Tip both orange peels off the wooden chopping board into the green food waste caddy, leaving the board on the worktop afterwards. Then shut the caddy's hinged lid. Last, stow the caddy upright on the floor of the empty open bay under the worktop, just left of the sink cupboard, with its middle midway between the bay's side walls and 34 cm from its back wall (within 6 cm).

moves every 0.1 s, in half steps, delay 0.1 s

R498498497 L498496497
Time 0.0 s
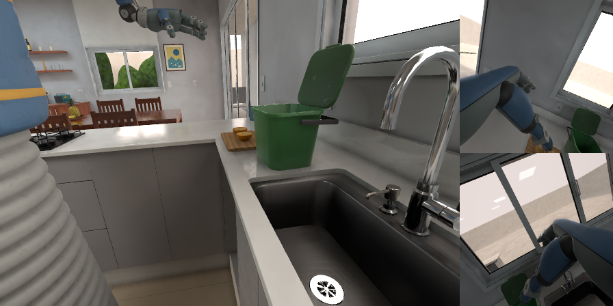C519 R509414357549550572587480455153t526483696i537667699m507668700r478668694e427325241 L452445532566556450430523433154t526517696i537333699m507332700r478331694e367324505

Lt500502500i500497499m500499500
Lt500511496i500483493m500493496r500497498
R497496495 Lt500522488i500478486m500481487r500487492
Lt501528480i500474479m500474483r500480487
Lt502522482i500481482m500475481r500467477
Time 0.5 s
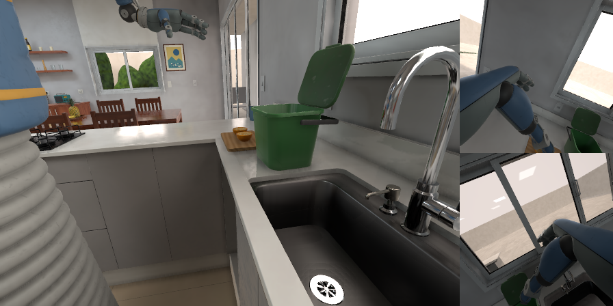C519 R509414357549550572587480455153t526483696i537667699m507668700r478668694e428325241 L453445532566556450430523433154t527534689i537316690m507320691r478323689e367324505

L495496496t497512488i500490489m500489488r500480483
R496498498 Lt498505494i500495494m500493491
Lt499502497r500499496
hold
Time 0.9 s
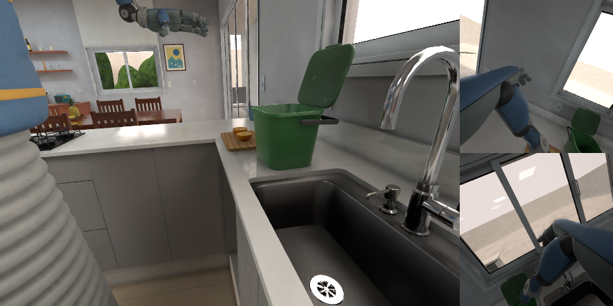C519 R509414357549550572587480455153t526483696i537667699m507668700r478668694e427324241 L452445532566556450430523433154t526551672i537300673m507300674r478299669e367324505

L498496497
L501498497
L506502499502500499500
L513506499504498500500
L521512499507498500500
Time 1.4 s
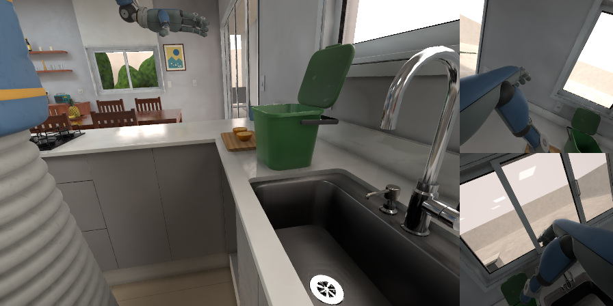C519 R509414357549550572587480455153t526483696i537667699m507668700r478668694e427324241 L453446532566556450430523433154t526551672i537300672m507299673r478299668e367325505

L528518500509498499500
L535524500511496498500
L540530501512496500500
L546536502513494499500
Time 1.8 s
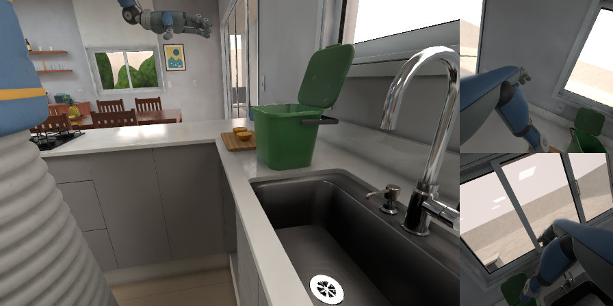C519 R509414357549550572587480455153t526483696i537667699m507668700r478668694e427324241 L457449532567557453430526433154t526551672i537300672m507299673r478299668e369327506

L552544501514492501500
L557550501514492501500
L558556500515490502500e548548513
L560562499518490503500e549552515
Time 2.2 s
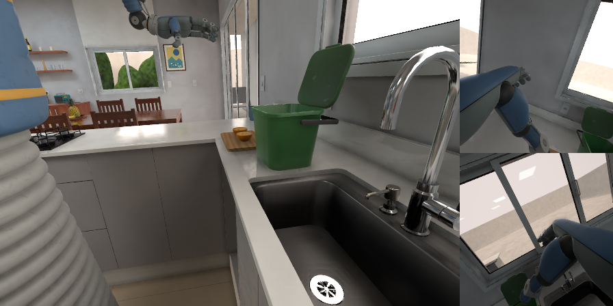C519 R509414357549550572587480455153t526483696i537667699m507668700r478668694e427324241 L466456534568560459432531433154t526551672i537300672m507299673r478299668e374332508

L562568498519488505500e547556516
L562576495518486506500e550562517
L560584494517486508500e550566517
L558590491515484510500e550572517
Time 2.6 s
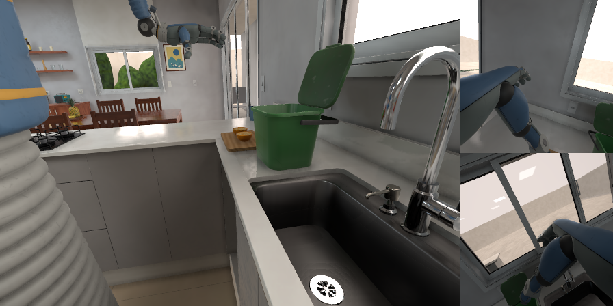C519 R509414357549550572587480455153t526483696i537667699m507668700r478668694e427324241 L476468535569565468435536433154t526551672i537300672m507299673r478299668e381340511

L553596487514484512500e549574515
L548602483514484515500e546578514
L541608480510482517500e546582514
L535614476510482520500e543584513
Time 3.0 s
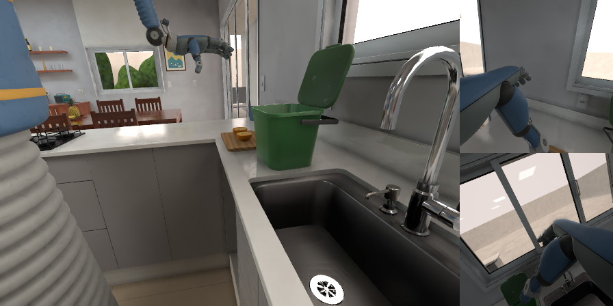C519 R509414357549550572587480455153t526483696i537667699m507668700r478668694e427324241 L486484534567571479438537431154t526551672i537300672m507299673r478299668e387351514

L530618472509484523500e542586512
L526620473512488528500e540586508
L525614471514494531500e539576502
L523602472518500534500e537570499
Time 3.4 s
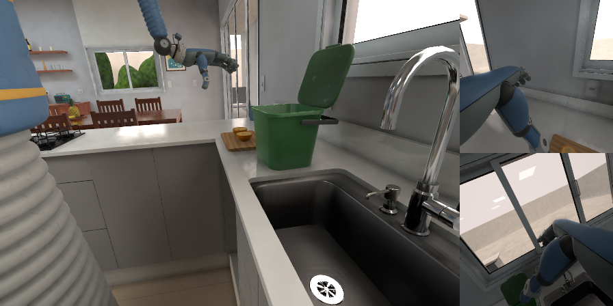C519 R509414357549550572587480455153t526483696i537667699m507668700r478668694e427324241 L491503531560579488440534427154t526551672i537300672m507299673r478299668e393363516

L523590472519506535500e535562495
L523578469522510536500e533552492
L524570467519514535500e532548490
L523562460518518534500e532544487
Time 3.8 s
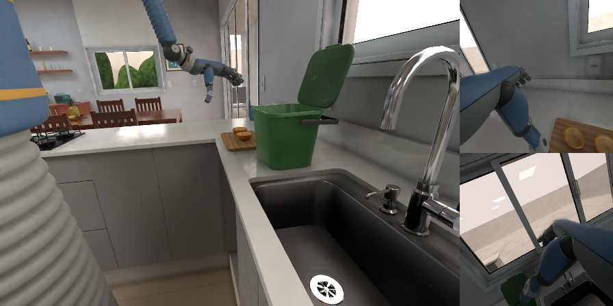C519 R509414357549550572587480455153t526483696i537667699m507668700r478668694e427324241 L495520528544590495434529431154t526551672i537300672m507299673r478299668e397373517

L522558456514520531500e530546489
L522552452512522528500e527548491
L521550445509524527500e528546488
L521544443507524524500e524548490
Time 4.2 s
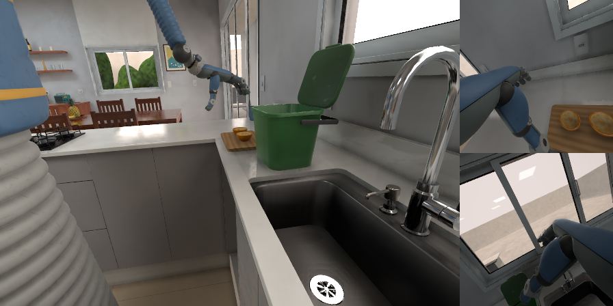C519 R509414357549550572587480455153t526483696i537667699m507668700r478668694e427324241 L498531522526597500422520440154t526551672i537300672m507299673r478299668e401379515

L522538440504524521500e525544487
L523534437501526518500e520544490
L523528437499526514500e520546490
L523524437500526512500e516546492
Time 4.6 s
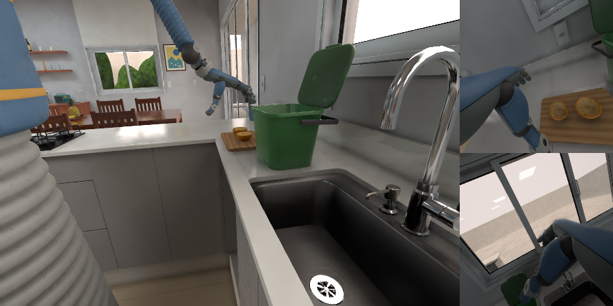C519 R509414357549550572587480455153t526483696i537667699m507668700r478668694e427324241 L501539514512599499413510452154t526551672i537300672m507299673r478299668e404384514

L521520438499524510500e515546493
L522516440497524507500e515546493
L521512443496522505500e515540491
L522508447497520502500e514540492
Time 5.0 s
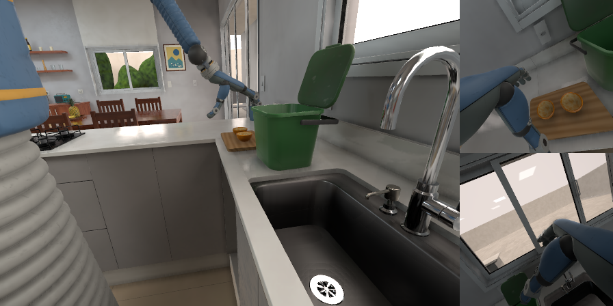C519 R509414357549550572587480455153t526483696i537667699m507668700r478668694e427324241 L505544504504600498407503465154t526551672i537300672m507299673r478299668e406390513

L519506451497518502500e510540494
L519502454496518500500e510538494
L517500459497516499500e513530490
L516498465496514498500e509526492
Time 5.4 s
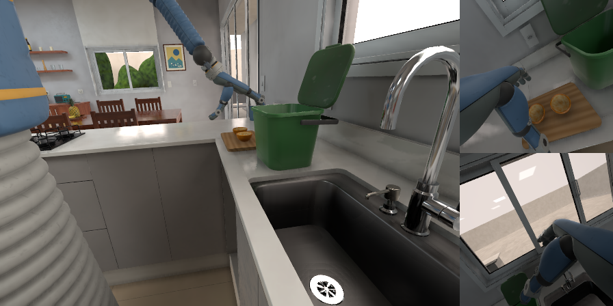C519 R509414357549550572587480455153t526483696i537667699m507668700r478668694e427324241 L508546496501600496403499475154t526551672i537300672m507299673r478299668e407394512

L512498469496512498500e509524492
L510498475e511524491
L507498481499506498500e513522490
L505496485499504498500e511518491
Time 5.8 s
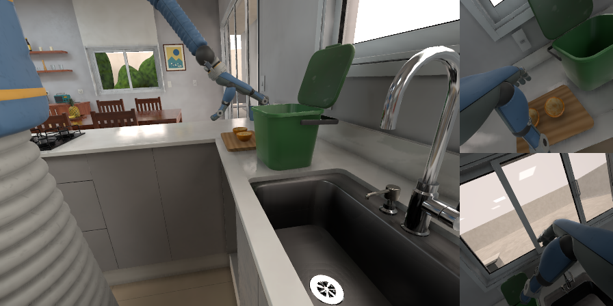C519 R509414357549550572587480455153t526483696i537667699m507668700r478668694e427324241 L511546491500600494402499483154t526551672i537300672m507299673r478299668e408397512

Le511514491
hold
hold
hold
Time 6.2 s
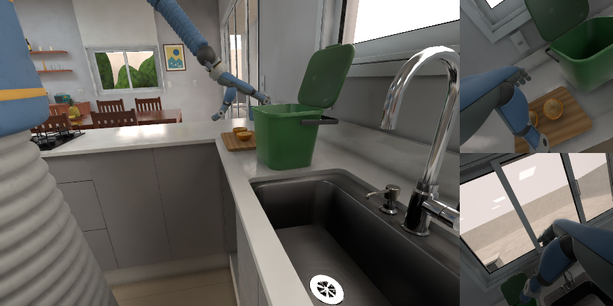C519 R509414357549550572587480455153t526483696i537667699m507668700r478668694e427324241 L512546490501600493401500484154t526551672i537300672m507299673r478299668e407398513

hold
hold
L495496496
L494494494
hold
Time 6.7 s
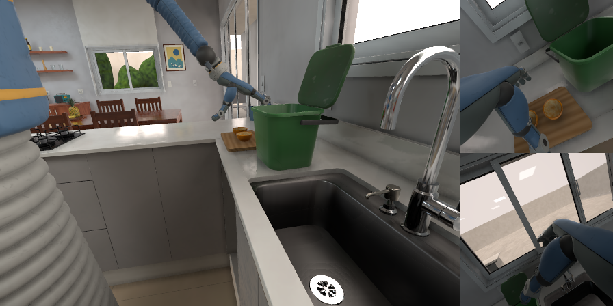C519 R509414357549550572587480455153t526483696i537667699m507668700r478668694e427324241 L512546489501600493401500484154t526551672i537300672m507299673r478299668e407398513

hold
L495494496
hold
hold
hold
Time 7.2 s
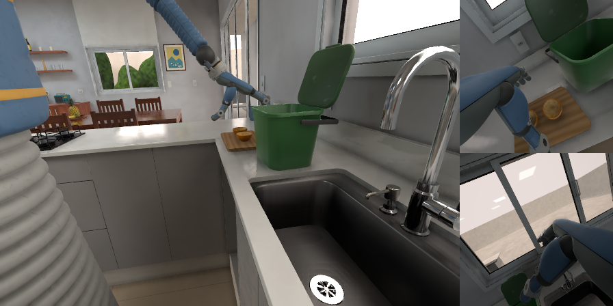C519 R509414357549550572587480455153t526483696i537667699m507668700r478668694e427324241 L511546489501600493401500484154t526551672i537300672m507299673r478299668e406398513

L496516498t500496503i500504504m500503504r500503504
L495536496t500492509i500511511m500511512r500511511
L494572494t500490510i500508508m500508508r500508507
L494594494t500495505i500503501m500501499r500506505
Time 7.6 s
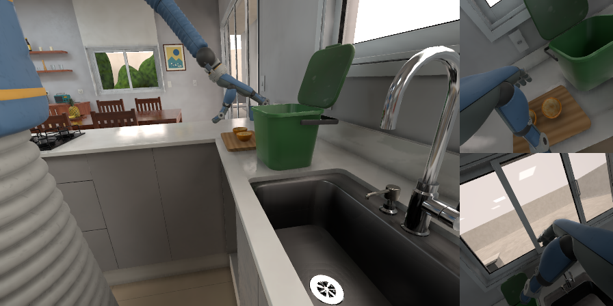C519 R509414357549550572587480455153t526483696i537667699m507668700r478668694e427324241 L511549489500600493401499484154t526546678i537306680m507305681r478305675e407399513

L493602497t500500501i500503502m500503502r500503502
L495592496t500497502i500501501m500501501
L496568498t500492503i500507504m500505503
L496542498t501483508i500512505m500507502
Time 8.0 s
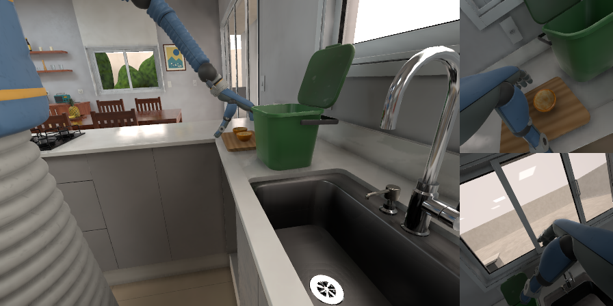C519 R509414357549550572587480455153t526483696i537667699m507668700r478668694e427324242 L511565488499600493401498485154t526541683i537310682m507308683r478310678e409412510

L497520499t500501500i500500501m500502502
L495506499501500497500t500503499i500498499m500499500
Lt500497502i500502501m500501500
Lt500504498i500498500m500499500
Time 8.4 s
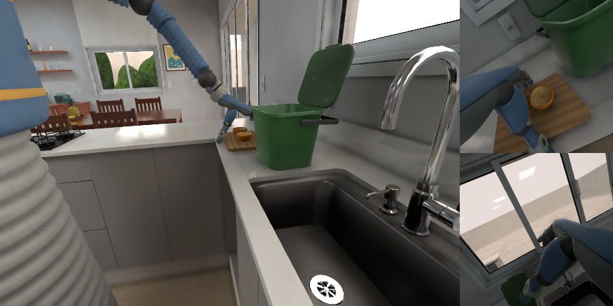C519 R509414357549550572587480455153t526483696i537667699m507668700r478668694e427324241 L511569488501600493401500484154t527536685i537313684m507311684r478310678e409418509

Lt500498501i500502502m500502502
Lt500507495i500495498m500498500
Lt500499500i500502503m500502503r500503503
Lt500491506i500510508m500510509r500511509
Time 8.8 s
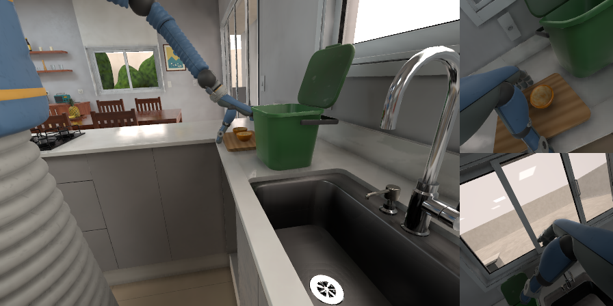C519 R509414357549550572587480455153t526483696i537667699m507668700r478668694e427324241 L511569489501600493401500484154t527537684i537313685m507312685r478310678e408419509

Li500512509m500511509r500511509
Lt500492505i500514509m500513509r500512509
Lt500498501i500512507m500514508r500512507
Lt500501499i500503501m500503500r500506504
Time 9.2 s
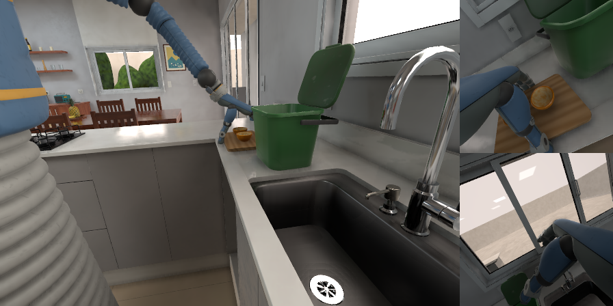C519 R509414357549550572587480455153t526483696i537667699m507668700r478668694e427324241 L512568489502600493401501484154t527528691i537324694m507321695r478323689e408419510

L491506496t500496499i500507501m500502498
Lt500484503i499512502m500502497r500503501
Lt500481505i499514502m500506500
Lt500481506i499519506m500514505r500506502
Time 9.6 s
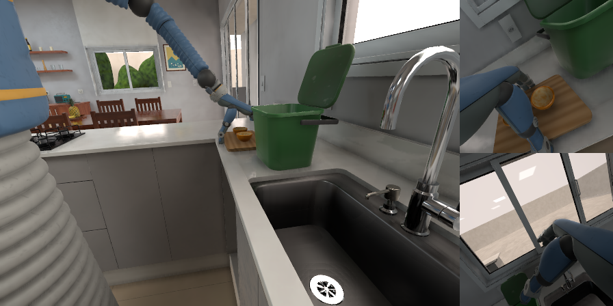C519 R509414357549550572587480455153t526483696i537667699m507668700r478668694e427324242 L511568489502600493401501484154t527526691i537325694m507324693r478326691e408419510

Lt499478505i500522508
hold
hold
Lt497479504r501507502
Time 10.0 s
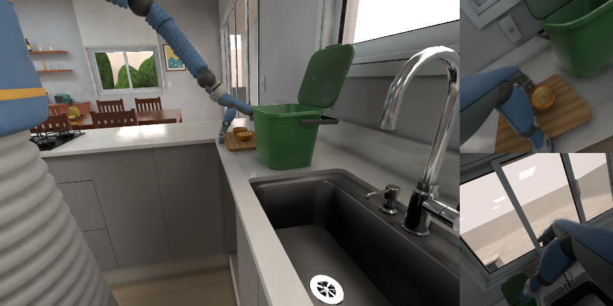C519 R509414357549550572587480455153t526483696i537667699m507668700r478668694e427324242 L511568489502600494401501485154t528525692i537324695m507325696r478326692e407419510

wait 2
L493498497
L495486499
L497462502499498503500t496478503i500522506
L499434510499494503500
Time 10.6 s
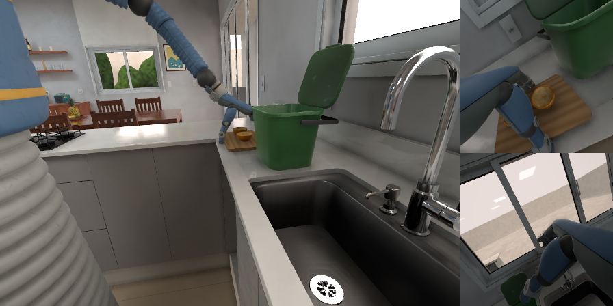C519 R509414357549550572587480455153t526483696i537667699m507668700r478668694e427324242 L511568489502600493401501485154t529525692i537325695m507325696r478326692e407419510

L501400518501490502500e514414501
L500374528501486502500t495479503r501508502
L500362531499484503500
L500358531499482503500
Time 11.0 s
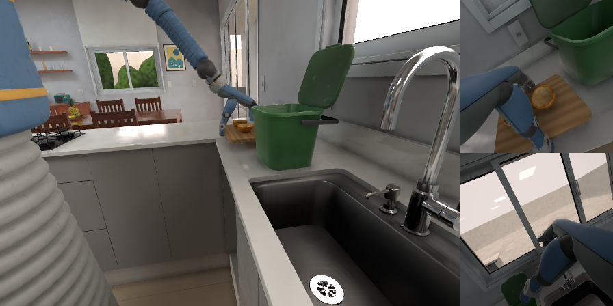C519 R509414357549550572587480455153t526483696i537667699m507668700r478668694e427324241 L512556492503600493402501480154t529524692i537325695m507325696r478326692e406408513

L501358525499480503500e516376483
R500498496 L503358517500480504500t494479503m501513502e513376478
L503358510500482504500e516382472
L504364502500482504500e514382466
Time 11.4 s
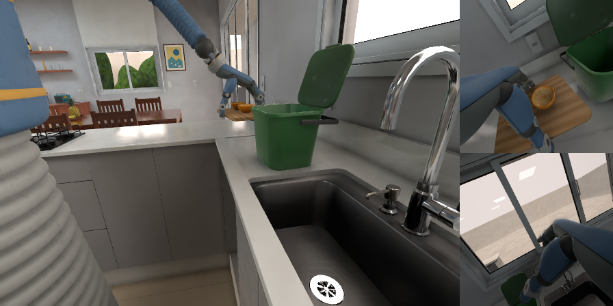C519 R509414357549550572587480455153t526483696i537667699m507668700r478668694e427324241 L513532496504600493405502468154t528524692i537325695m507325696r478326692e403386515

L502384499500486504500
L500412496502490503500
L498444497502494503500t493479503
hold
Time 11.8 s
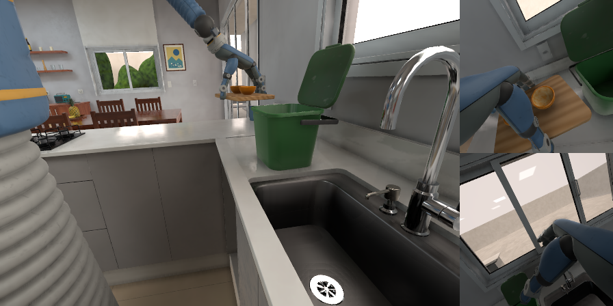C519 R509414357549550572587480455153t526483696i537667699m507668700r478668694e427324241 L514517497504600493408501461154t528524692i537325695m507325696r478326692e402375514

hold
hold
hold
hold
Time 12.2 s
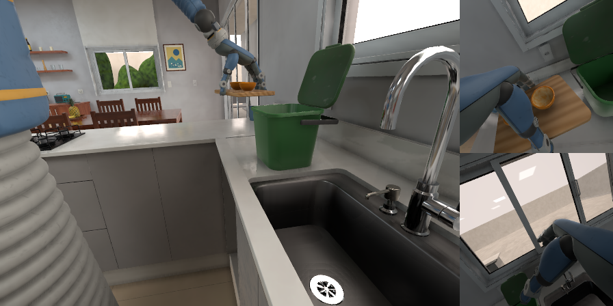C519 R509414357549550572587480455153t526483696i537667699m507668700r478668694e427324241 L514514497503600493408500460154t527524692i537325695m507325696r478325692e402371512

hold
hold
L504492479503498501500
L512492458
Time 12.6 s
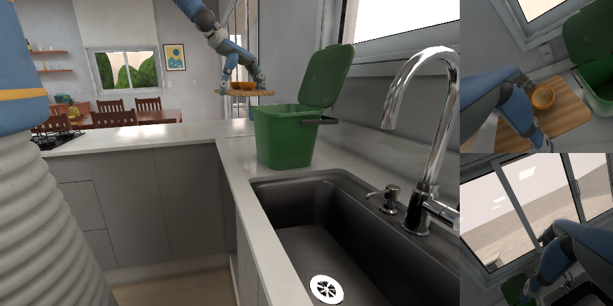C519 R509414357549550572587480455153t526483696i537667699m507668700r478668694e427324241 L514514497503600493408500460154t527524692i537325695m507325696r478325692e402371512

L524490420507496503500
L535490388508494505500e582500420
L541488367510492505500
L542486365516492507500i500521506
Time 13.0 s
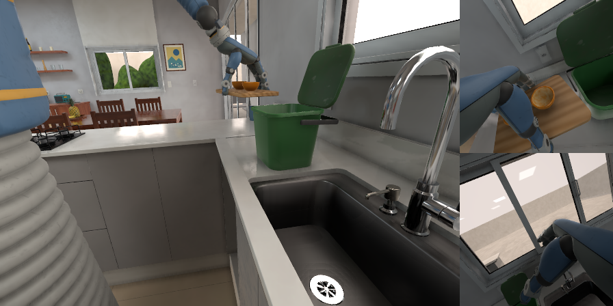C519 R509414357549550572587480455153t526483696i537667699m507668700r478668694e427324241 L517513488502600495409500458154t527524692i537325695m507325696r478325692e409370506

L535478388522496510500
L525472414529498513500
L515466444534500517500
L511462460536500518500
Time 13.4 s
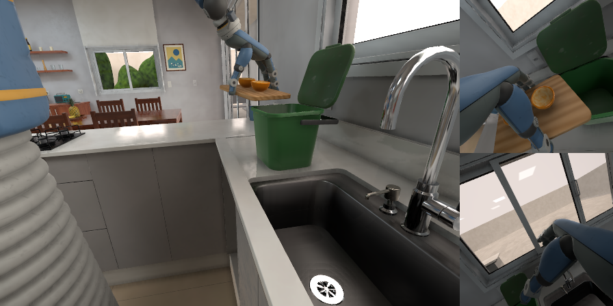C519 R509414357549550572587480454153t526483696i537667699m507668700r478668694e427324241 L524512470497600506411500454154t527524692i537325695m507325696r478325691e423367488

L508460471536500518500
L508460474534502517500
L507460477533502515500
L508462479530502515500
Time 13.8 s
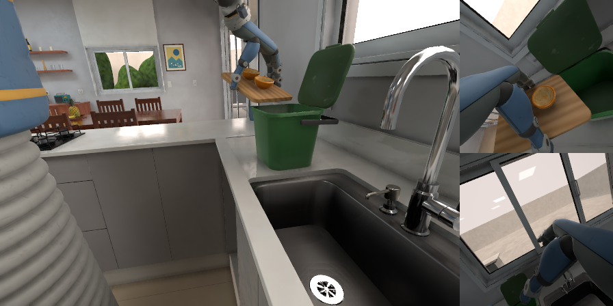C519 R509414357549550572587480454153t526483696i537667699m507668700r478668694e427324242 L525507466487596524411500453154t527524692i537325695m507325696r478325691e431364471

L506468482526502512500
L503474486520500509500
hold
L498490497
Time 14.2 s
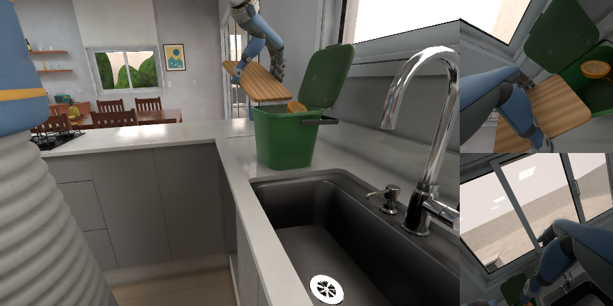C519 R509414356549550572587480454153t526483696i537667699m507668700r478668694e427324241 L526502463479590539411500454154t527524692i538325695m507325696r478325691e436364458

hold
hold
hold
hold
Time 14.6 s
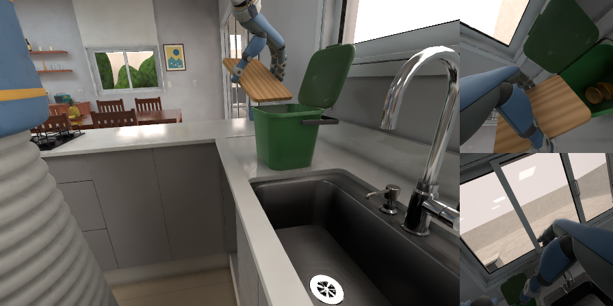C519 R509414357549550572587480455153t526483696i537667699m507668700r478668694e427324241 L526501463479589540411500454154t527524692i538325695m507325696r478325691e436364457

hold
hold
hold
L496494505
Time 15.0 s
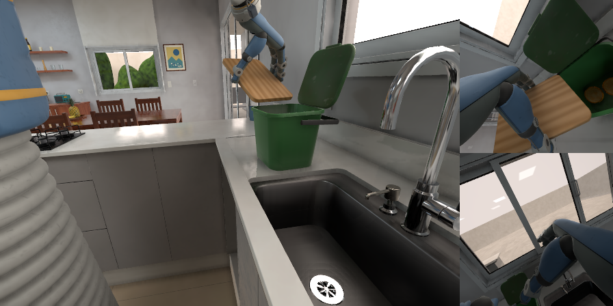C519 R509414357549550572587480455153t526483696i537667699m507668700r478668694e427324241 L526501463479589540411500454154t527524692i538325695m507325696r478325691e436364457

hold
hold
hold
L497494499
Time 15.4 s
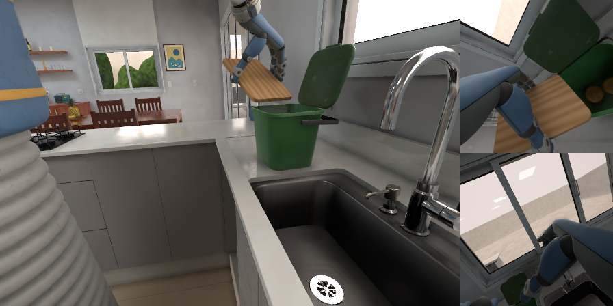C519 R509414357549550572587480455153t526483696i537667699m507668700r478668694e427324241 L526501464479589540411500454154t527524692i538325695m507325696r478325691e436364458

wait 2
L489498513496500498500
L480504533489500493500
L466512563477500488500
R495496503 L454522589466500483500i499520506r501510502e442502640
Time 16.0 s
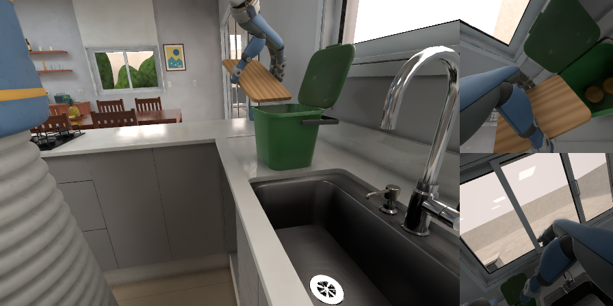C519 R509414356549550572587480455153t526483696i537667699m507668700r478668694e427324241 L526502465480590539411500454154t527524692i538325695m507325696r478325691e435363460

L443534607458504481500e423514671
L439550615455508480500
L439568612457514484500r501508502
L442584605461522486500
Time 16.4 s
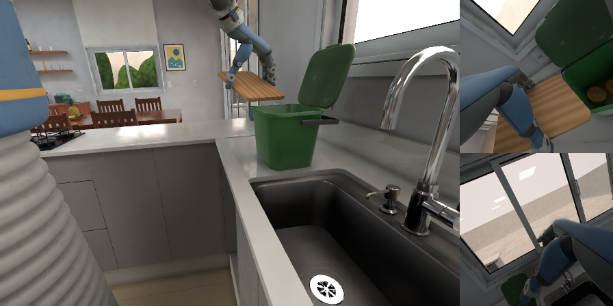C519 R509414357549549572587480455153t526483696i537667699m507668700r478668694e427324241 L520508479490597521410500457154t527524692i537325695m507325696r479325691e424362484

L448600592468524489500
L454612575473526491500
L467622546480522491500e462634572
L478632518487518494500e484642543
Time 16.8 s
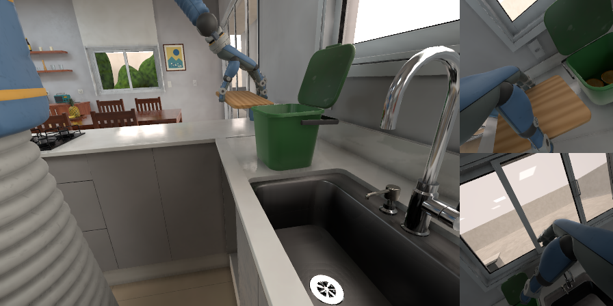C519 R509414357549550572587480455153t526483696i537667699m507668700r478668694e427324241 L513523493498600502405499469154t527524692i537325695m507325696r479325691e410375507

L488638496492514495500
L493640485495514496500
R497498495 L497634480495512496500
L496624482497510495500
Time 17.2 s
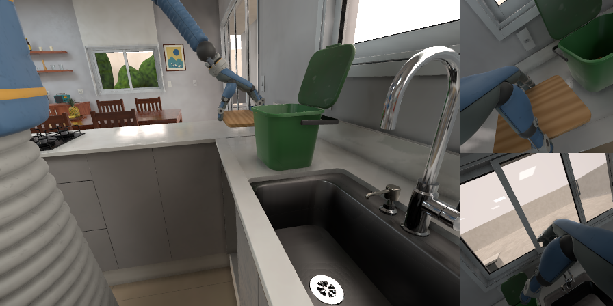C519 R509414357549550572587480455153t526483696i537667699m507668700r478668694e427324241 L511546494499600495402498479154t527524692i537325695m507325696r479325691e408395511

L496600486497506495500
R496496498 L495574489
L498546492
L498528492
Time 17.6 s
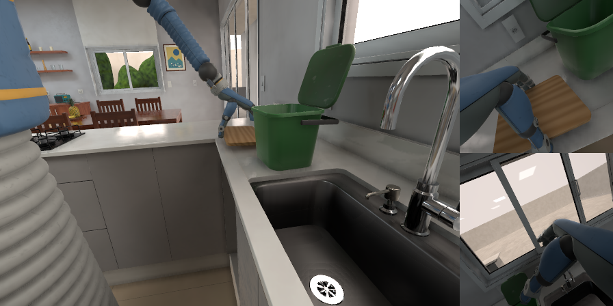C519 R509414357549550572587480455153t526483696i537667699m507668700r478668694e427324241 L511565492499600493401498485154t527524692i537325695m507325696r479325691e409414509

hold
hold
hold
hold
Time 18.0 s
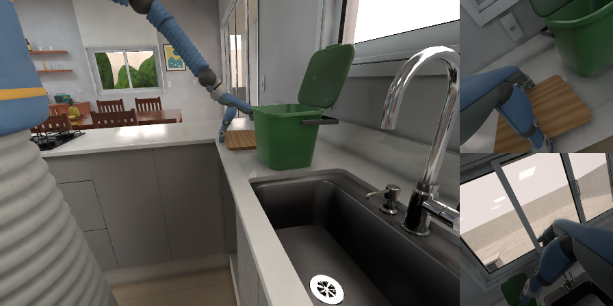C519 R509414357549550572587480455153t526483696i537667699m507668700r478668694e427324241 L511568492501600493401500484154t527524692i537325695m507325696r479325691e408417510

L493502497t498484503i500514505m501510502r500507502
Lt499495501i500505502m500503501r500502501
Lt500501500i500499500m500499500r500499500
Lt499502499i500499499m500498499r500498499
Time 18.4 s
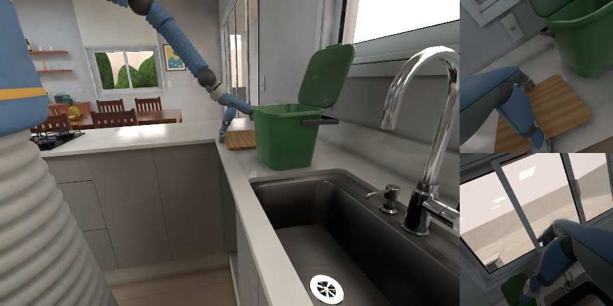C519 R509414357549550572587480455153t526483696i537667699m507668700r478668694e427324241 L511568492502600493401501484154t527525692i537323694m507324696r478324691e407418510

Lt499503497i500497497m500497497r500497497
Lt495505497i500497497m500496497r500496497
Lt503509494i500494494m500493494r500491493
L496498498t498506496i500494495m500494494r500493495
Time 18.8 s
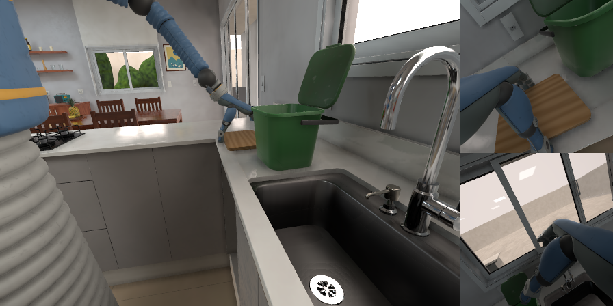C519 R509414357549550572587480455153t526483696i537667699m507668700r478668694e427324241 L511568492501600493401500484154t525530689i537320691m507320693r478320688e408418510

Lt501502498i500497497m500497497r500496496
L496496498r500500499
Lt501499501i500501501
hold
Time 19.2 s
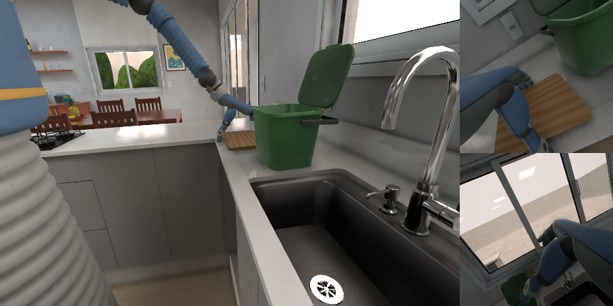C519 R509414357549550572587480455153t526483696i537667699m507668700r478668694e427324241 L511569492501600493401500484154t526534686i537316687m507315689r478315683e408418510

L496494498
L496480498
L496462498
L496428498501500497500e497452511
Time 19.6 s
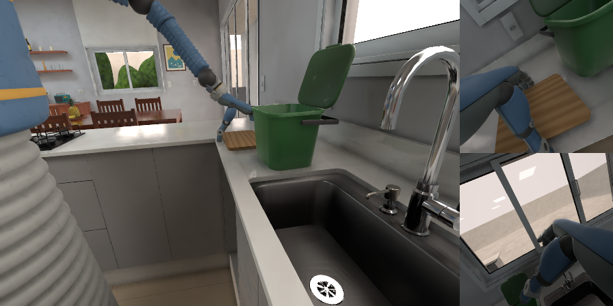C519 R509414357549550572587480455153t526483696i537667699m507668700r478668694e427324242 L511567492501600493401500484154t526534687i537316688m507315689r478315683e408417510

L496400498501500495500
L493380492502500492500
L490370492504500488500
L491366489505500485500e456440539
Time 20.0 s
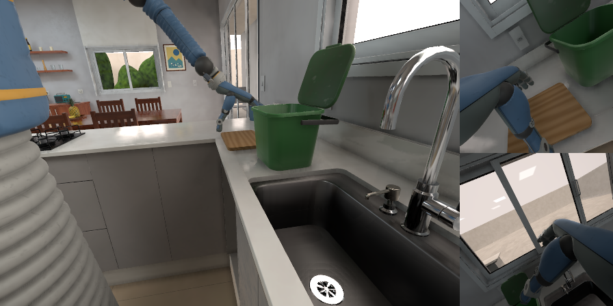C519 R509414357549550572587480455153t526483696i537667699m507668700r478668694e427324241 L511549491507600495402506484154t526534687i537316688m507315689r478315683e401406517

Re509506506 L491364489506502482500
L491364489506502482500
L491364489507502481500
L494364490507500481500
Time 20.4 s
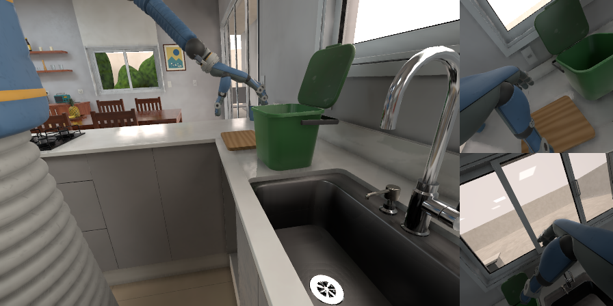C519 R509414357549550572587480455153t526483696i537667699m507668700r478668694e427324241 L511528491518598500403518484154t526534687i537316688m507316689r478315683e390398525

L493366488507500481500e452460525
L494366490506500482500e451466523
L494372490506502482500e458470519
L495394491505502485500e466476514
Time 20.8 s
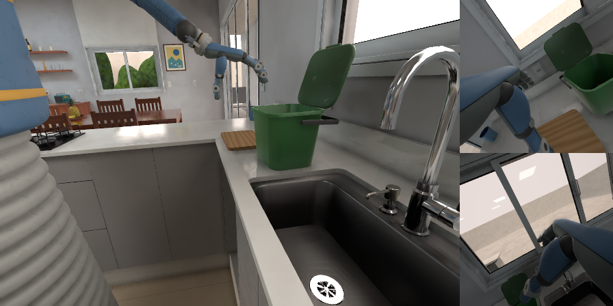C519 R509414357549550572587480455153t526483696i537667699m507668700r478668694e427324241 L511509490528596504405528484154t526534687i537316688m507316689r478315683e382393529

L496420493503502489500
L497454495501500495500
hold
hold
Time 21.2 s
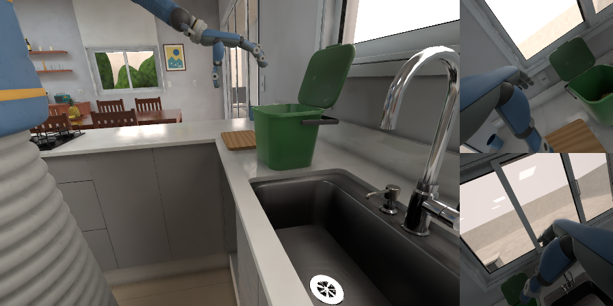C519 R509414357549550572587480455153t526483696i537667699m507668700r478668694e427324241 L511497489534594505407534485154t526534687i537316688m507316689r478315683e375390532

L498494497
hold
hold
hold
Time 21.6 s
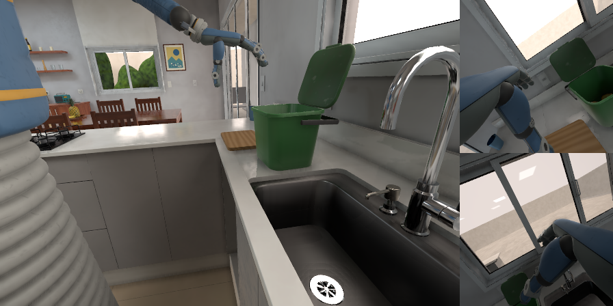C519 R509414357549550572587480455153t526483696i537667699m507668700r478668694e427324241 L511497489534594505407534485154t526534687i537316688m507316689r478315683e375390532

L496496498
L498496497
L497496495
hold
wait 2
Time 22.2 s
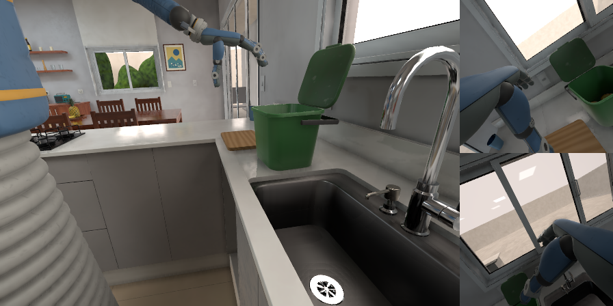C519 R509414357549550572587480455153t526483696i537667699m507668700r478668694e427324241 L511497489534594505407534485154t526534687i537316688m507316689r478315683e375390532

Lt503504500i500505503m500505504r499504504
L498496497i501513505m499511503r498513504
Lt503504500i502513505m499513503r497513504
Lt503504499i504512504m497508503r494513504
Lt503504499i506513504m498513502r494513503
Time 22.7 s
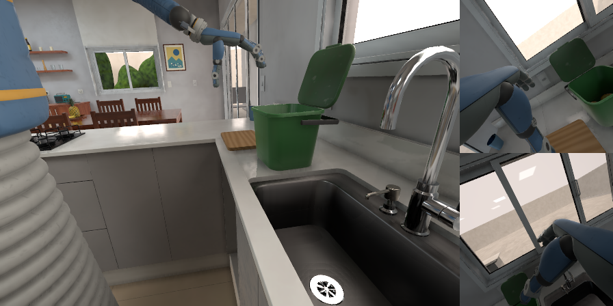C519 R509414357549550572587480455153t526483696i537667699m507668700r478668694e427324241 L511497489534594505407534485154t529537687i538328693m506326692r476326687e375389532

Lt504505499i505513504m499513502r495513503
Lt506504499i502513503m500513502r498513502
Lt511505497i500513502m500513500r500513502
Lt512507496i499513502m500513500r501513501
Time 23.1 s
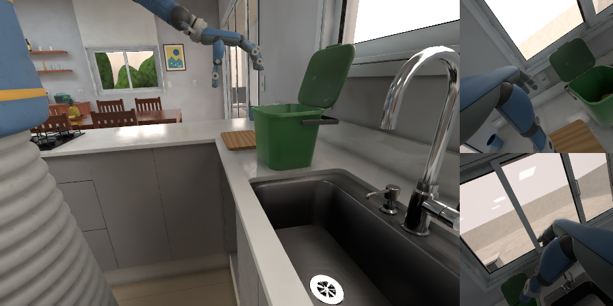C519 R509414357549550572587480455153t526483696i537667699m507668700r478668694e427324241 L511497489534594505407534485154t534543685i544343698m505341695r470342691e375389532

Li499513501m501513500r501513501
Lt505505497i499513501m501513499r501513500
Lt509505496i499513500m501512499r502513500
Lt511504496i499513500m501512498r502513499
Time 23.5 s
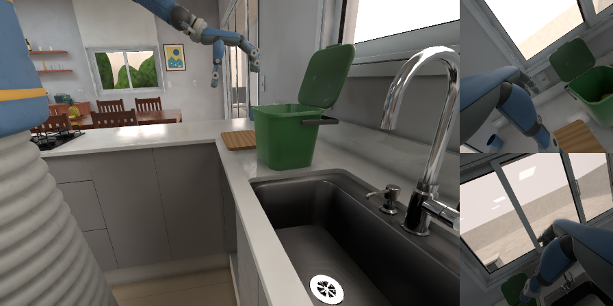C519 R509414357549550572587480455153t526483696i537667699m507668700r478668694e427324241 L511497489534594505407534485154t546548683i543360699m505357695r471359692e375389532

Lt514502497i499513500m500512498r502512499
Lt512501498i499513499m500512498r501512498
R497506495e510512505 L498504497t509501498i499513498m500512497r501512498e513508494
R497520495e510526505 L498518497t512502496i499513498m501512497r501512498e513522494
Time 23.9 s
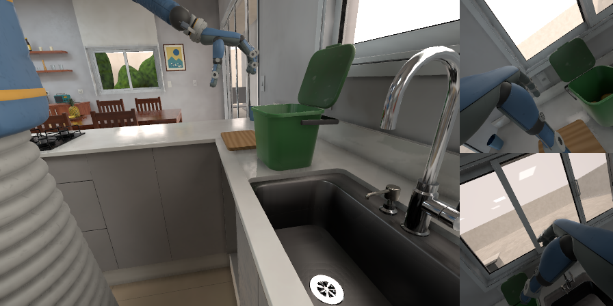C519 R509414357549550572587480455153t526483696i537667699m507668700r478668694e427324241 L511497489534594505407534485149t562550679i542377699m506373692r473376691e375390532

R497538495e511544507 L496536498t511503495i499512497m501511496r502512497e515540493
R498554497e517560508 L496554498t514501495i498512497m501511496r502512497e515554493
R498562497e518566510 L497562499t512500496i498512497m501511496r502511496e517560494
R496560498e514564508 L499558498t507500498i499512496m500511495r501511496e515560493
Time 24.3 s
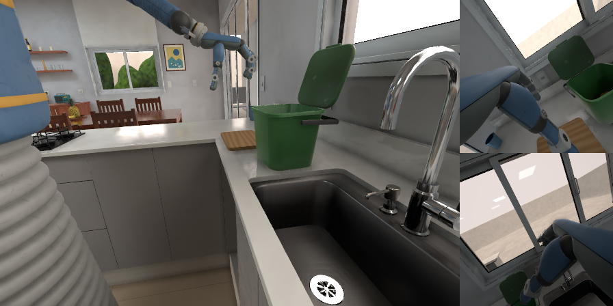C519 R509419357549550572587480455153t526483696i537667699m507668700r478668694e428329241 L511502488533594505407534485135t577551675i540394696m507388688r475391687e376394532

R496554498e509562506 L498552497t505500499i499512496m500510496r501511496e513558494
R496552498e508562505 L498550497t507500497i499512495m500509496r501511495e513558494
R495552496e508562505 L495552496t511501495i499511495m501508497r502511495e513558494
R497552495e508560505 L496552498t508502495i499511494m501508497r502510495e513558494
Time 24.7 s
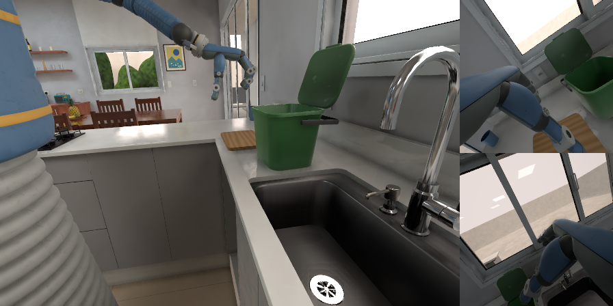C519 R509430357549550572587480455153t526483696i537667699m507668700r478668694e429341242 L511513489534594505407534485116t589549672i538411690m507403682r477407681e376406531

R498552497e509560506 L498550497t506501497i499511494m500508498r501510494e513556494
R498550497e506558506 L499548498t508500496i499511494m500508498r501510494e513554494
R498542497e500554504 L499540498t509500496i500510494m500508498r501509495e510550497
R496526498e498540504 L496526498t511499494i500510493m501508497r501508496e509538495
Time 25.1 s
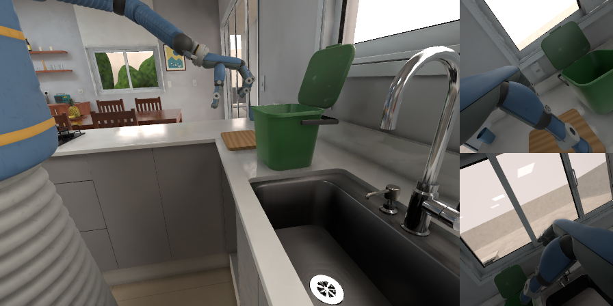C519 R509438357549550572587480455153t526483696i537667699m507668700r478668694e429348242 L511521488534594505407534485106t598550668i537424683m508412679r479419675e376412531

Re500522504 L496510498t508500495i499510493m501508496r501508496
Lt506501496i498509493m500508496r501508496
Li498509493m500508496r501507496
R498500497 Lt504500498i499508494m500507497r501507496
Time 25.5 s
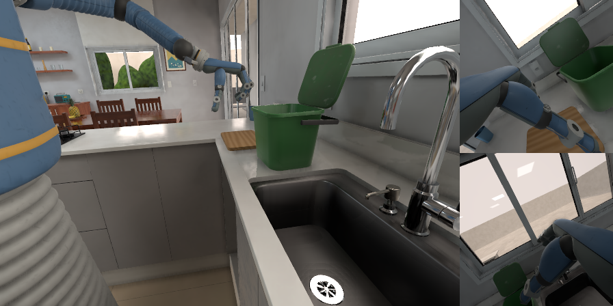C519 R509441357549549572587480455153t526483696i537667699m507668700r478668694e427352241 L511524489534594505407534485092t611548663i536438673m508423674r480431669e375417532

Lt510499494m501507496r501507496
Lt512499493m500507496r501507496
L498496497t511499493i501500499m500507496r501505497
L506486491501500497500t509499493m501507495r500503498
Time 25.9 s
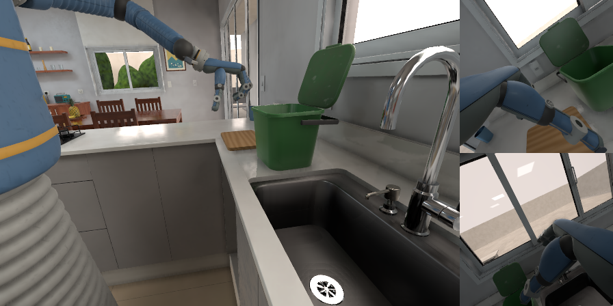C519 R509441357549550572587480455153t526483696i537667699m507668700r478668694e428352241 L511524489534594505407534485082t620546658i535444668m509431670r481439664e375417532

L517474485502500496500t508501493m501507496
L539452472502498492500t507500494
L559432459503498489500t506500495m500502499
L576414447503498486500t510499491e565482468
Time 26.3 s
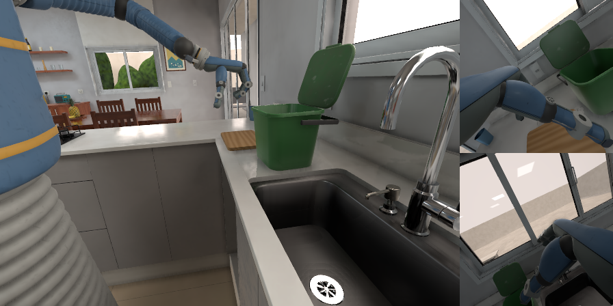C519 R509441357549550572587480455153t526483696i537667699m507668700r478668694e427352241 L513521487535593506408536485075t632543652i536444668m510440665r481441662e377416531

L584404442504498484500t509498492e569480463
L587398440506496482500t509498492e573480458
L586398438505496481500t506498495e576476452
L587398440505496481500t503499498e577476449
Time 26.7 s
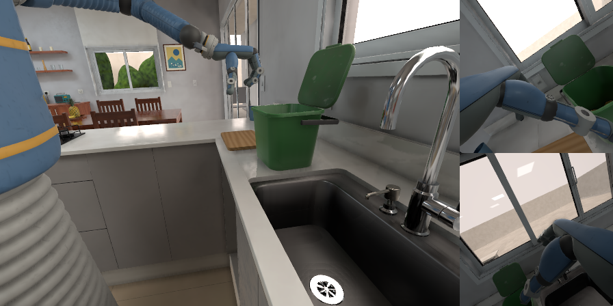C519 R509441357549550572587480455153t526483696i537667699m507668700r478668694e428352241 L527508479542590508411543485073t643541642i536444668m510440665r481441662e386412526

L589398439505498481500t504499497e576478447
L589398439505498481500t505499495
R498498497 L589398439504498479500t508498492
L588400437502498480500t509497490
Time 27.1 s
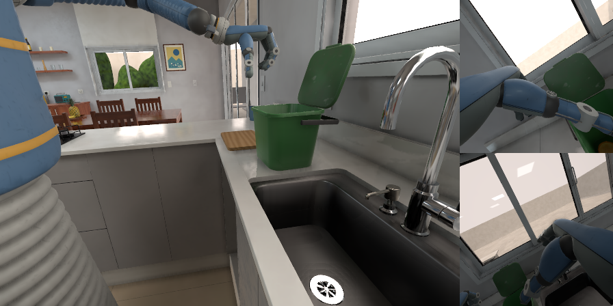C519 R509441357549550572587480455153t526483696i537667699m507668700r478668694e427352242 L544490469551585511417553484070t650538636i536444668m510440665r481441662e400406516

L590404436502498480500t508497492
L596416430505498481500t507497492e581498425
L599436424505498481500
L603452416505500481500t506498493
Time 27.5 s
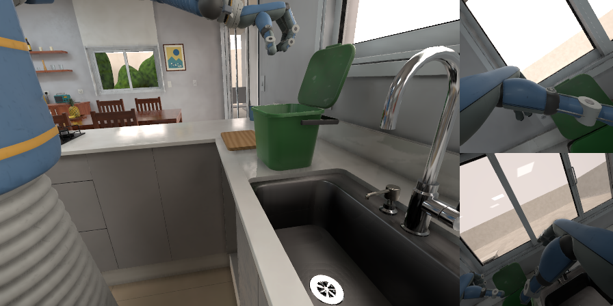C519 R509441357549550572587480454153t526483696i537667699m507668700r478668694e427352242 L558477461558580513421559483067t659535627i536444668m510440665r481441662e407403509

L608464411505500481500t503499496
L611472409503502482500t503499496e595540391
L612480411504500484500t504499493e591548384
L615490420502500485500t503499496
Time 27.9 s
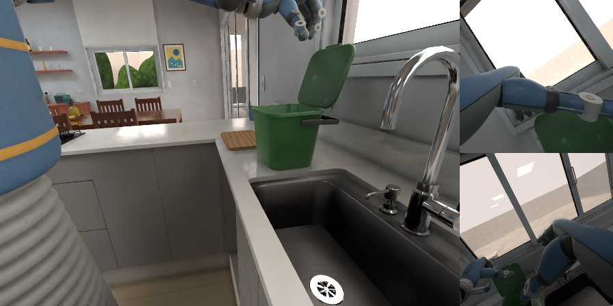C519 R509441357549550572587480454153t526483696i537667699m507668700r478668694e427351242 L578470446565575515427567485064t665532620i536444668m510440665r481441662e425406490

L616502429t503499497
L602508445t502499497
L581510460t504498494
L549506477t504500493
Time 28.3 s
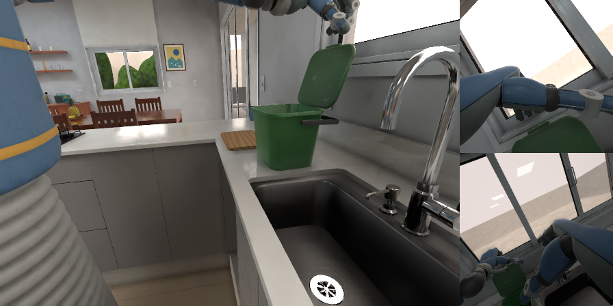C519 R509441357549550572587480454153t526483696i537667699m507668700r478668694e427351242 L595470436567572516429569485060t669528617i536444668m510440665r481441662e434411476

L523502491t502500497
Lt503499495
Lt505498491
Lt506497490
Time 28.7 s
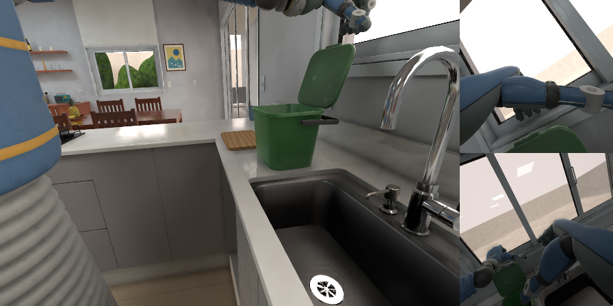C519 R509441356549550572587480455153t526483696i537667699m507668700r478668694e427351241 L602471433568571516430570485059t673527611i536444668m510440665r481441662e437414469

Lt505497491
Lt506496490
Lt506496489
Lt504497491
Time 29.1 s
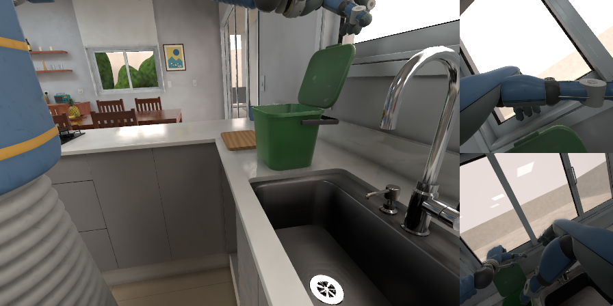C519 R509441357549550572587480455153t526483696i537667699m507668700r478668694e427352241 L602471433569571515431571485053t681521599i536444668m510440665r481441662e437415469

L496498505t503500489
Lt503500490
L497498507t502499495
Lt502498494
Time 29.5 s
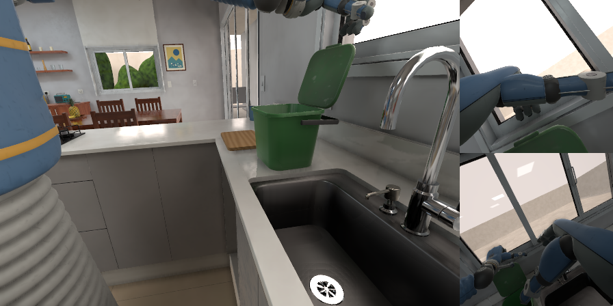C519 R509441357549550572587480455153t526483696i537667699m507668700r478668694e427352241 L602471433569570515431571485048t687516586i536444668m510440665r481441662e437415469

L495496503t504496490
hold
hold
L496514500t502499490
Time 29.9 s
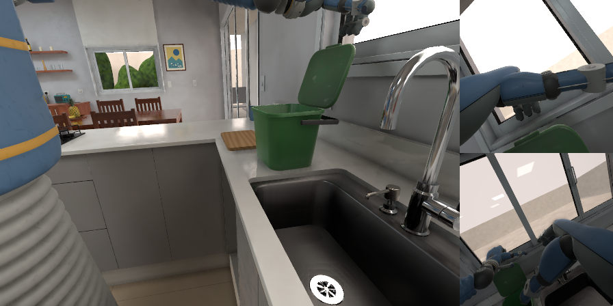C519 R509441357549550572587480455153t526483696i537667699m507668700r478668694e427352241 L602471434569571515431571485041t692509578i536444668m510440665r481441662e437415469

L496534500t502499489e509540480
L490564499t502498489e512560481
L483580499t502496491e508564486
L461570493t502497492e499552505
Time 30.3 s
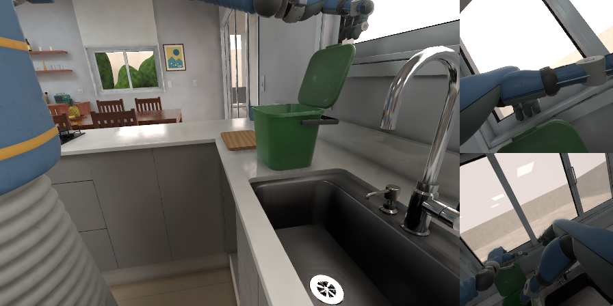C519 R509441357549550572587480455153t526483696i537667699m507668700r478668694e427352241 L602476433569571515431571485039t694507566i536444668m510440665r481441662e438418469

L438548491
L416520485t501497493
L402504482t501497490
L396498479
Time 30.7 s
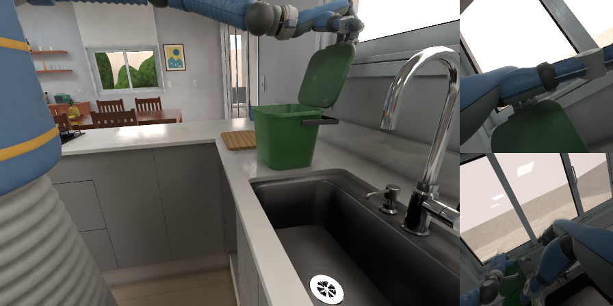C519 R509441357549550572587480455153t526483696i537667699m507668700r478668694e427352241 L593486431570570515432572485033t697501557i536444668m510440665r481441662e435421476

L394498480e478484541
L394506483500500504500e477490542
L390516485e479498539
L384530486500500507500e477504540
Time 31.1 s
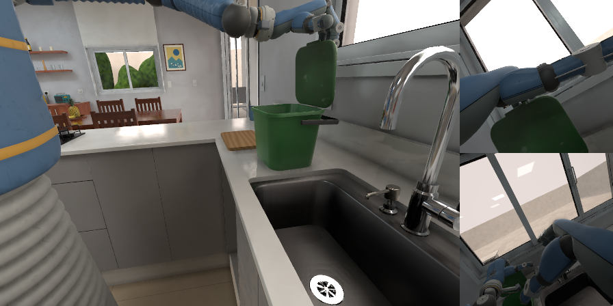C519 R509441357549550572587480455153t526483696i537667699m507668700r478668694e427352241 L578486428570569515432572485031t697499550i536444668m510440665r481441662e431419482

L377544490500500507500
R496496500 L375556491500500507500
L376564493498500508500
L389578495499500510500e486532523
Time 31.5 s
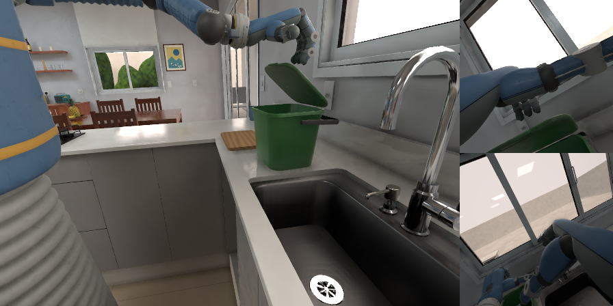C519 R509441357549550572587480455153t526483696i537667699m507668700r478668694e427352241 L559492426569571515431571485031t697499550i536444668m510440665r481441662e427419490

L402592496498500513500e492544514
L422600498498498513500e497550507
L440596497500498512500e504548495
L460584496e506542491
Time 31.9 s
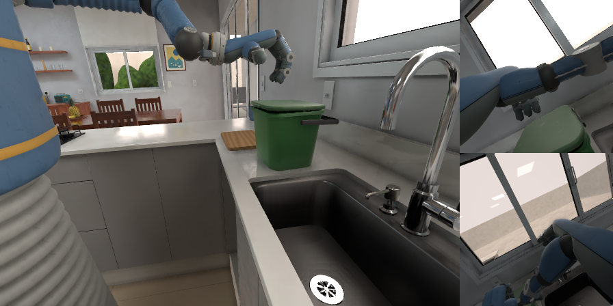C519 R509441357549550572587480455153t526483696i537667699m507668700r478668694e427352241 L543505425566574514428567484031t697499550i536444668m510440665r481441662e424425494

L476568498501500506500e507538489
L487554498
L495542499
L496536500
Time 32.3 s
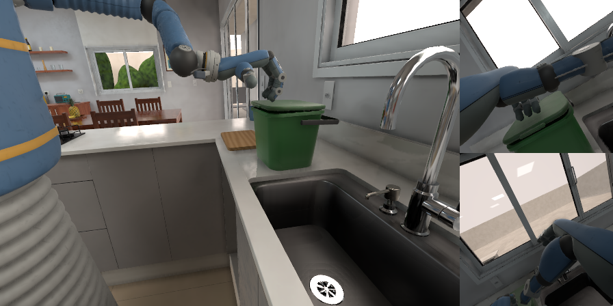C519 R509441357549550572587480455153t526483696i537667699m507668700r478668694e427352241 L538518425563576514426565484031t697499550i536444668m510440665r481441662e425431493

L496532500i500501501
L496526500i499502501
Li499504500
Li498505499
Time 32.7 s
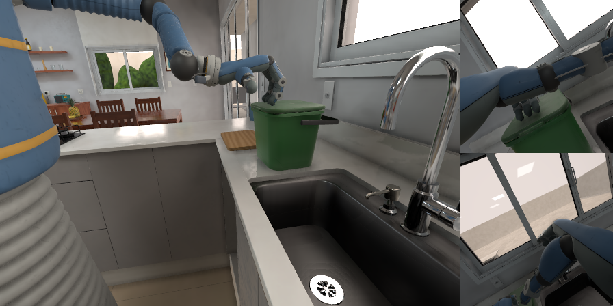C519 R509441357549550572587480455153t526483696i537667699m507668700r478668694e428352242 L538521425563576513425564484031t697499550i536443667m510440665r481441662e425432493

Li499506499
L494522501502500499500
Li501503501
Li501499503
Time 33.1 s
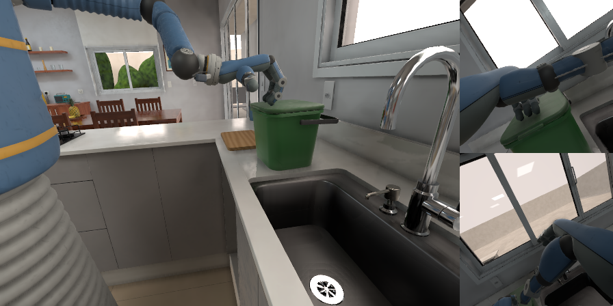C519 R509441356549550572587480455153t526483696i537667699m507668700r478668694e428352242 L539520425562577513425564483030t697499550i535447665m510440665r481441662e425432493

L493522500i501496505
L497506499503500501500i501494507
L505488501504500502500i500495506
L530466507502500508500
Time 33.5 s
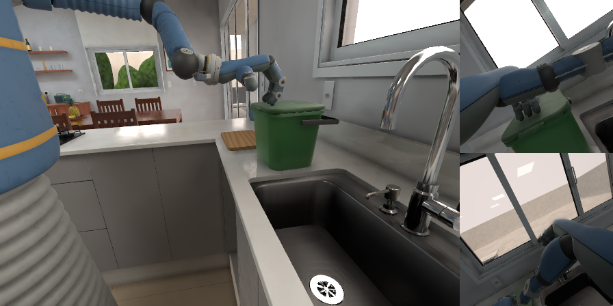C519 R509441357549550572587480455153t526483696i537667699m507668700r478668694e428352242 L538520425561578512424563483031t697499550i537444668m510440665r481441662e425431493

L559448513502500511500e509464492
L590448520497500514500i500501498
L611464524496500516500i500503496
L627486528494500518500i500504496
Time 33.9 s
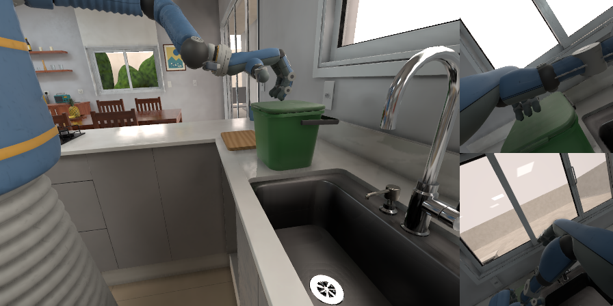C519 R509441357549550572587480454153t526483696i537667699m507668700r478668694e427352241 L548516427556582513420557483033t697499550i536441671m510440665r481441662e426425491

L637496529496500516500e539498434
L637504529494500518500e544508422
L633512529494500518500e548524410
L616530525494500518500
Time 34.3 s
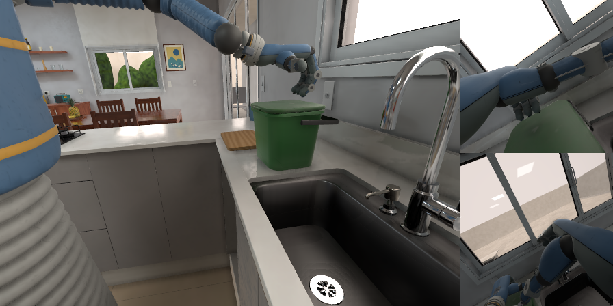C519 R509441357549550572587480454153t526483696i537667699m507668700r478668694e427351242 L570517432545589511413546482031t697499550i536444668m510440665r481441662e433423480

L598548522494500520500
L572572515494500520500
L551590511494500520500
L528600504494500518500
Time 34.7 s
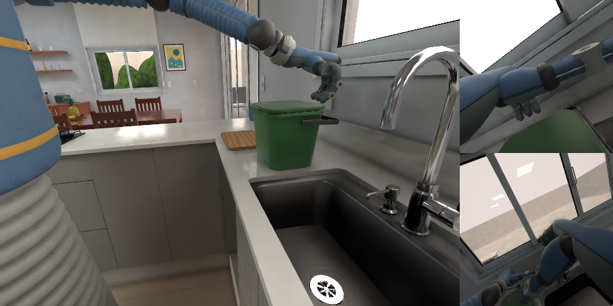C519 R509441357549550572587480454153t526483696i537667699m507668700r478668694e427351242 L584526435532594508408533481031t697499550i536444668m510440665r481441662e438427468

L507604500495500515500
L485588498496500509500
L466562495
L456526494e496518512
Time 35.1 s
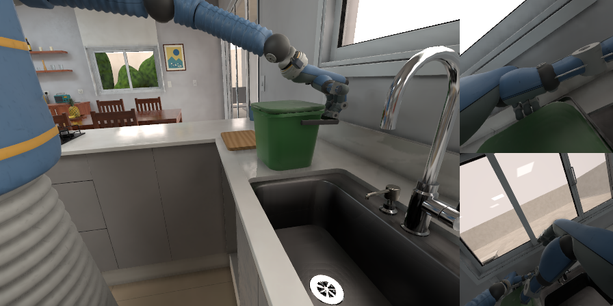C519 R509441356549550572587480454153t526483696i537667699m507668700r478668694e427351242 L586542435520598504404521480031t697499550i536444668m510440665r481441662e442439455

L456492494501500495500
L464462494502500492500
L475438497503500489500
L483424499503500486500
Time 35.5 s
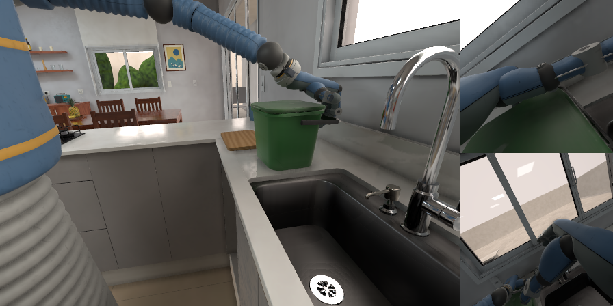C519 R509441357549550572587480455153t526483696i537667699m507668700r478668694e427352241 L581543434524597505405525480031t697499550i536444668m510440665r481441662e440435463

L486416499504500484500r501501500
L481416500505500478500e486474539
L474414499505500474500e485480544
L463420497506500471500r500501499e477490551
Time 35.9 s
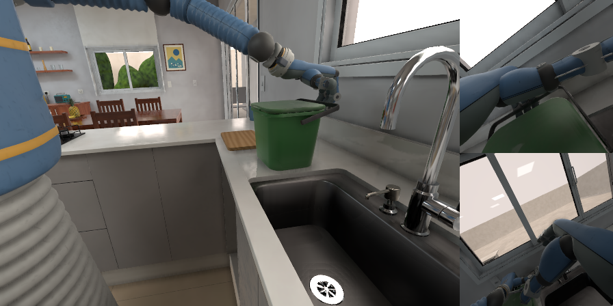C519 R509441357549550572587480455153t526483696i537667699m507668700r478668694e427352241 L580532434534594508408534481031t697499550i536444668m510440665r482442663e438429469

L454424493507500470500r499500499e478496548
L442434489506500471500
L433446487506500471500r499499499
L423464486505500474500r500499500
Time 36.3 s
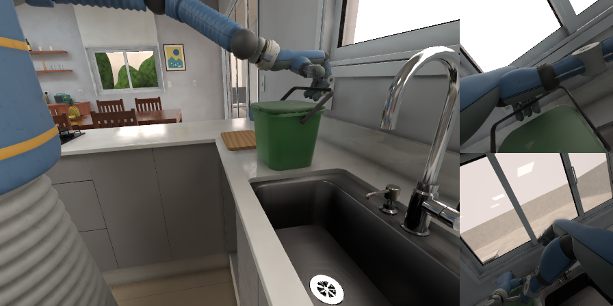C519 R509441357549550572587480455153t526483696i537667699m507668700r478668694e427352241 L574518433551585512417553482031t697499550i536444668m510440665r481442662e432426481

L419480482505500474500
L423492481505500478500e486530523
L438500486504500484500e493534511
L459502490
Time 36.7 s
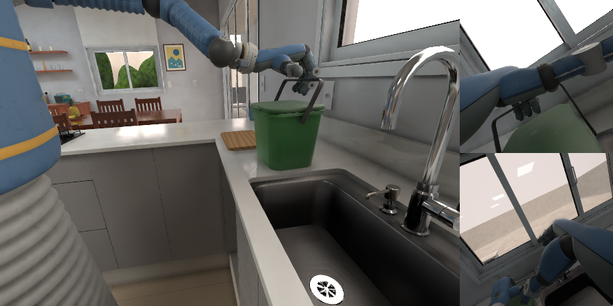C519 R509441357549550572587480455153t526483696i537667699m507668700r478668694e427352241 L564514430563577513425564484031t697499550i536444668m510440665r481441662e430428486

hold
hold
L494500501
hold
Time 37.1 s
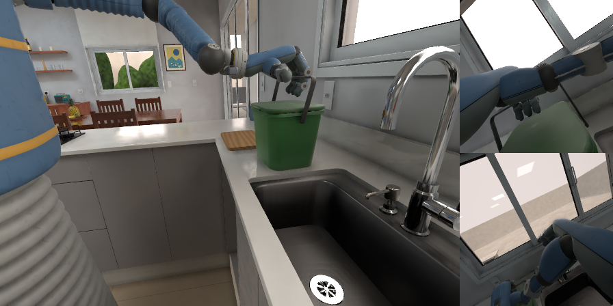C519 R509441357549550572587480455153t526483696i537667699m507668700r478668694e427352241 L559515429565574514427567485031t697499550i536444668m510440665r481441662e429430487

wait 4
L499496498
hold
hold
hold
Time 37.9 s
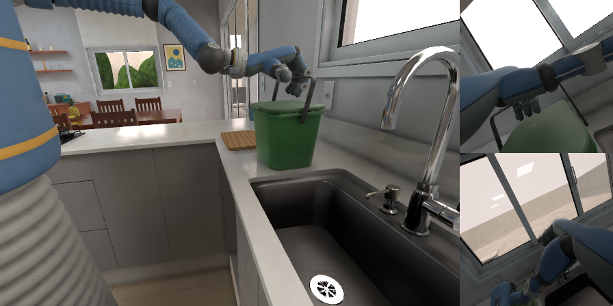C519 R509441357549550572587480455153t526483696i537667699m507668700r478668694e427352241 L559515429565575514427567484031t697499550i536444668m510440665r481441662e429430487

hold
Lt496507523i499503495m500507491r501507492
Lt497494530i498506493
Lt498484530i499505493m500507491r501507491
Lt500487512i499504494m500506490r501506491
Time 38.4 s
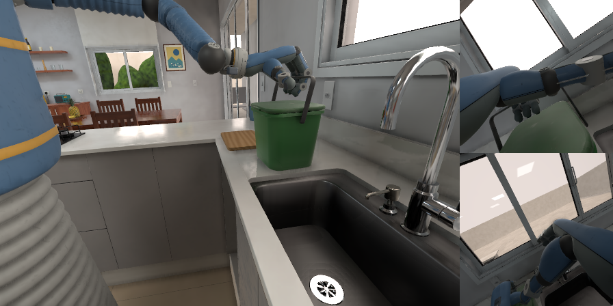C519 R509441357549550572587480455153t526483696i537667699m507668700r478668694e427352241 L559514429565575514427567484026t695499575i535448662m510447657r482448654e429430487

Lt499478512i500502496m500506491r501506491
Lt497475513i500501496m500505490r501506491
Lt495474514i500501496m500505490r501505491
Lt492471513i500501496m500504491r501505491
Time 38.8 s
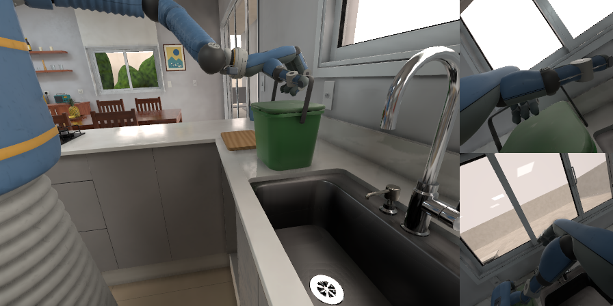C519 R509441357549550572587480455153t526483696i537667699m507668700r478668694e427352241 L559515429565575514427567484000t693470592i534451656m510453645r483455643e429430487

Lt490471512i500501496m500502493r501505491
Lt488472510i500500496m500500495r501504491
Lt486473509i500500496m500499496r500503492
Lt484473508i500500496m500499496r500501494
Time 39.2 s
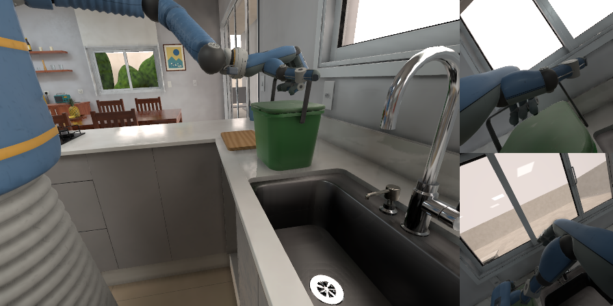C519 R509441357549550572587480455153t526483696i537667699m507668700r478668694e427352241 L559515429565575514427567484000t681435607i534452651m510456635r485461631e429430487

Lt482475507i500500496m500499496r500500495
Lt480476505i500500496m500499496r500499496
L496496500t479477504i500500496m500499496r500499496
L496490500501500497500t478479502i500500496m500499496r500499496
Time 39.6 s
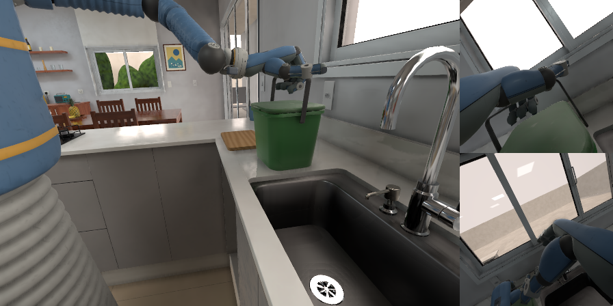C519 R509441357549550572587480455153t526483696i537667699m507668700r478668694e427352241 L559515429565575514427567484000t658403615i534452645m510455630r485461625e429430487

L496482500t476480501i500500496m500499496r500499497
L496468500502500496500t475482500i500500496m500498496r500499497
L496458500501500495500t474484499i500500496m500498497r500499497
L496450500501500495500t476487499i500500496m500498497r500499497
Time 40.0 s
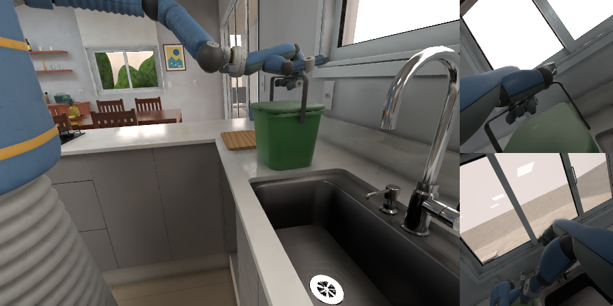C519 R509441357549550572587480455153t526483696i537667699m507668700r478668694e427352241 L559511429567573515428568485000t623375617i534452640m510453625r484459620e428428488

L497444499501500495500t477489498i500500496m500498497r500498497
L496448498501500495500t477489498i500499497r499498497e501488502
L495460499t482491498i500499497r499498497
L496474500i500499497r500499496
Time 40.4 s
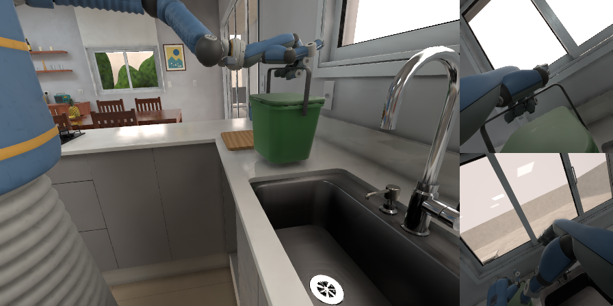C519 R509441357549550572587480455153t526483696i537667699m507668700r478668694e427352241 L559504428569571515431571485000t595361614i534451635m510451623r484457616e428426489

Li500499496r500499496
Lr501499496
Li500499496m500499498r500499496
Li500499496r500498497
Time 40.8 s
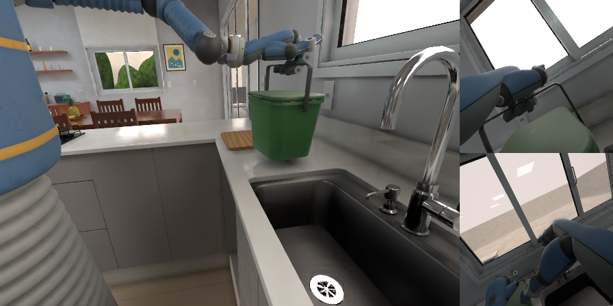C519 R509441357549550572587480455153t526483696i537667699m507668700r478668694e427352241 L559503429570570515431571485000t591358614i534450631m510451623r484456612e427426489

hold
Li500499496m500499498r500499499
Li500499496m500499498r500499499
Lm500499498
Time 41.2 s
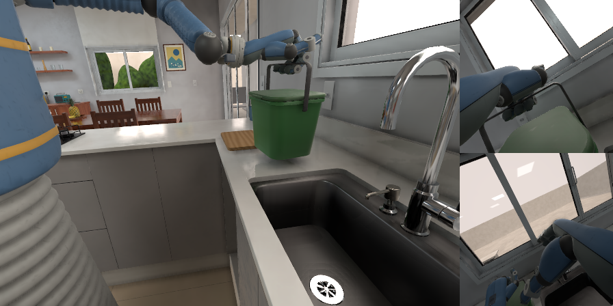C519 R509441357549550572587480455153t526483696i537667699m507668700r478668694e427352241 L559503429570570515432571485000t590358614i535449625m510450620r484454610e427426489

Li501499497m500499499
Li501499497m500499499r500500499
hold
Lm500499498r500499498
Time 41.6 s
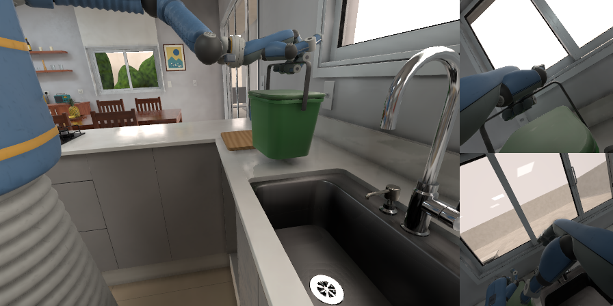C519 R509441357549550572587480455153t526483696i537667699m507668700r478668694e427352241 L559503429570570515432571485000t591358614i535448622m510449619r484454610e427426489

Lm500498498
hold
L490494499i500499499
L481494500r500499499
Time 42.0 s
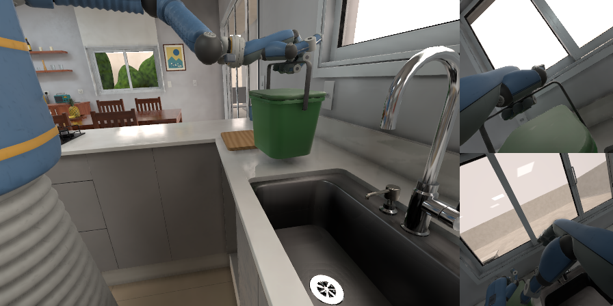C519 R509441357549550572587480455153t526483696i537667699m507668700r478668694e427352241 L559503429570570515432571485000t590358614i535448622m510448618r484453608e427426489

L468494498500502500500i500499499m500499499
L456494496r500499498
L442494498502504499500i500500499m500499499
L428494497502504499500m500498499e484504524
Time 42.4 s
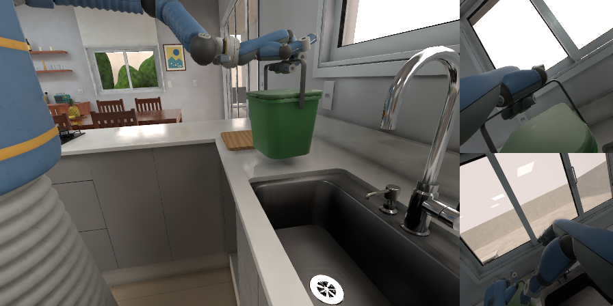C519 R509441357549550572587480455153t526483696i537667699m507668700r478668694e427352241 L554503428571569514432572486000t590358614i535447621m510447618r484452607e426425491

L414494496502506499500e475506532
L399494496501506497500m500498499r500499499
L384494493501506497500i501499499r500499498
L371492492502506496500r500499498e464504545
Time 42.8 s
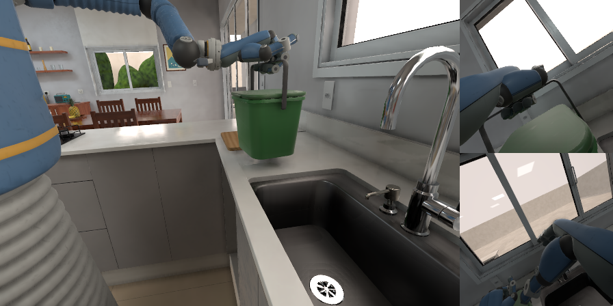C519 R509441357549550572587480455153t526483696i537667699m507668700r478668694e427352241 L541502428573567512434574488000t590358614i536447620m510445617r484451606e422425497

L359492492502508496500r500499498
L351494490502508496500i500500499m500499499
L347494490501508495500m500498499r500499499e460510543
L347494490501508495500m500498499r500499499e459518541
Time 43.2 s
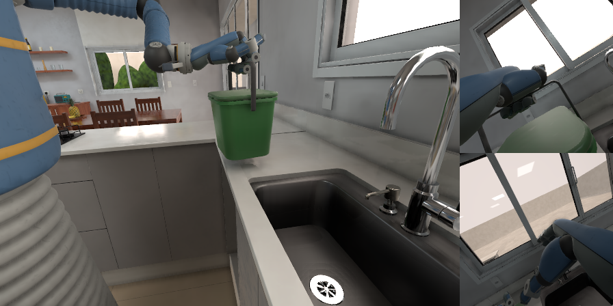C519 R509441357549550572587480455153t526483696i537667699m507668700r478668694e427352241 L516501426577563509437577492000t591358614i536446619m510445617r484450604e414427506

L347496490502508496500i500499499r500499498e460522538
L349498491502508496500
L355506492502508496500i500499498
L363512494501506497500m500499499r500499499
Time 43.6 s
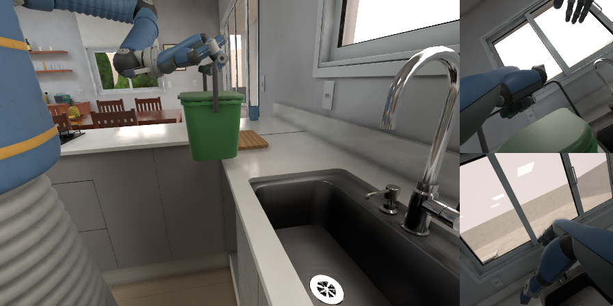C519 R509441357549550572587480455153t526483696i537667699m507668700r478668694e428352241 L493501425580560506440580496000t590358614i536445618m510444616r484449602e407431512

L376528496501504497500m500498499r500499499e480542517
L387540499502504499500e484550508
L402558501502502499500m500498500r500500499e489560502
L416570504r500500499e480574503
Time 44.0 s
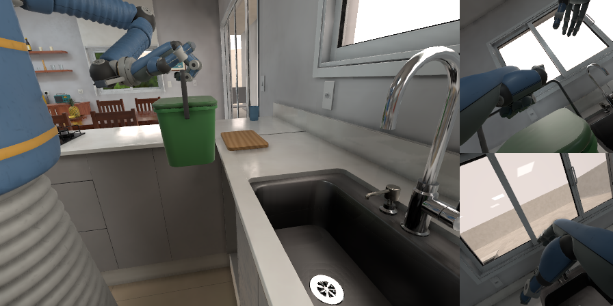C519 R509441357549550572587480455153t526483696i537667699m507668700r478668694e427352241 L476505424582558503442582497000t590358614i536445617m510443615r484448602e405437514

L432586508r500499498e465590505
L445600513501498502500e467590504
L461614517501496502500e479586492
L472626519501496502500m500498500e492580479
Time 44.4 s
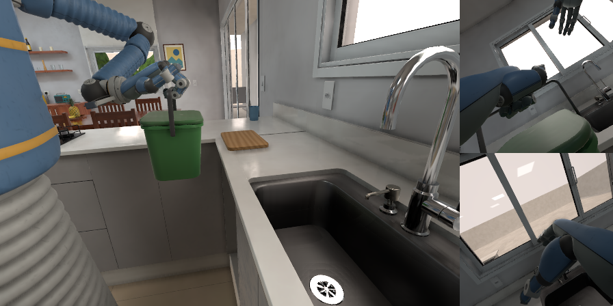C519 R509441357549550572587480455153t526483696i537667699m507668700r478668694e427352241 L466519426582557504444583497000t591358614i536445617m510442615r484447600e401451514

L483634522501494502500e497580472
L490640522502494503500r500500499e478588479
L497640523502492503500r500500498e469592479
L501640525501492506500i501500499m500499501r500499498e473584474
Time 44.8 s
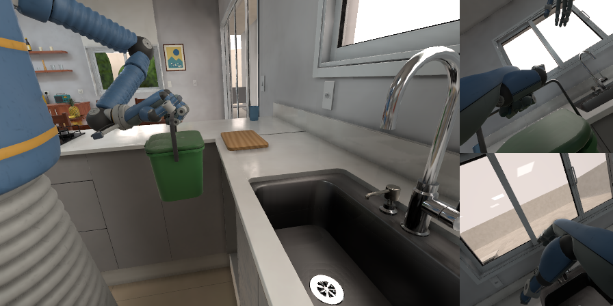C519 R509441357549550572587480455153t526483696i537667699m507668700r478668694e427352242 L464541430583555506445583495000t590358614i536445617m510442615r484447600e399465510

L508638525501492506500e485576467
L517638525501494506500e496568458
L526636524501492506500i500500499m500498500e499568452
L534634521501492506500e502566445
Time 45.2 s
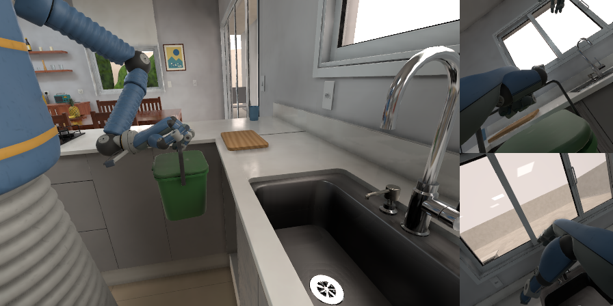C519 R509441357549550572587480455153t526483696i537667699m507668700r478668694e427352242 L467567435583555510445584493000t590358614i537445616m510441616r484446599e395483503

L540630520501492506500m500498500r500500499e502564442
L544624518501492506500e503562440
L549614515501492506500e505558439
L549602512500492507500r500500499e505552439
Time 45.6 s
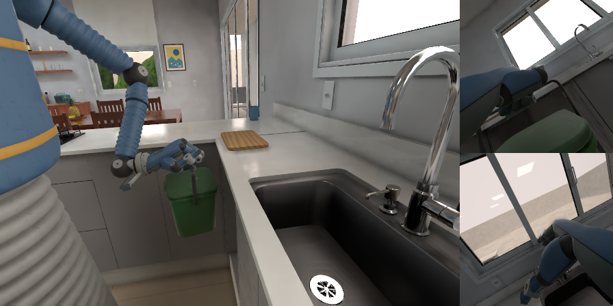C519 R509441357549550572587480455153t526483696i537667699m507668700r478668694e427352242 L474588438583555513446584491000t591358614i537444616m510441616r484446598e395495492

L547588509500492507500e505544443
L545576508r500500498e503538447
L537564508
L532550506501496506500
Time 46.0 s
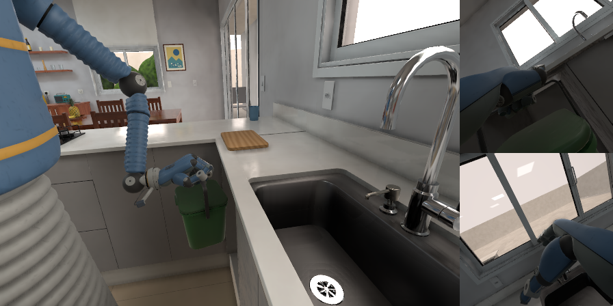C519 R509441357549550572587480455153t526483696i537667699m507668700r478668694e427352242 L481601439582555515446584489000t591358614i537444616m510441616r484446597e395502484

L524538504501496506500m500498501
L518526503
L510514501r500500499
L505504501r500500498
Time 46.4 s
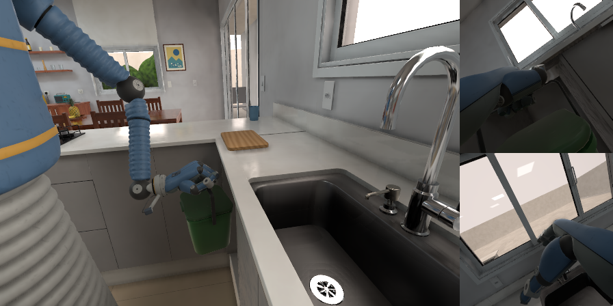C519 R509441357549550572587480455153t526483696i537667699m507668700r478668694e428352242 L485608440582555517446583489000t590358614i537444616m510440616r484446597e394506478

hold
hold
hold
hold
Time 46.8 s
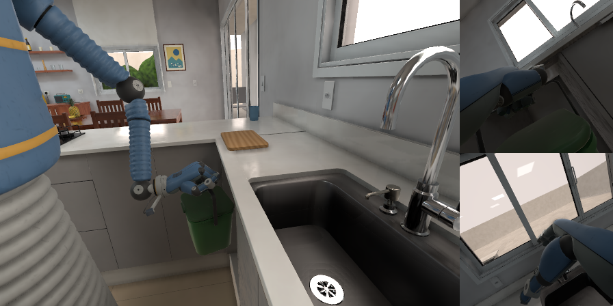C519 R509441357549550572587480455153t526483696i537667699m507668700r478668694e428352242 L486609441581556517445583488000t590358614i537444616m510440616r484446596e394507477

Lr500500499
hold
hold
Le516492495
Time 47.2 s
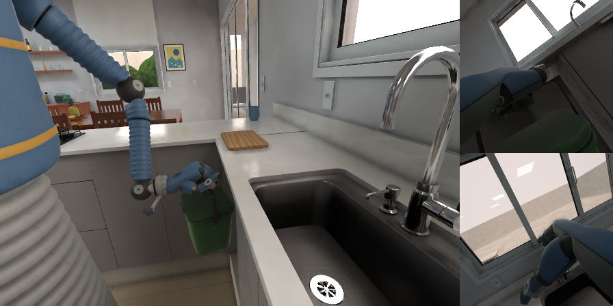C519 R509441357549550572587480455153t526483696i537667699m507668700r478668694e428352242 L486609441581556517445583488000t591358614i537444616m510440616r484446595e394507477

Lr501500498e531486486
Le542480477
Le548478471
Li500500499e549476468
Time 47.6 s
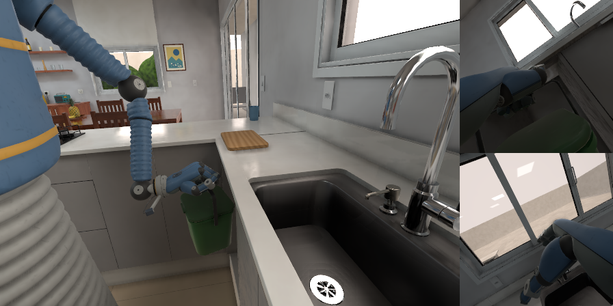C519 R509441357549550572587480455153t526483696i537667699m507668700r478668694e428352242 L485609440581556516445583488000t590358614i537444616m510440616r485446594e399505474

Le542480472
hold
hold
hold
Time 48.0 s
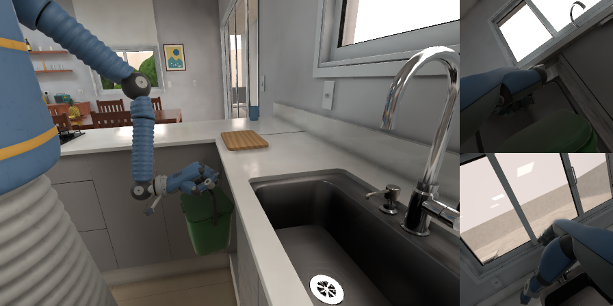C519 R509441357549550572587480455153t526483696i537667699m507668700r478668694e427352242 L485609440581556516445583488000t590358614i537444615m510440616r485447594e403503471

hold
hold
hold
hold
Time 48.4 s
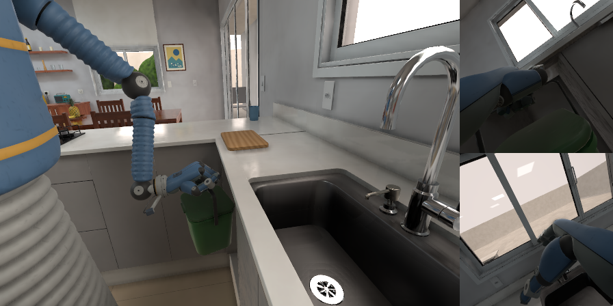C519 R509441357549550572587480455153t526483696i537667699m507668700r478668694e427352241 L486609441581556517445583488000t590358614i537444615m510440616r485447594e404503471

R497500499 L497498499m500499499
R497506499e508514505 L497504499e504504500
R497516499e508524505 L497514499i499500499e504514500
R497526499e507534503 L497524499e505524501
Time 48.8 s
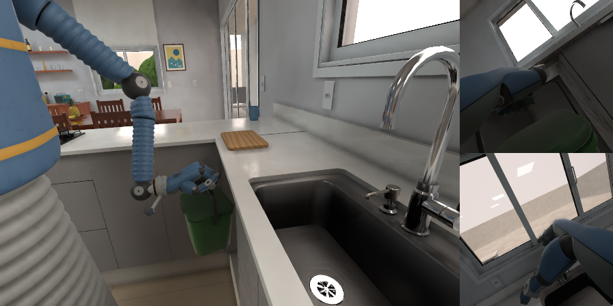C519 R509443357549550572587480455153t526483696i537667699m507668700r478668694e428353242 L485610441581556517445583488000t591358614i537444615m510440616r485447594e404504470

R497536499e507544503 L499534498i500500498e505534501
R497544499e507554503 L499542498i501499498e504544502
R497552499e509560504 L497552499e503552501
R496560500e513566506 L497560499i500500499e501558497
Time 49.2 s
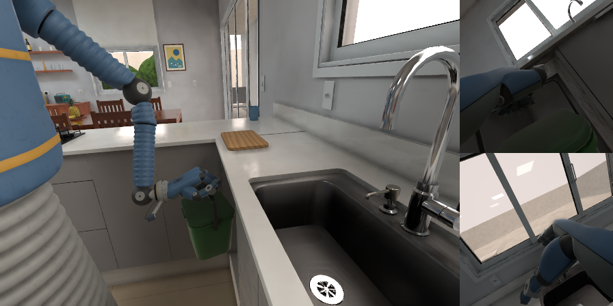C519 R509450357549550572587480455153t526483696i537667699m507668700r478668694e428360242 L486617440581556517445583488000t590358614i537443613m510440616r485447594e404511470

R496566500e516570507 L498564501e499562494
R496562500e513568506 L498560501e501558497
R497560499e512566504 L497556499e502556499
R497556499e509562504 L496552498e504552500
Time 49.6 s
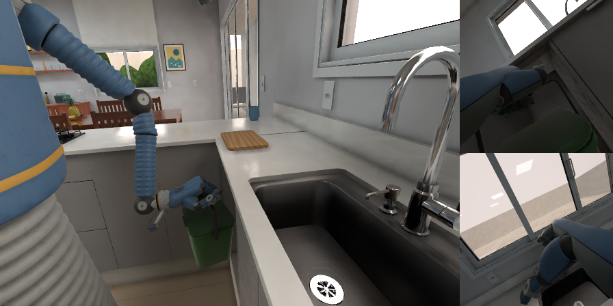C519 R509459357549550572587480455153t526483696i537667699m507668700r478668694e429368242 L486627441581556517445583488000t590358614i537444613m510440616r485446594e403519469

R496552498e507560503 L496550498e505550501
R496552498e507560503 L497550499e505550501
R497550499e504560502 L498548501e505548504
R497554499e507560503 L498550501e504550502
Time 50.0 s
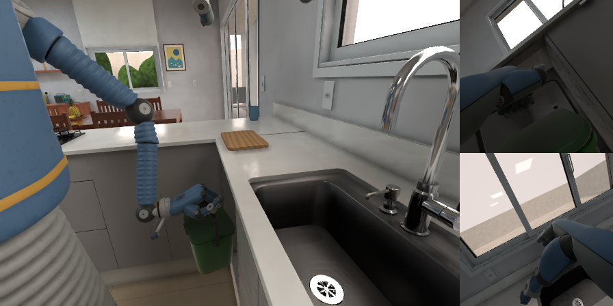C519 R509468357549550572587480455153t526483696i537667699m507668700r478668694e429377242 L485636440581556517445583488000t591358614i537444613m510440616r485446594e403528469

R497552499e507560503 L498550501e504550502
R497552499e507560503 L499550498e504550502
R496550500e505558504 L499548498e505550504
R496554500e507560503 L499552498e504552502
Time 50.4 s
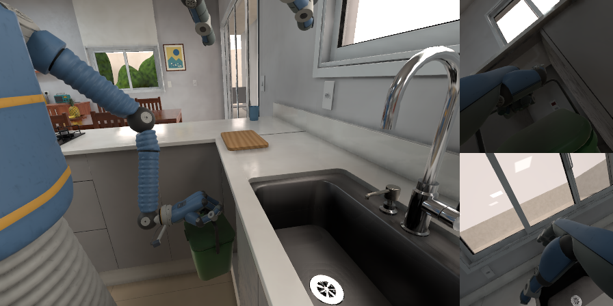C519 R509478357549550572587480455153t526483696i537667699m507668700r478668694e429388242 L486645440581556517445583488000t590358614i537444613m510440616r485446594e403539469

R496552500e507560503 L497550499e504552502
R497552499e507560503 L497550499e504550502
R497550499e507560503 L497548499e504550502
R497550499e507558503 L497548499e505548504
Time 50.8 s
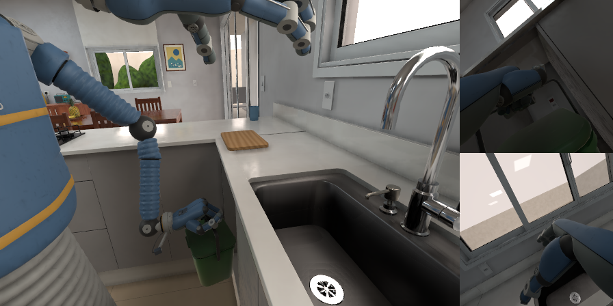C519 R509487357549550572587480455153t526483696i537667699m507668700r478668694e429397242 L486654440581556517445583488000t590358614i537444613m510440616r485446594e403548469

R497550499e505558504 L498548501e505548504
R497554499e507560503 L498552501e504550502
R497552499e505560504 L498550501m500498500r500499499e504550502
R497554499e507560503 L497552499e503552501
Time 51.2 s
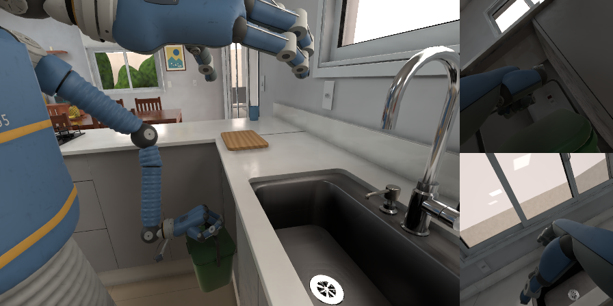C519 R509496357549550572587480455153t526483696i537667699m507668700r478668694e429405242 L486663441581556517445583488000t590358614i537444613m510440616r485446594e403557469

R497550499e507560503 L499548498e504550502
R497552499e507560503 L499550498e504550502
R497552499e507560503 L499550498e504550502
R497552499e505560504 L497550499e504550502
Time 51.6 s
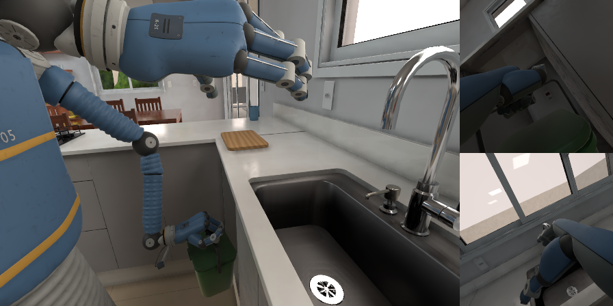C519 R509503357549550572587480455153t526483696i537667699m507668700r478668694e429412242 L486671440581556517445583488000t591358614i537444613m510439616r485446593e403563469

R497550499e504558502 L497548499e505550504
R497552499e504558502 L498550501e505550504
R497554499e507560503 L498552501e504552502
R497552499e507560503 L498550501e504550502
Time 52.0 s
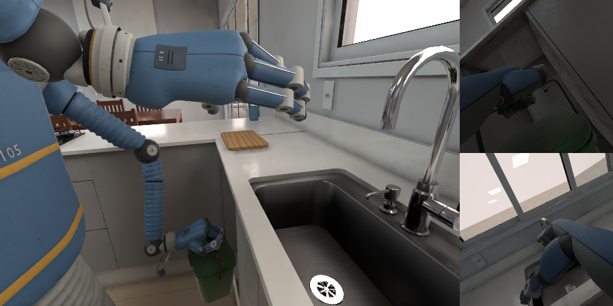C519 R509513357549550572587480455153t526483696i537667699m507668700r478668694e429423242 L486681441581556517445583488000t590358614i537444613m510439616r485446593e403574469

R497550499e507558503 L497548499e504550502
R497550499e507558503 L499548498e504548502
R497548499e504556502 L499546498e505548504
R497544499e501554502 L500542500e507544508
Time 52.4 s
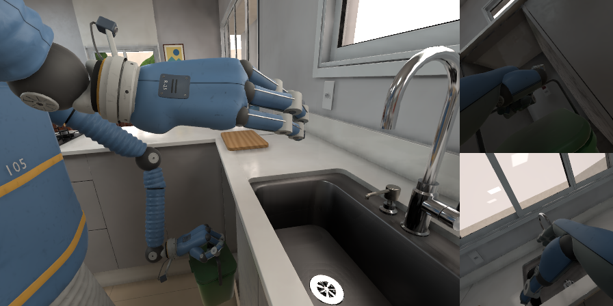C519 R509520357549550572587480455153t526483696i537667699m507668700r478668694e429429242 L485688440581556517445583488000t590358614i537444613m510439616r485446593e403581469

R497536499e496548500 L497534499e509538511
R497524499e497538499 L498524501e509526511
R497514499e501526502 Le507516508
Re504514502 L500504500
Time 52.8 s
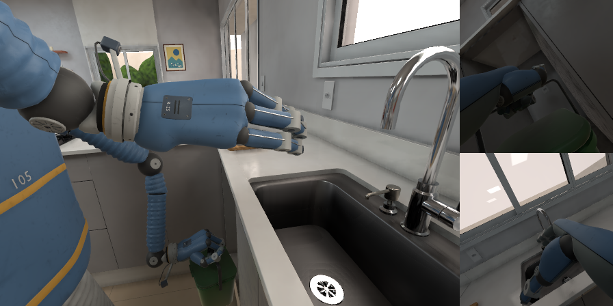C519 R509527357549550572587480455153t526483696i537667699m507668700r478668694e428437242 L485694440581556517445583488000t591358614i537444613m510439616r485446593e404588470

hold
hold
hold
hold
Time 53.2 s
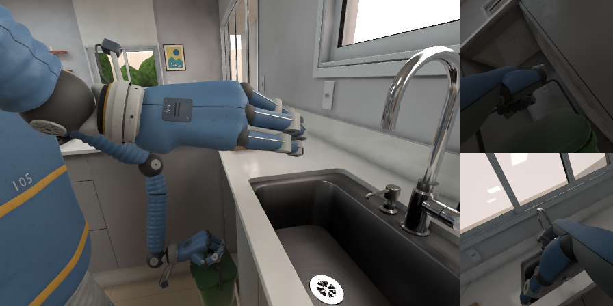C519 R509527357549550572587480455153t526483696i537667699m507668700r478668694e427438242 L486695440581556517445583488000t590358614i537444613m510439616r485446593e404589470

Li500501499
hold
Lm499499499
hold
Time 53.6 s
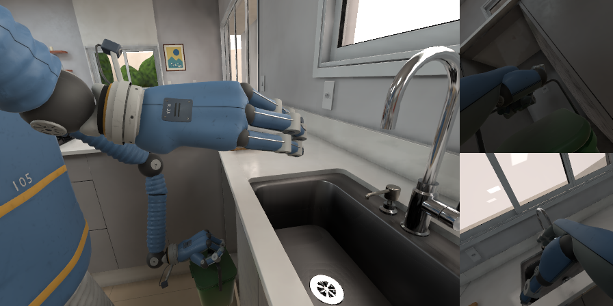C519 R509527357549550572587480455153t526483696i537667699m507668700r478668694e428438242 L486695440581556517445583488000t590358614i537444612m510439616r485446593e404589470

L501496502
L508496505500500504500m500499500
L517496508500500507500i500500499
L530496515i500500498
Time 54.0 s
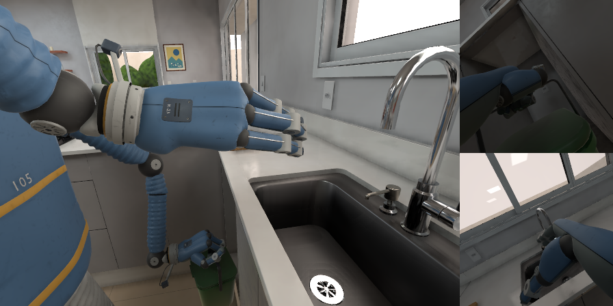C519 R509527357549550572587480455153t526483696i537667699m507668700r478668694e428438242 L487695441580557517444582488000t591358614i537445612m509439615r485446593e405588470

L542496519499500510500
L555498525498500513500
L570498530498500515500
L583498536497502518500
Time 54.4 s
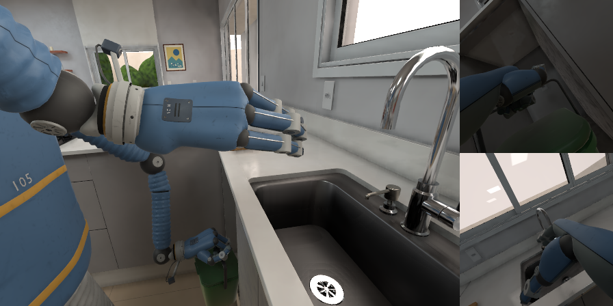C519 R509527357549550572587480455153t526483696i537667699m507668700r478668694e428438242 L495696444578561517441580488000t591358614i537444611m509439615r485446593e407585472

L595500541497504523500
L609502544495504526500e536446520
L615504547495506531500e536446518
L617508546495506531500i501498499m500500499r500501500
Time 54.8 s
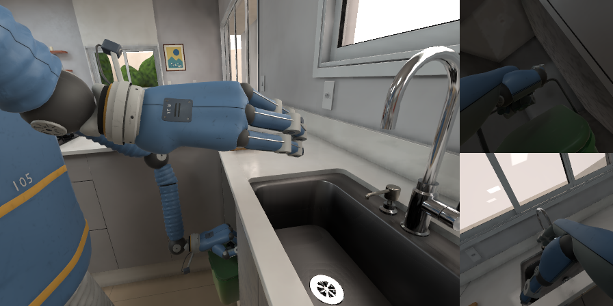C519 R509527357549550572587480455153t526483696i537667699m507668700r478668694e427438242 L511698451571570513432572487000t590358614i537444610m509439616r485446593e412578474

L610508543497506530500
L600512538496506528500
L587514531497504525500
L573518528497504523500
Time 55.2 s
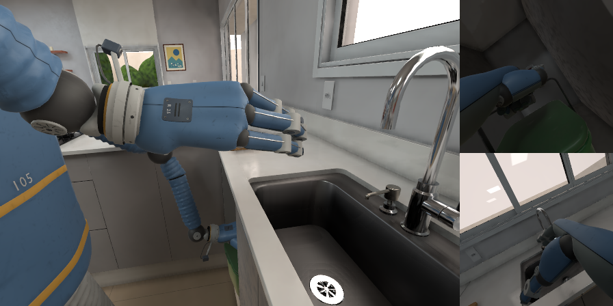C519 R509527357549550572587480455153t526483696i537667699m507668700r478668694e427438242 L526702457561578510423562489000t590358614i538443609m509439616r485447593e416574473

L560522522498504520500
L547524516499504514500
L532524511500502512500
L519524505r500500501
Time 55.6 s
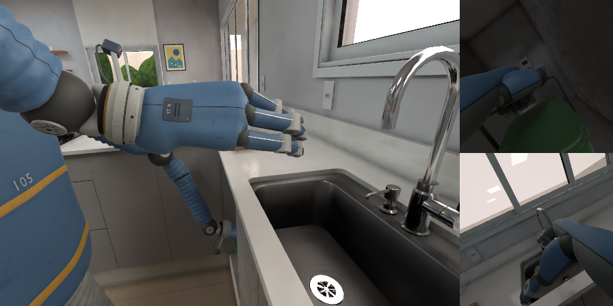C519 R509527357549550572587480455153t526483696i537667699m507668700r478668694e427438242 L535707460554584507416554490000t591358614i538443609m509439616r485447593e418575468

L508522502
L500520500
L497514499
L496512498m500501497r499497499
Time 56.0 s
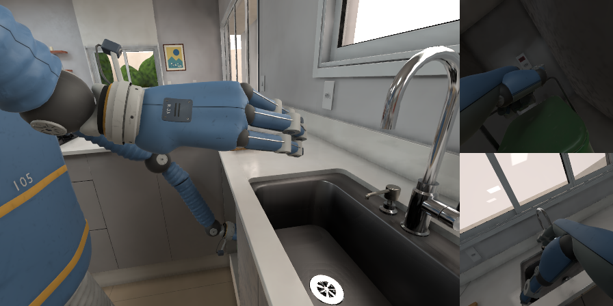C519 R509527357549550572587480455153t526483696i537667699m507668700r478668694e427438242 L538711461552585506415552490000t590358614i538443609m509439616r485447594e416580462

L496510498m500500498
L496508498m500499498
L496506500
hold
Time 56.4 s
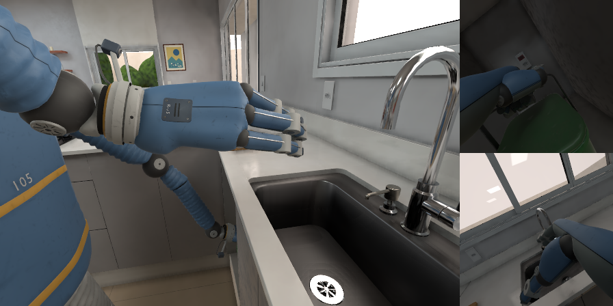C519 R509527357549550572587480455153t526483696i537667699m507668700r478668694e427438242 L538714461552585507415552490000t590358614i538443609m509439613r484444593e414584458

Lt500501500
L495498499
Lt501502501
Lt502502502
Lt503502503
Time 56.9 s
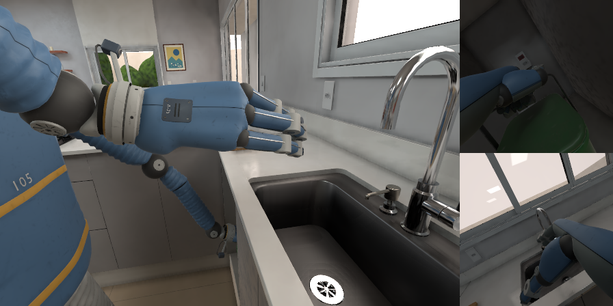C519 R509527357549550572587480455153t526483696i537667699m507668700r478668694e428438242 L538714461552585507415552489000t590359613i538443609m509439613r484444593e414585457

Lt502500502
Lt500498502i500500514m500500504
Lt502491505i500473560m500495536r500503518
Lt502482505i505392578m499435585r496484569
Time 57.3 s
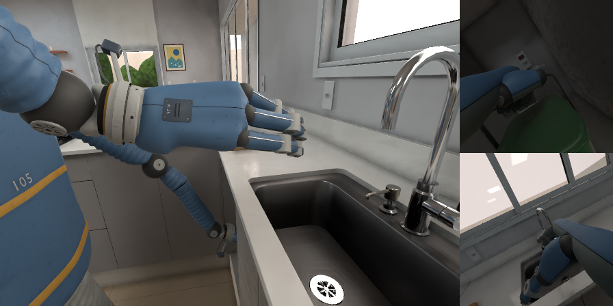C519 R509527357549550572587480455153t526483696i537667699m507668700r478668694e428438242 L538714461551586506415552489000t593356617i538441633m509440623r484445597e414585458

Lt503481503i508349539m499345563r489405597
Lt497485500i509363482m499337515r485331545
Lt496493499i505432466m500393471r490354497
Lt496497500i501482486r498426469
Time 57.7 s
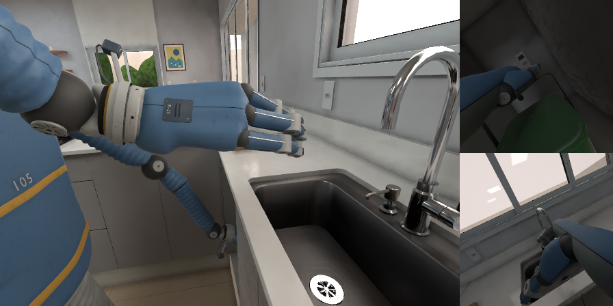C519 R509527357549550572587480455153t526483696i537667699m507668700r478668694e428438242 L538714461552585507415552490028t595337620i546285668m508281685r470315688e413586457

Lt498499500i500492492m500485486r501482486
Lm500489489r500489489
L489490497r499491491
L478484495501500497500t500499499
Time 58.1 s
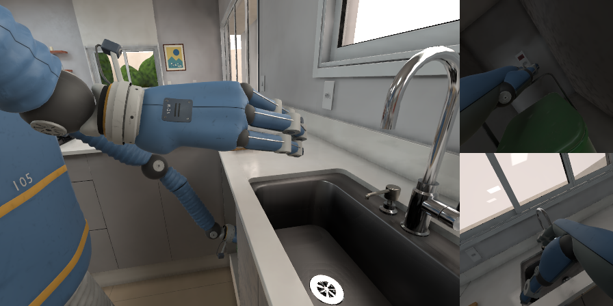C519 R509527357549550572587480455153t526483696i537667699m507668700r478668694e427438242 L537714461552585507415552490045t592335620i547272655m508257664r470273659e414586457

L459476490500500493500
L438470486500500488500r500499499
L412468479501498483500t501500499e491478559
L391468470502496480500e482490555
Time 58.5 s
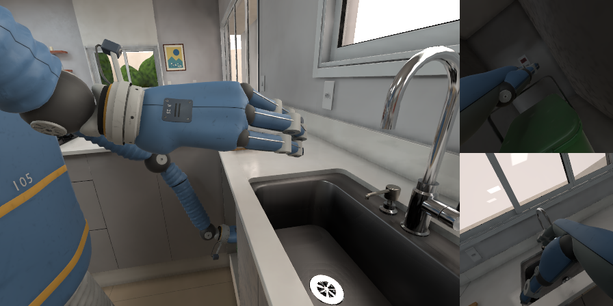C519 R509527357549550572587480455153t526483696i537667699m507668700r478668694e428438241 L531711459556583508418556490046t593335619i547271654m508255662r469269655e415581463

L379474463502494480500
L374480457502492480500t498499500
L372490456502492480500
L372498451503492482500
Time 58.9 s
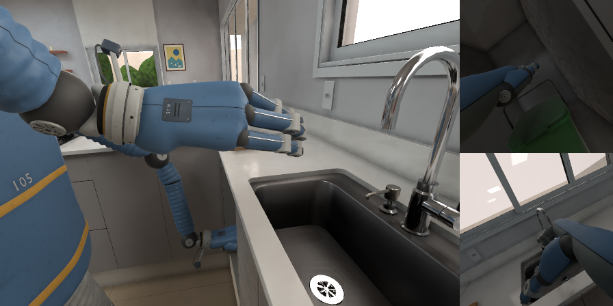C519 R509527357549550572587480455153t526483696i537667699m507668700r478668694e427438241 L513707454565575512426566488046t593335618i547271654m508255662r469269655e412579472

L372506451504492484500t501501500e457552487
L373510449503492486500t499500500
L379514452502492487500
L391514456501492490500
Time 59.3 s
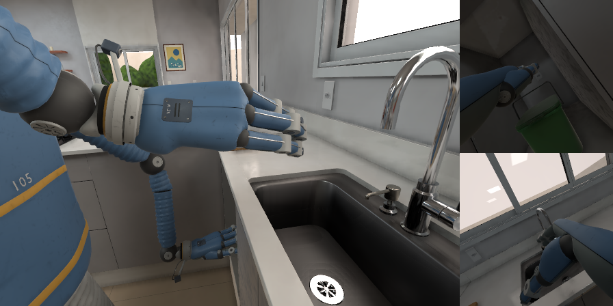C519 R509527357549550572587480455153t526483696i537667699m507668700r478668694e428438241 L493707446570569517433572486046t593335618i547271654m508255662r469269655e406586471

L414512463502492492500
L436508471
L461504482
hold
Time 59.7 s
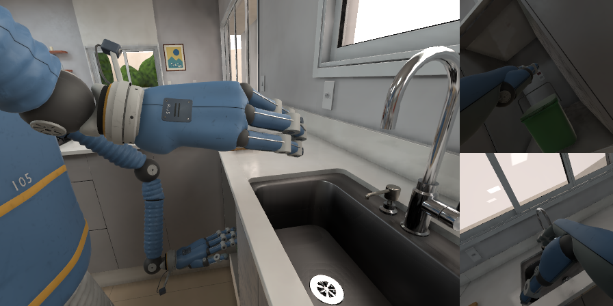C519 R509527357549550572587480455153t526483696i537667699m507668700r478668694e428438242 L480709440573565520437576483046t592335618i547271654m508255662r469269655e401593467

L492500498500500500500
L497498499
hold
hold
hold
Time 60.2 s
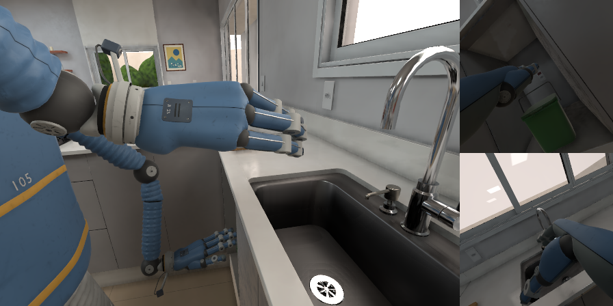C519 R509527357549550572587480455153t526483696i537667699m507668700r478668694e428438242 L478709440573565520437576483046t592335618i547271654m508255662r469269655e400595466

hold
L500496500
L502496499
hold
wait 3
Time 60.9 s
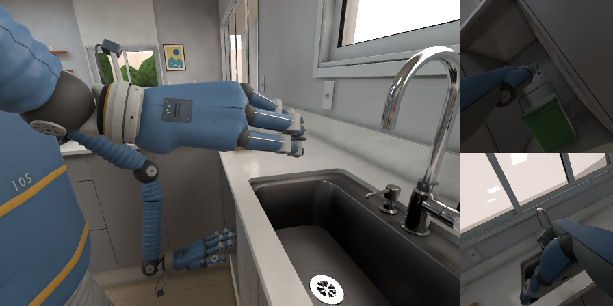C519 R509527357549550572587480455153t526483696i537667699m507668700r478668694e428438242 L478709440573565520437576483046t592335618i547271654m508255662r469269655e400594466

hold
hold
hold
hold
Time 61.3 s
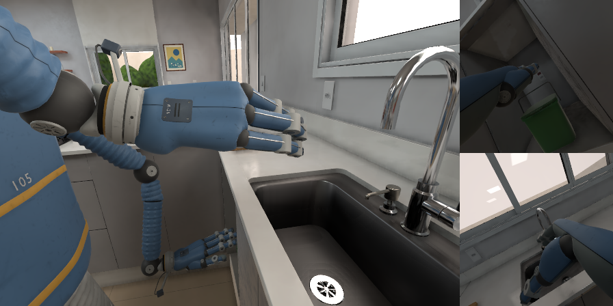C519 R509527357549550572587480455153t526483696i537667699m507668700r478668694e428438242 L478709440573565520437576483046t592335618i547271654m508255662r469269655e400594466

hold
hold
hold
hold
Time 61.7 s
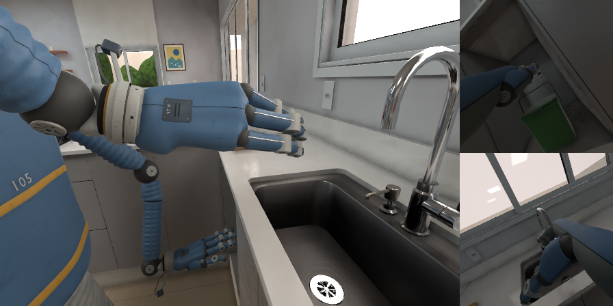C519 R509527357549550572587480455153t526483696i537667699m507668700r478668694e428438242 L478709440573565520437576483046t592335618i547271654m508255662r469269655e400594466

done
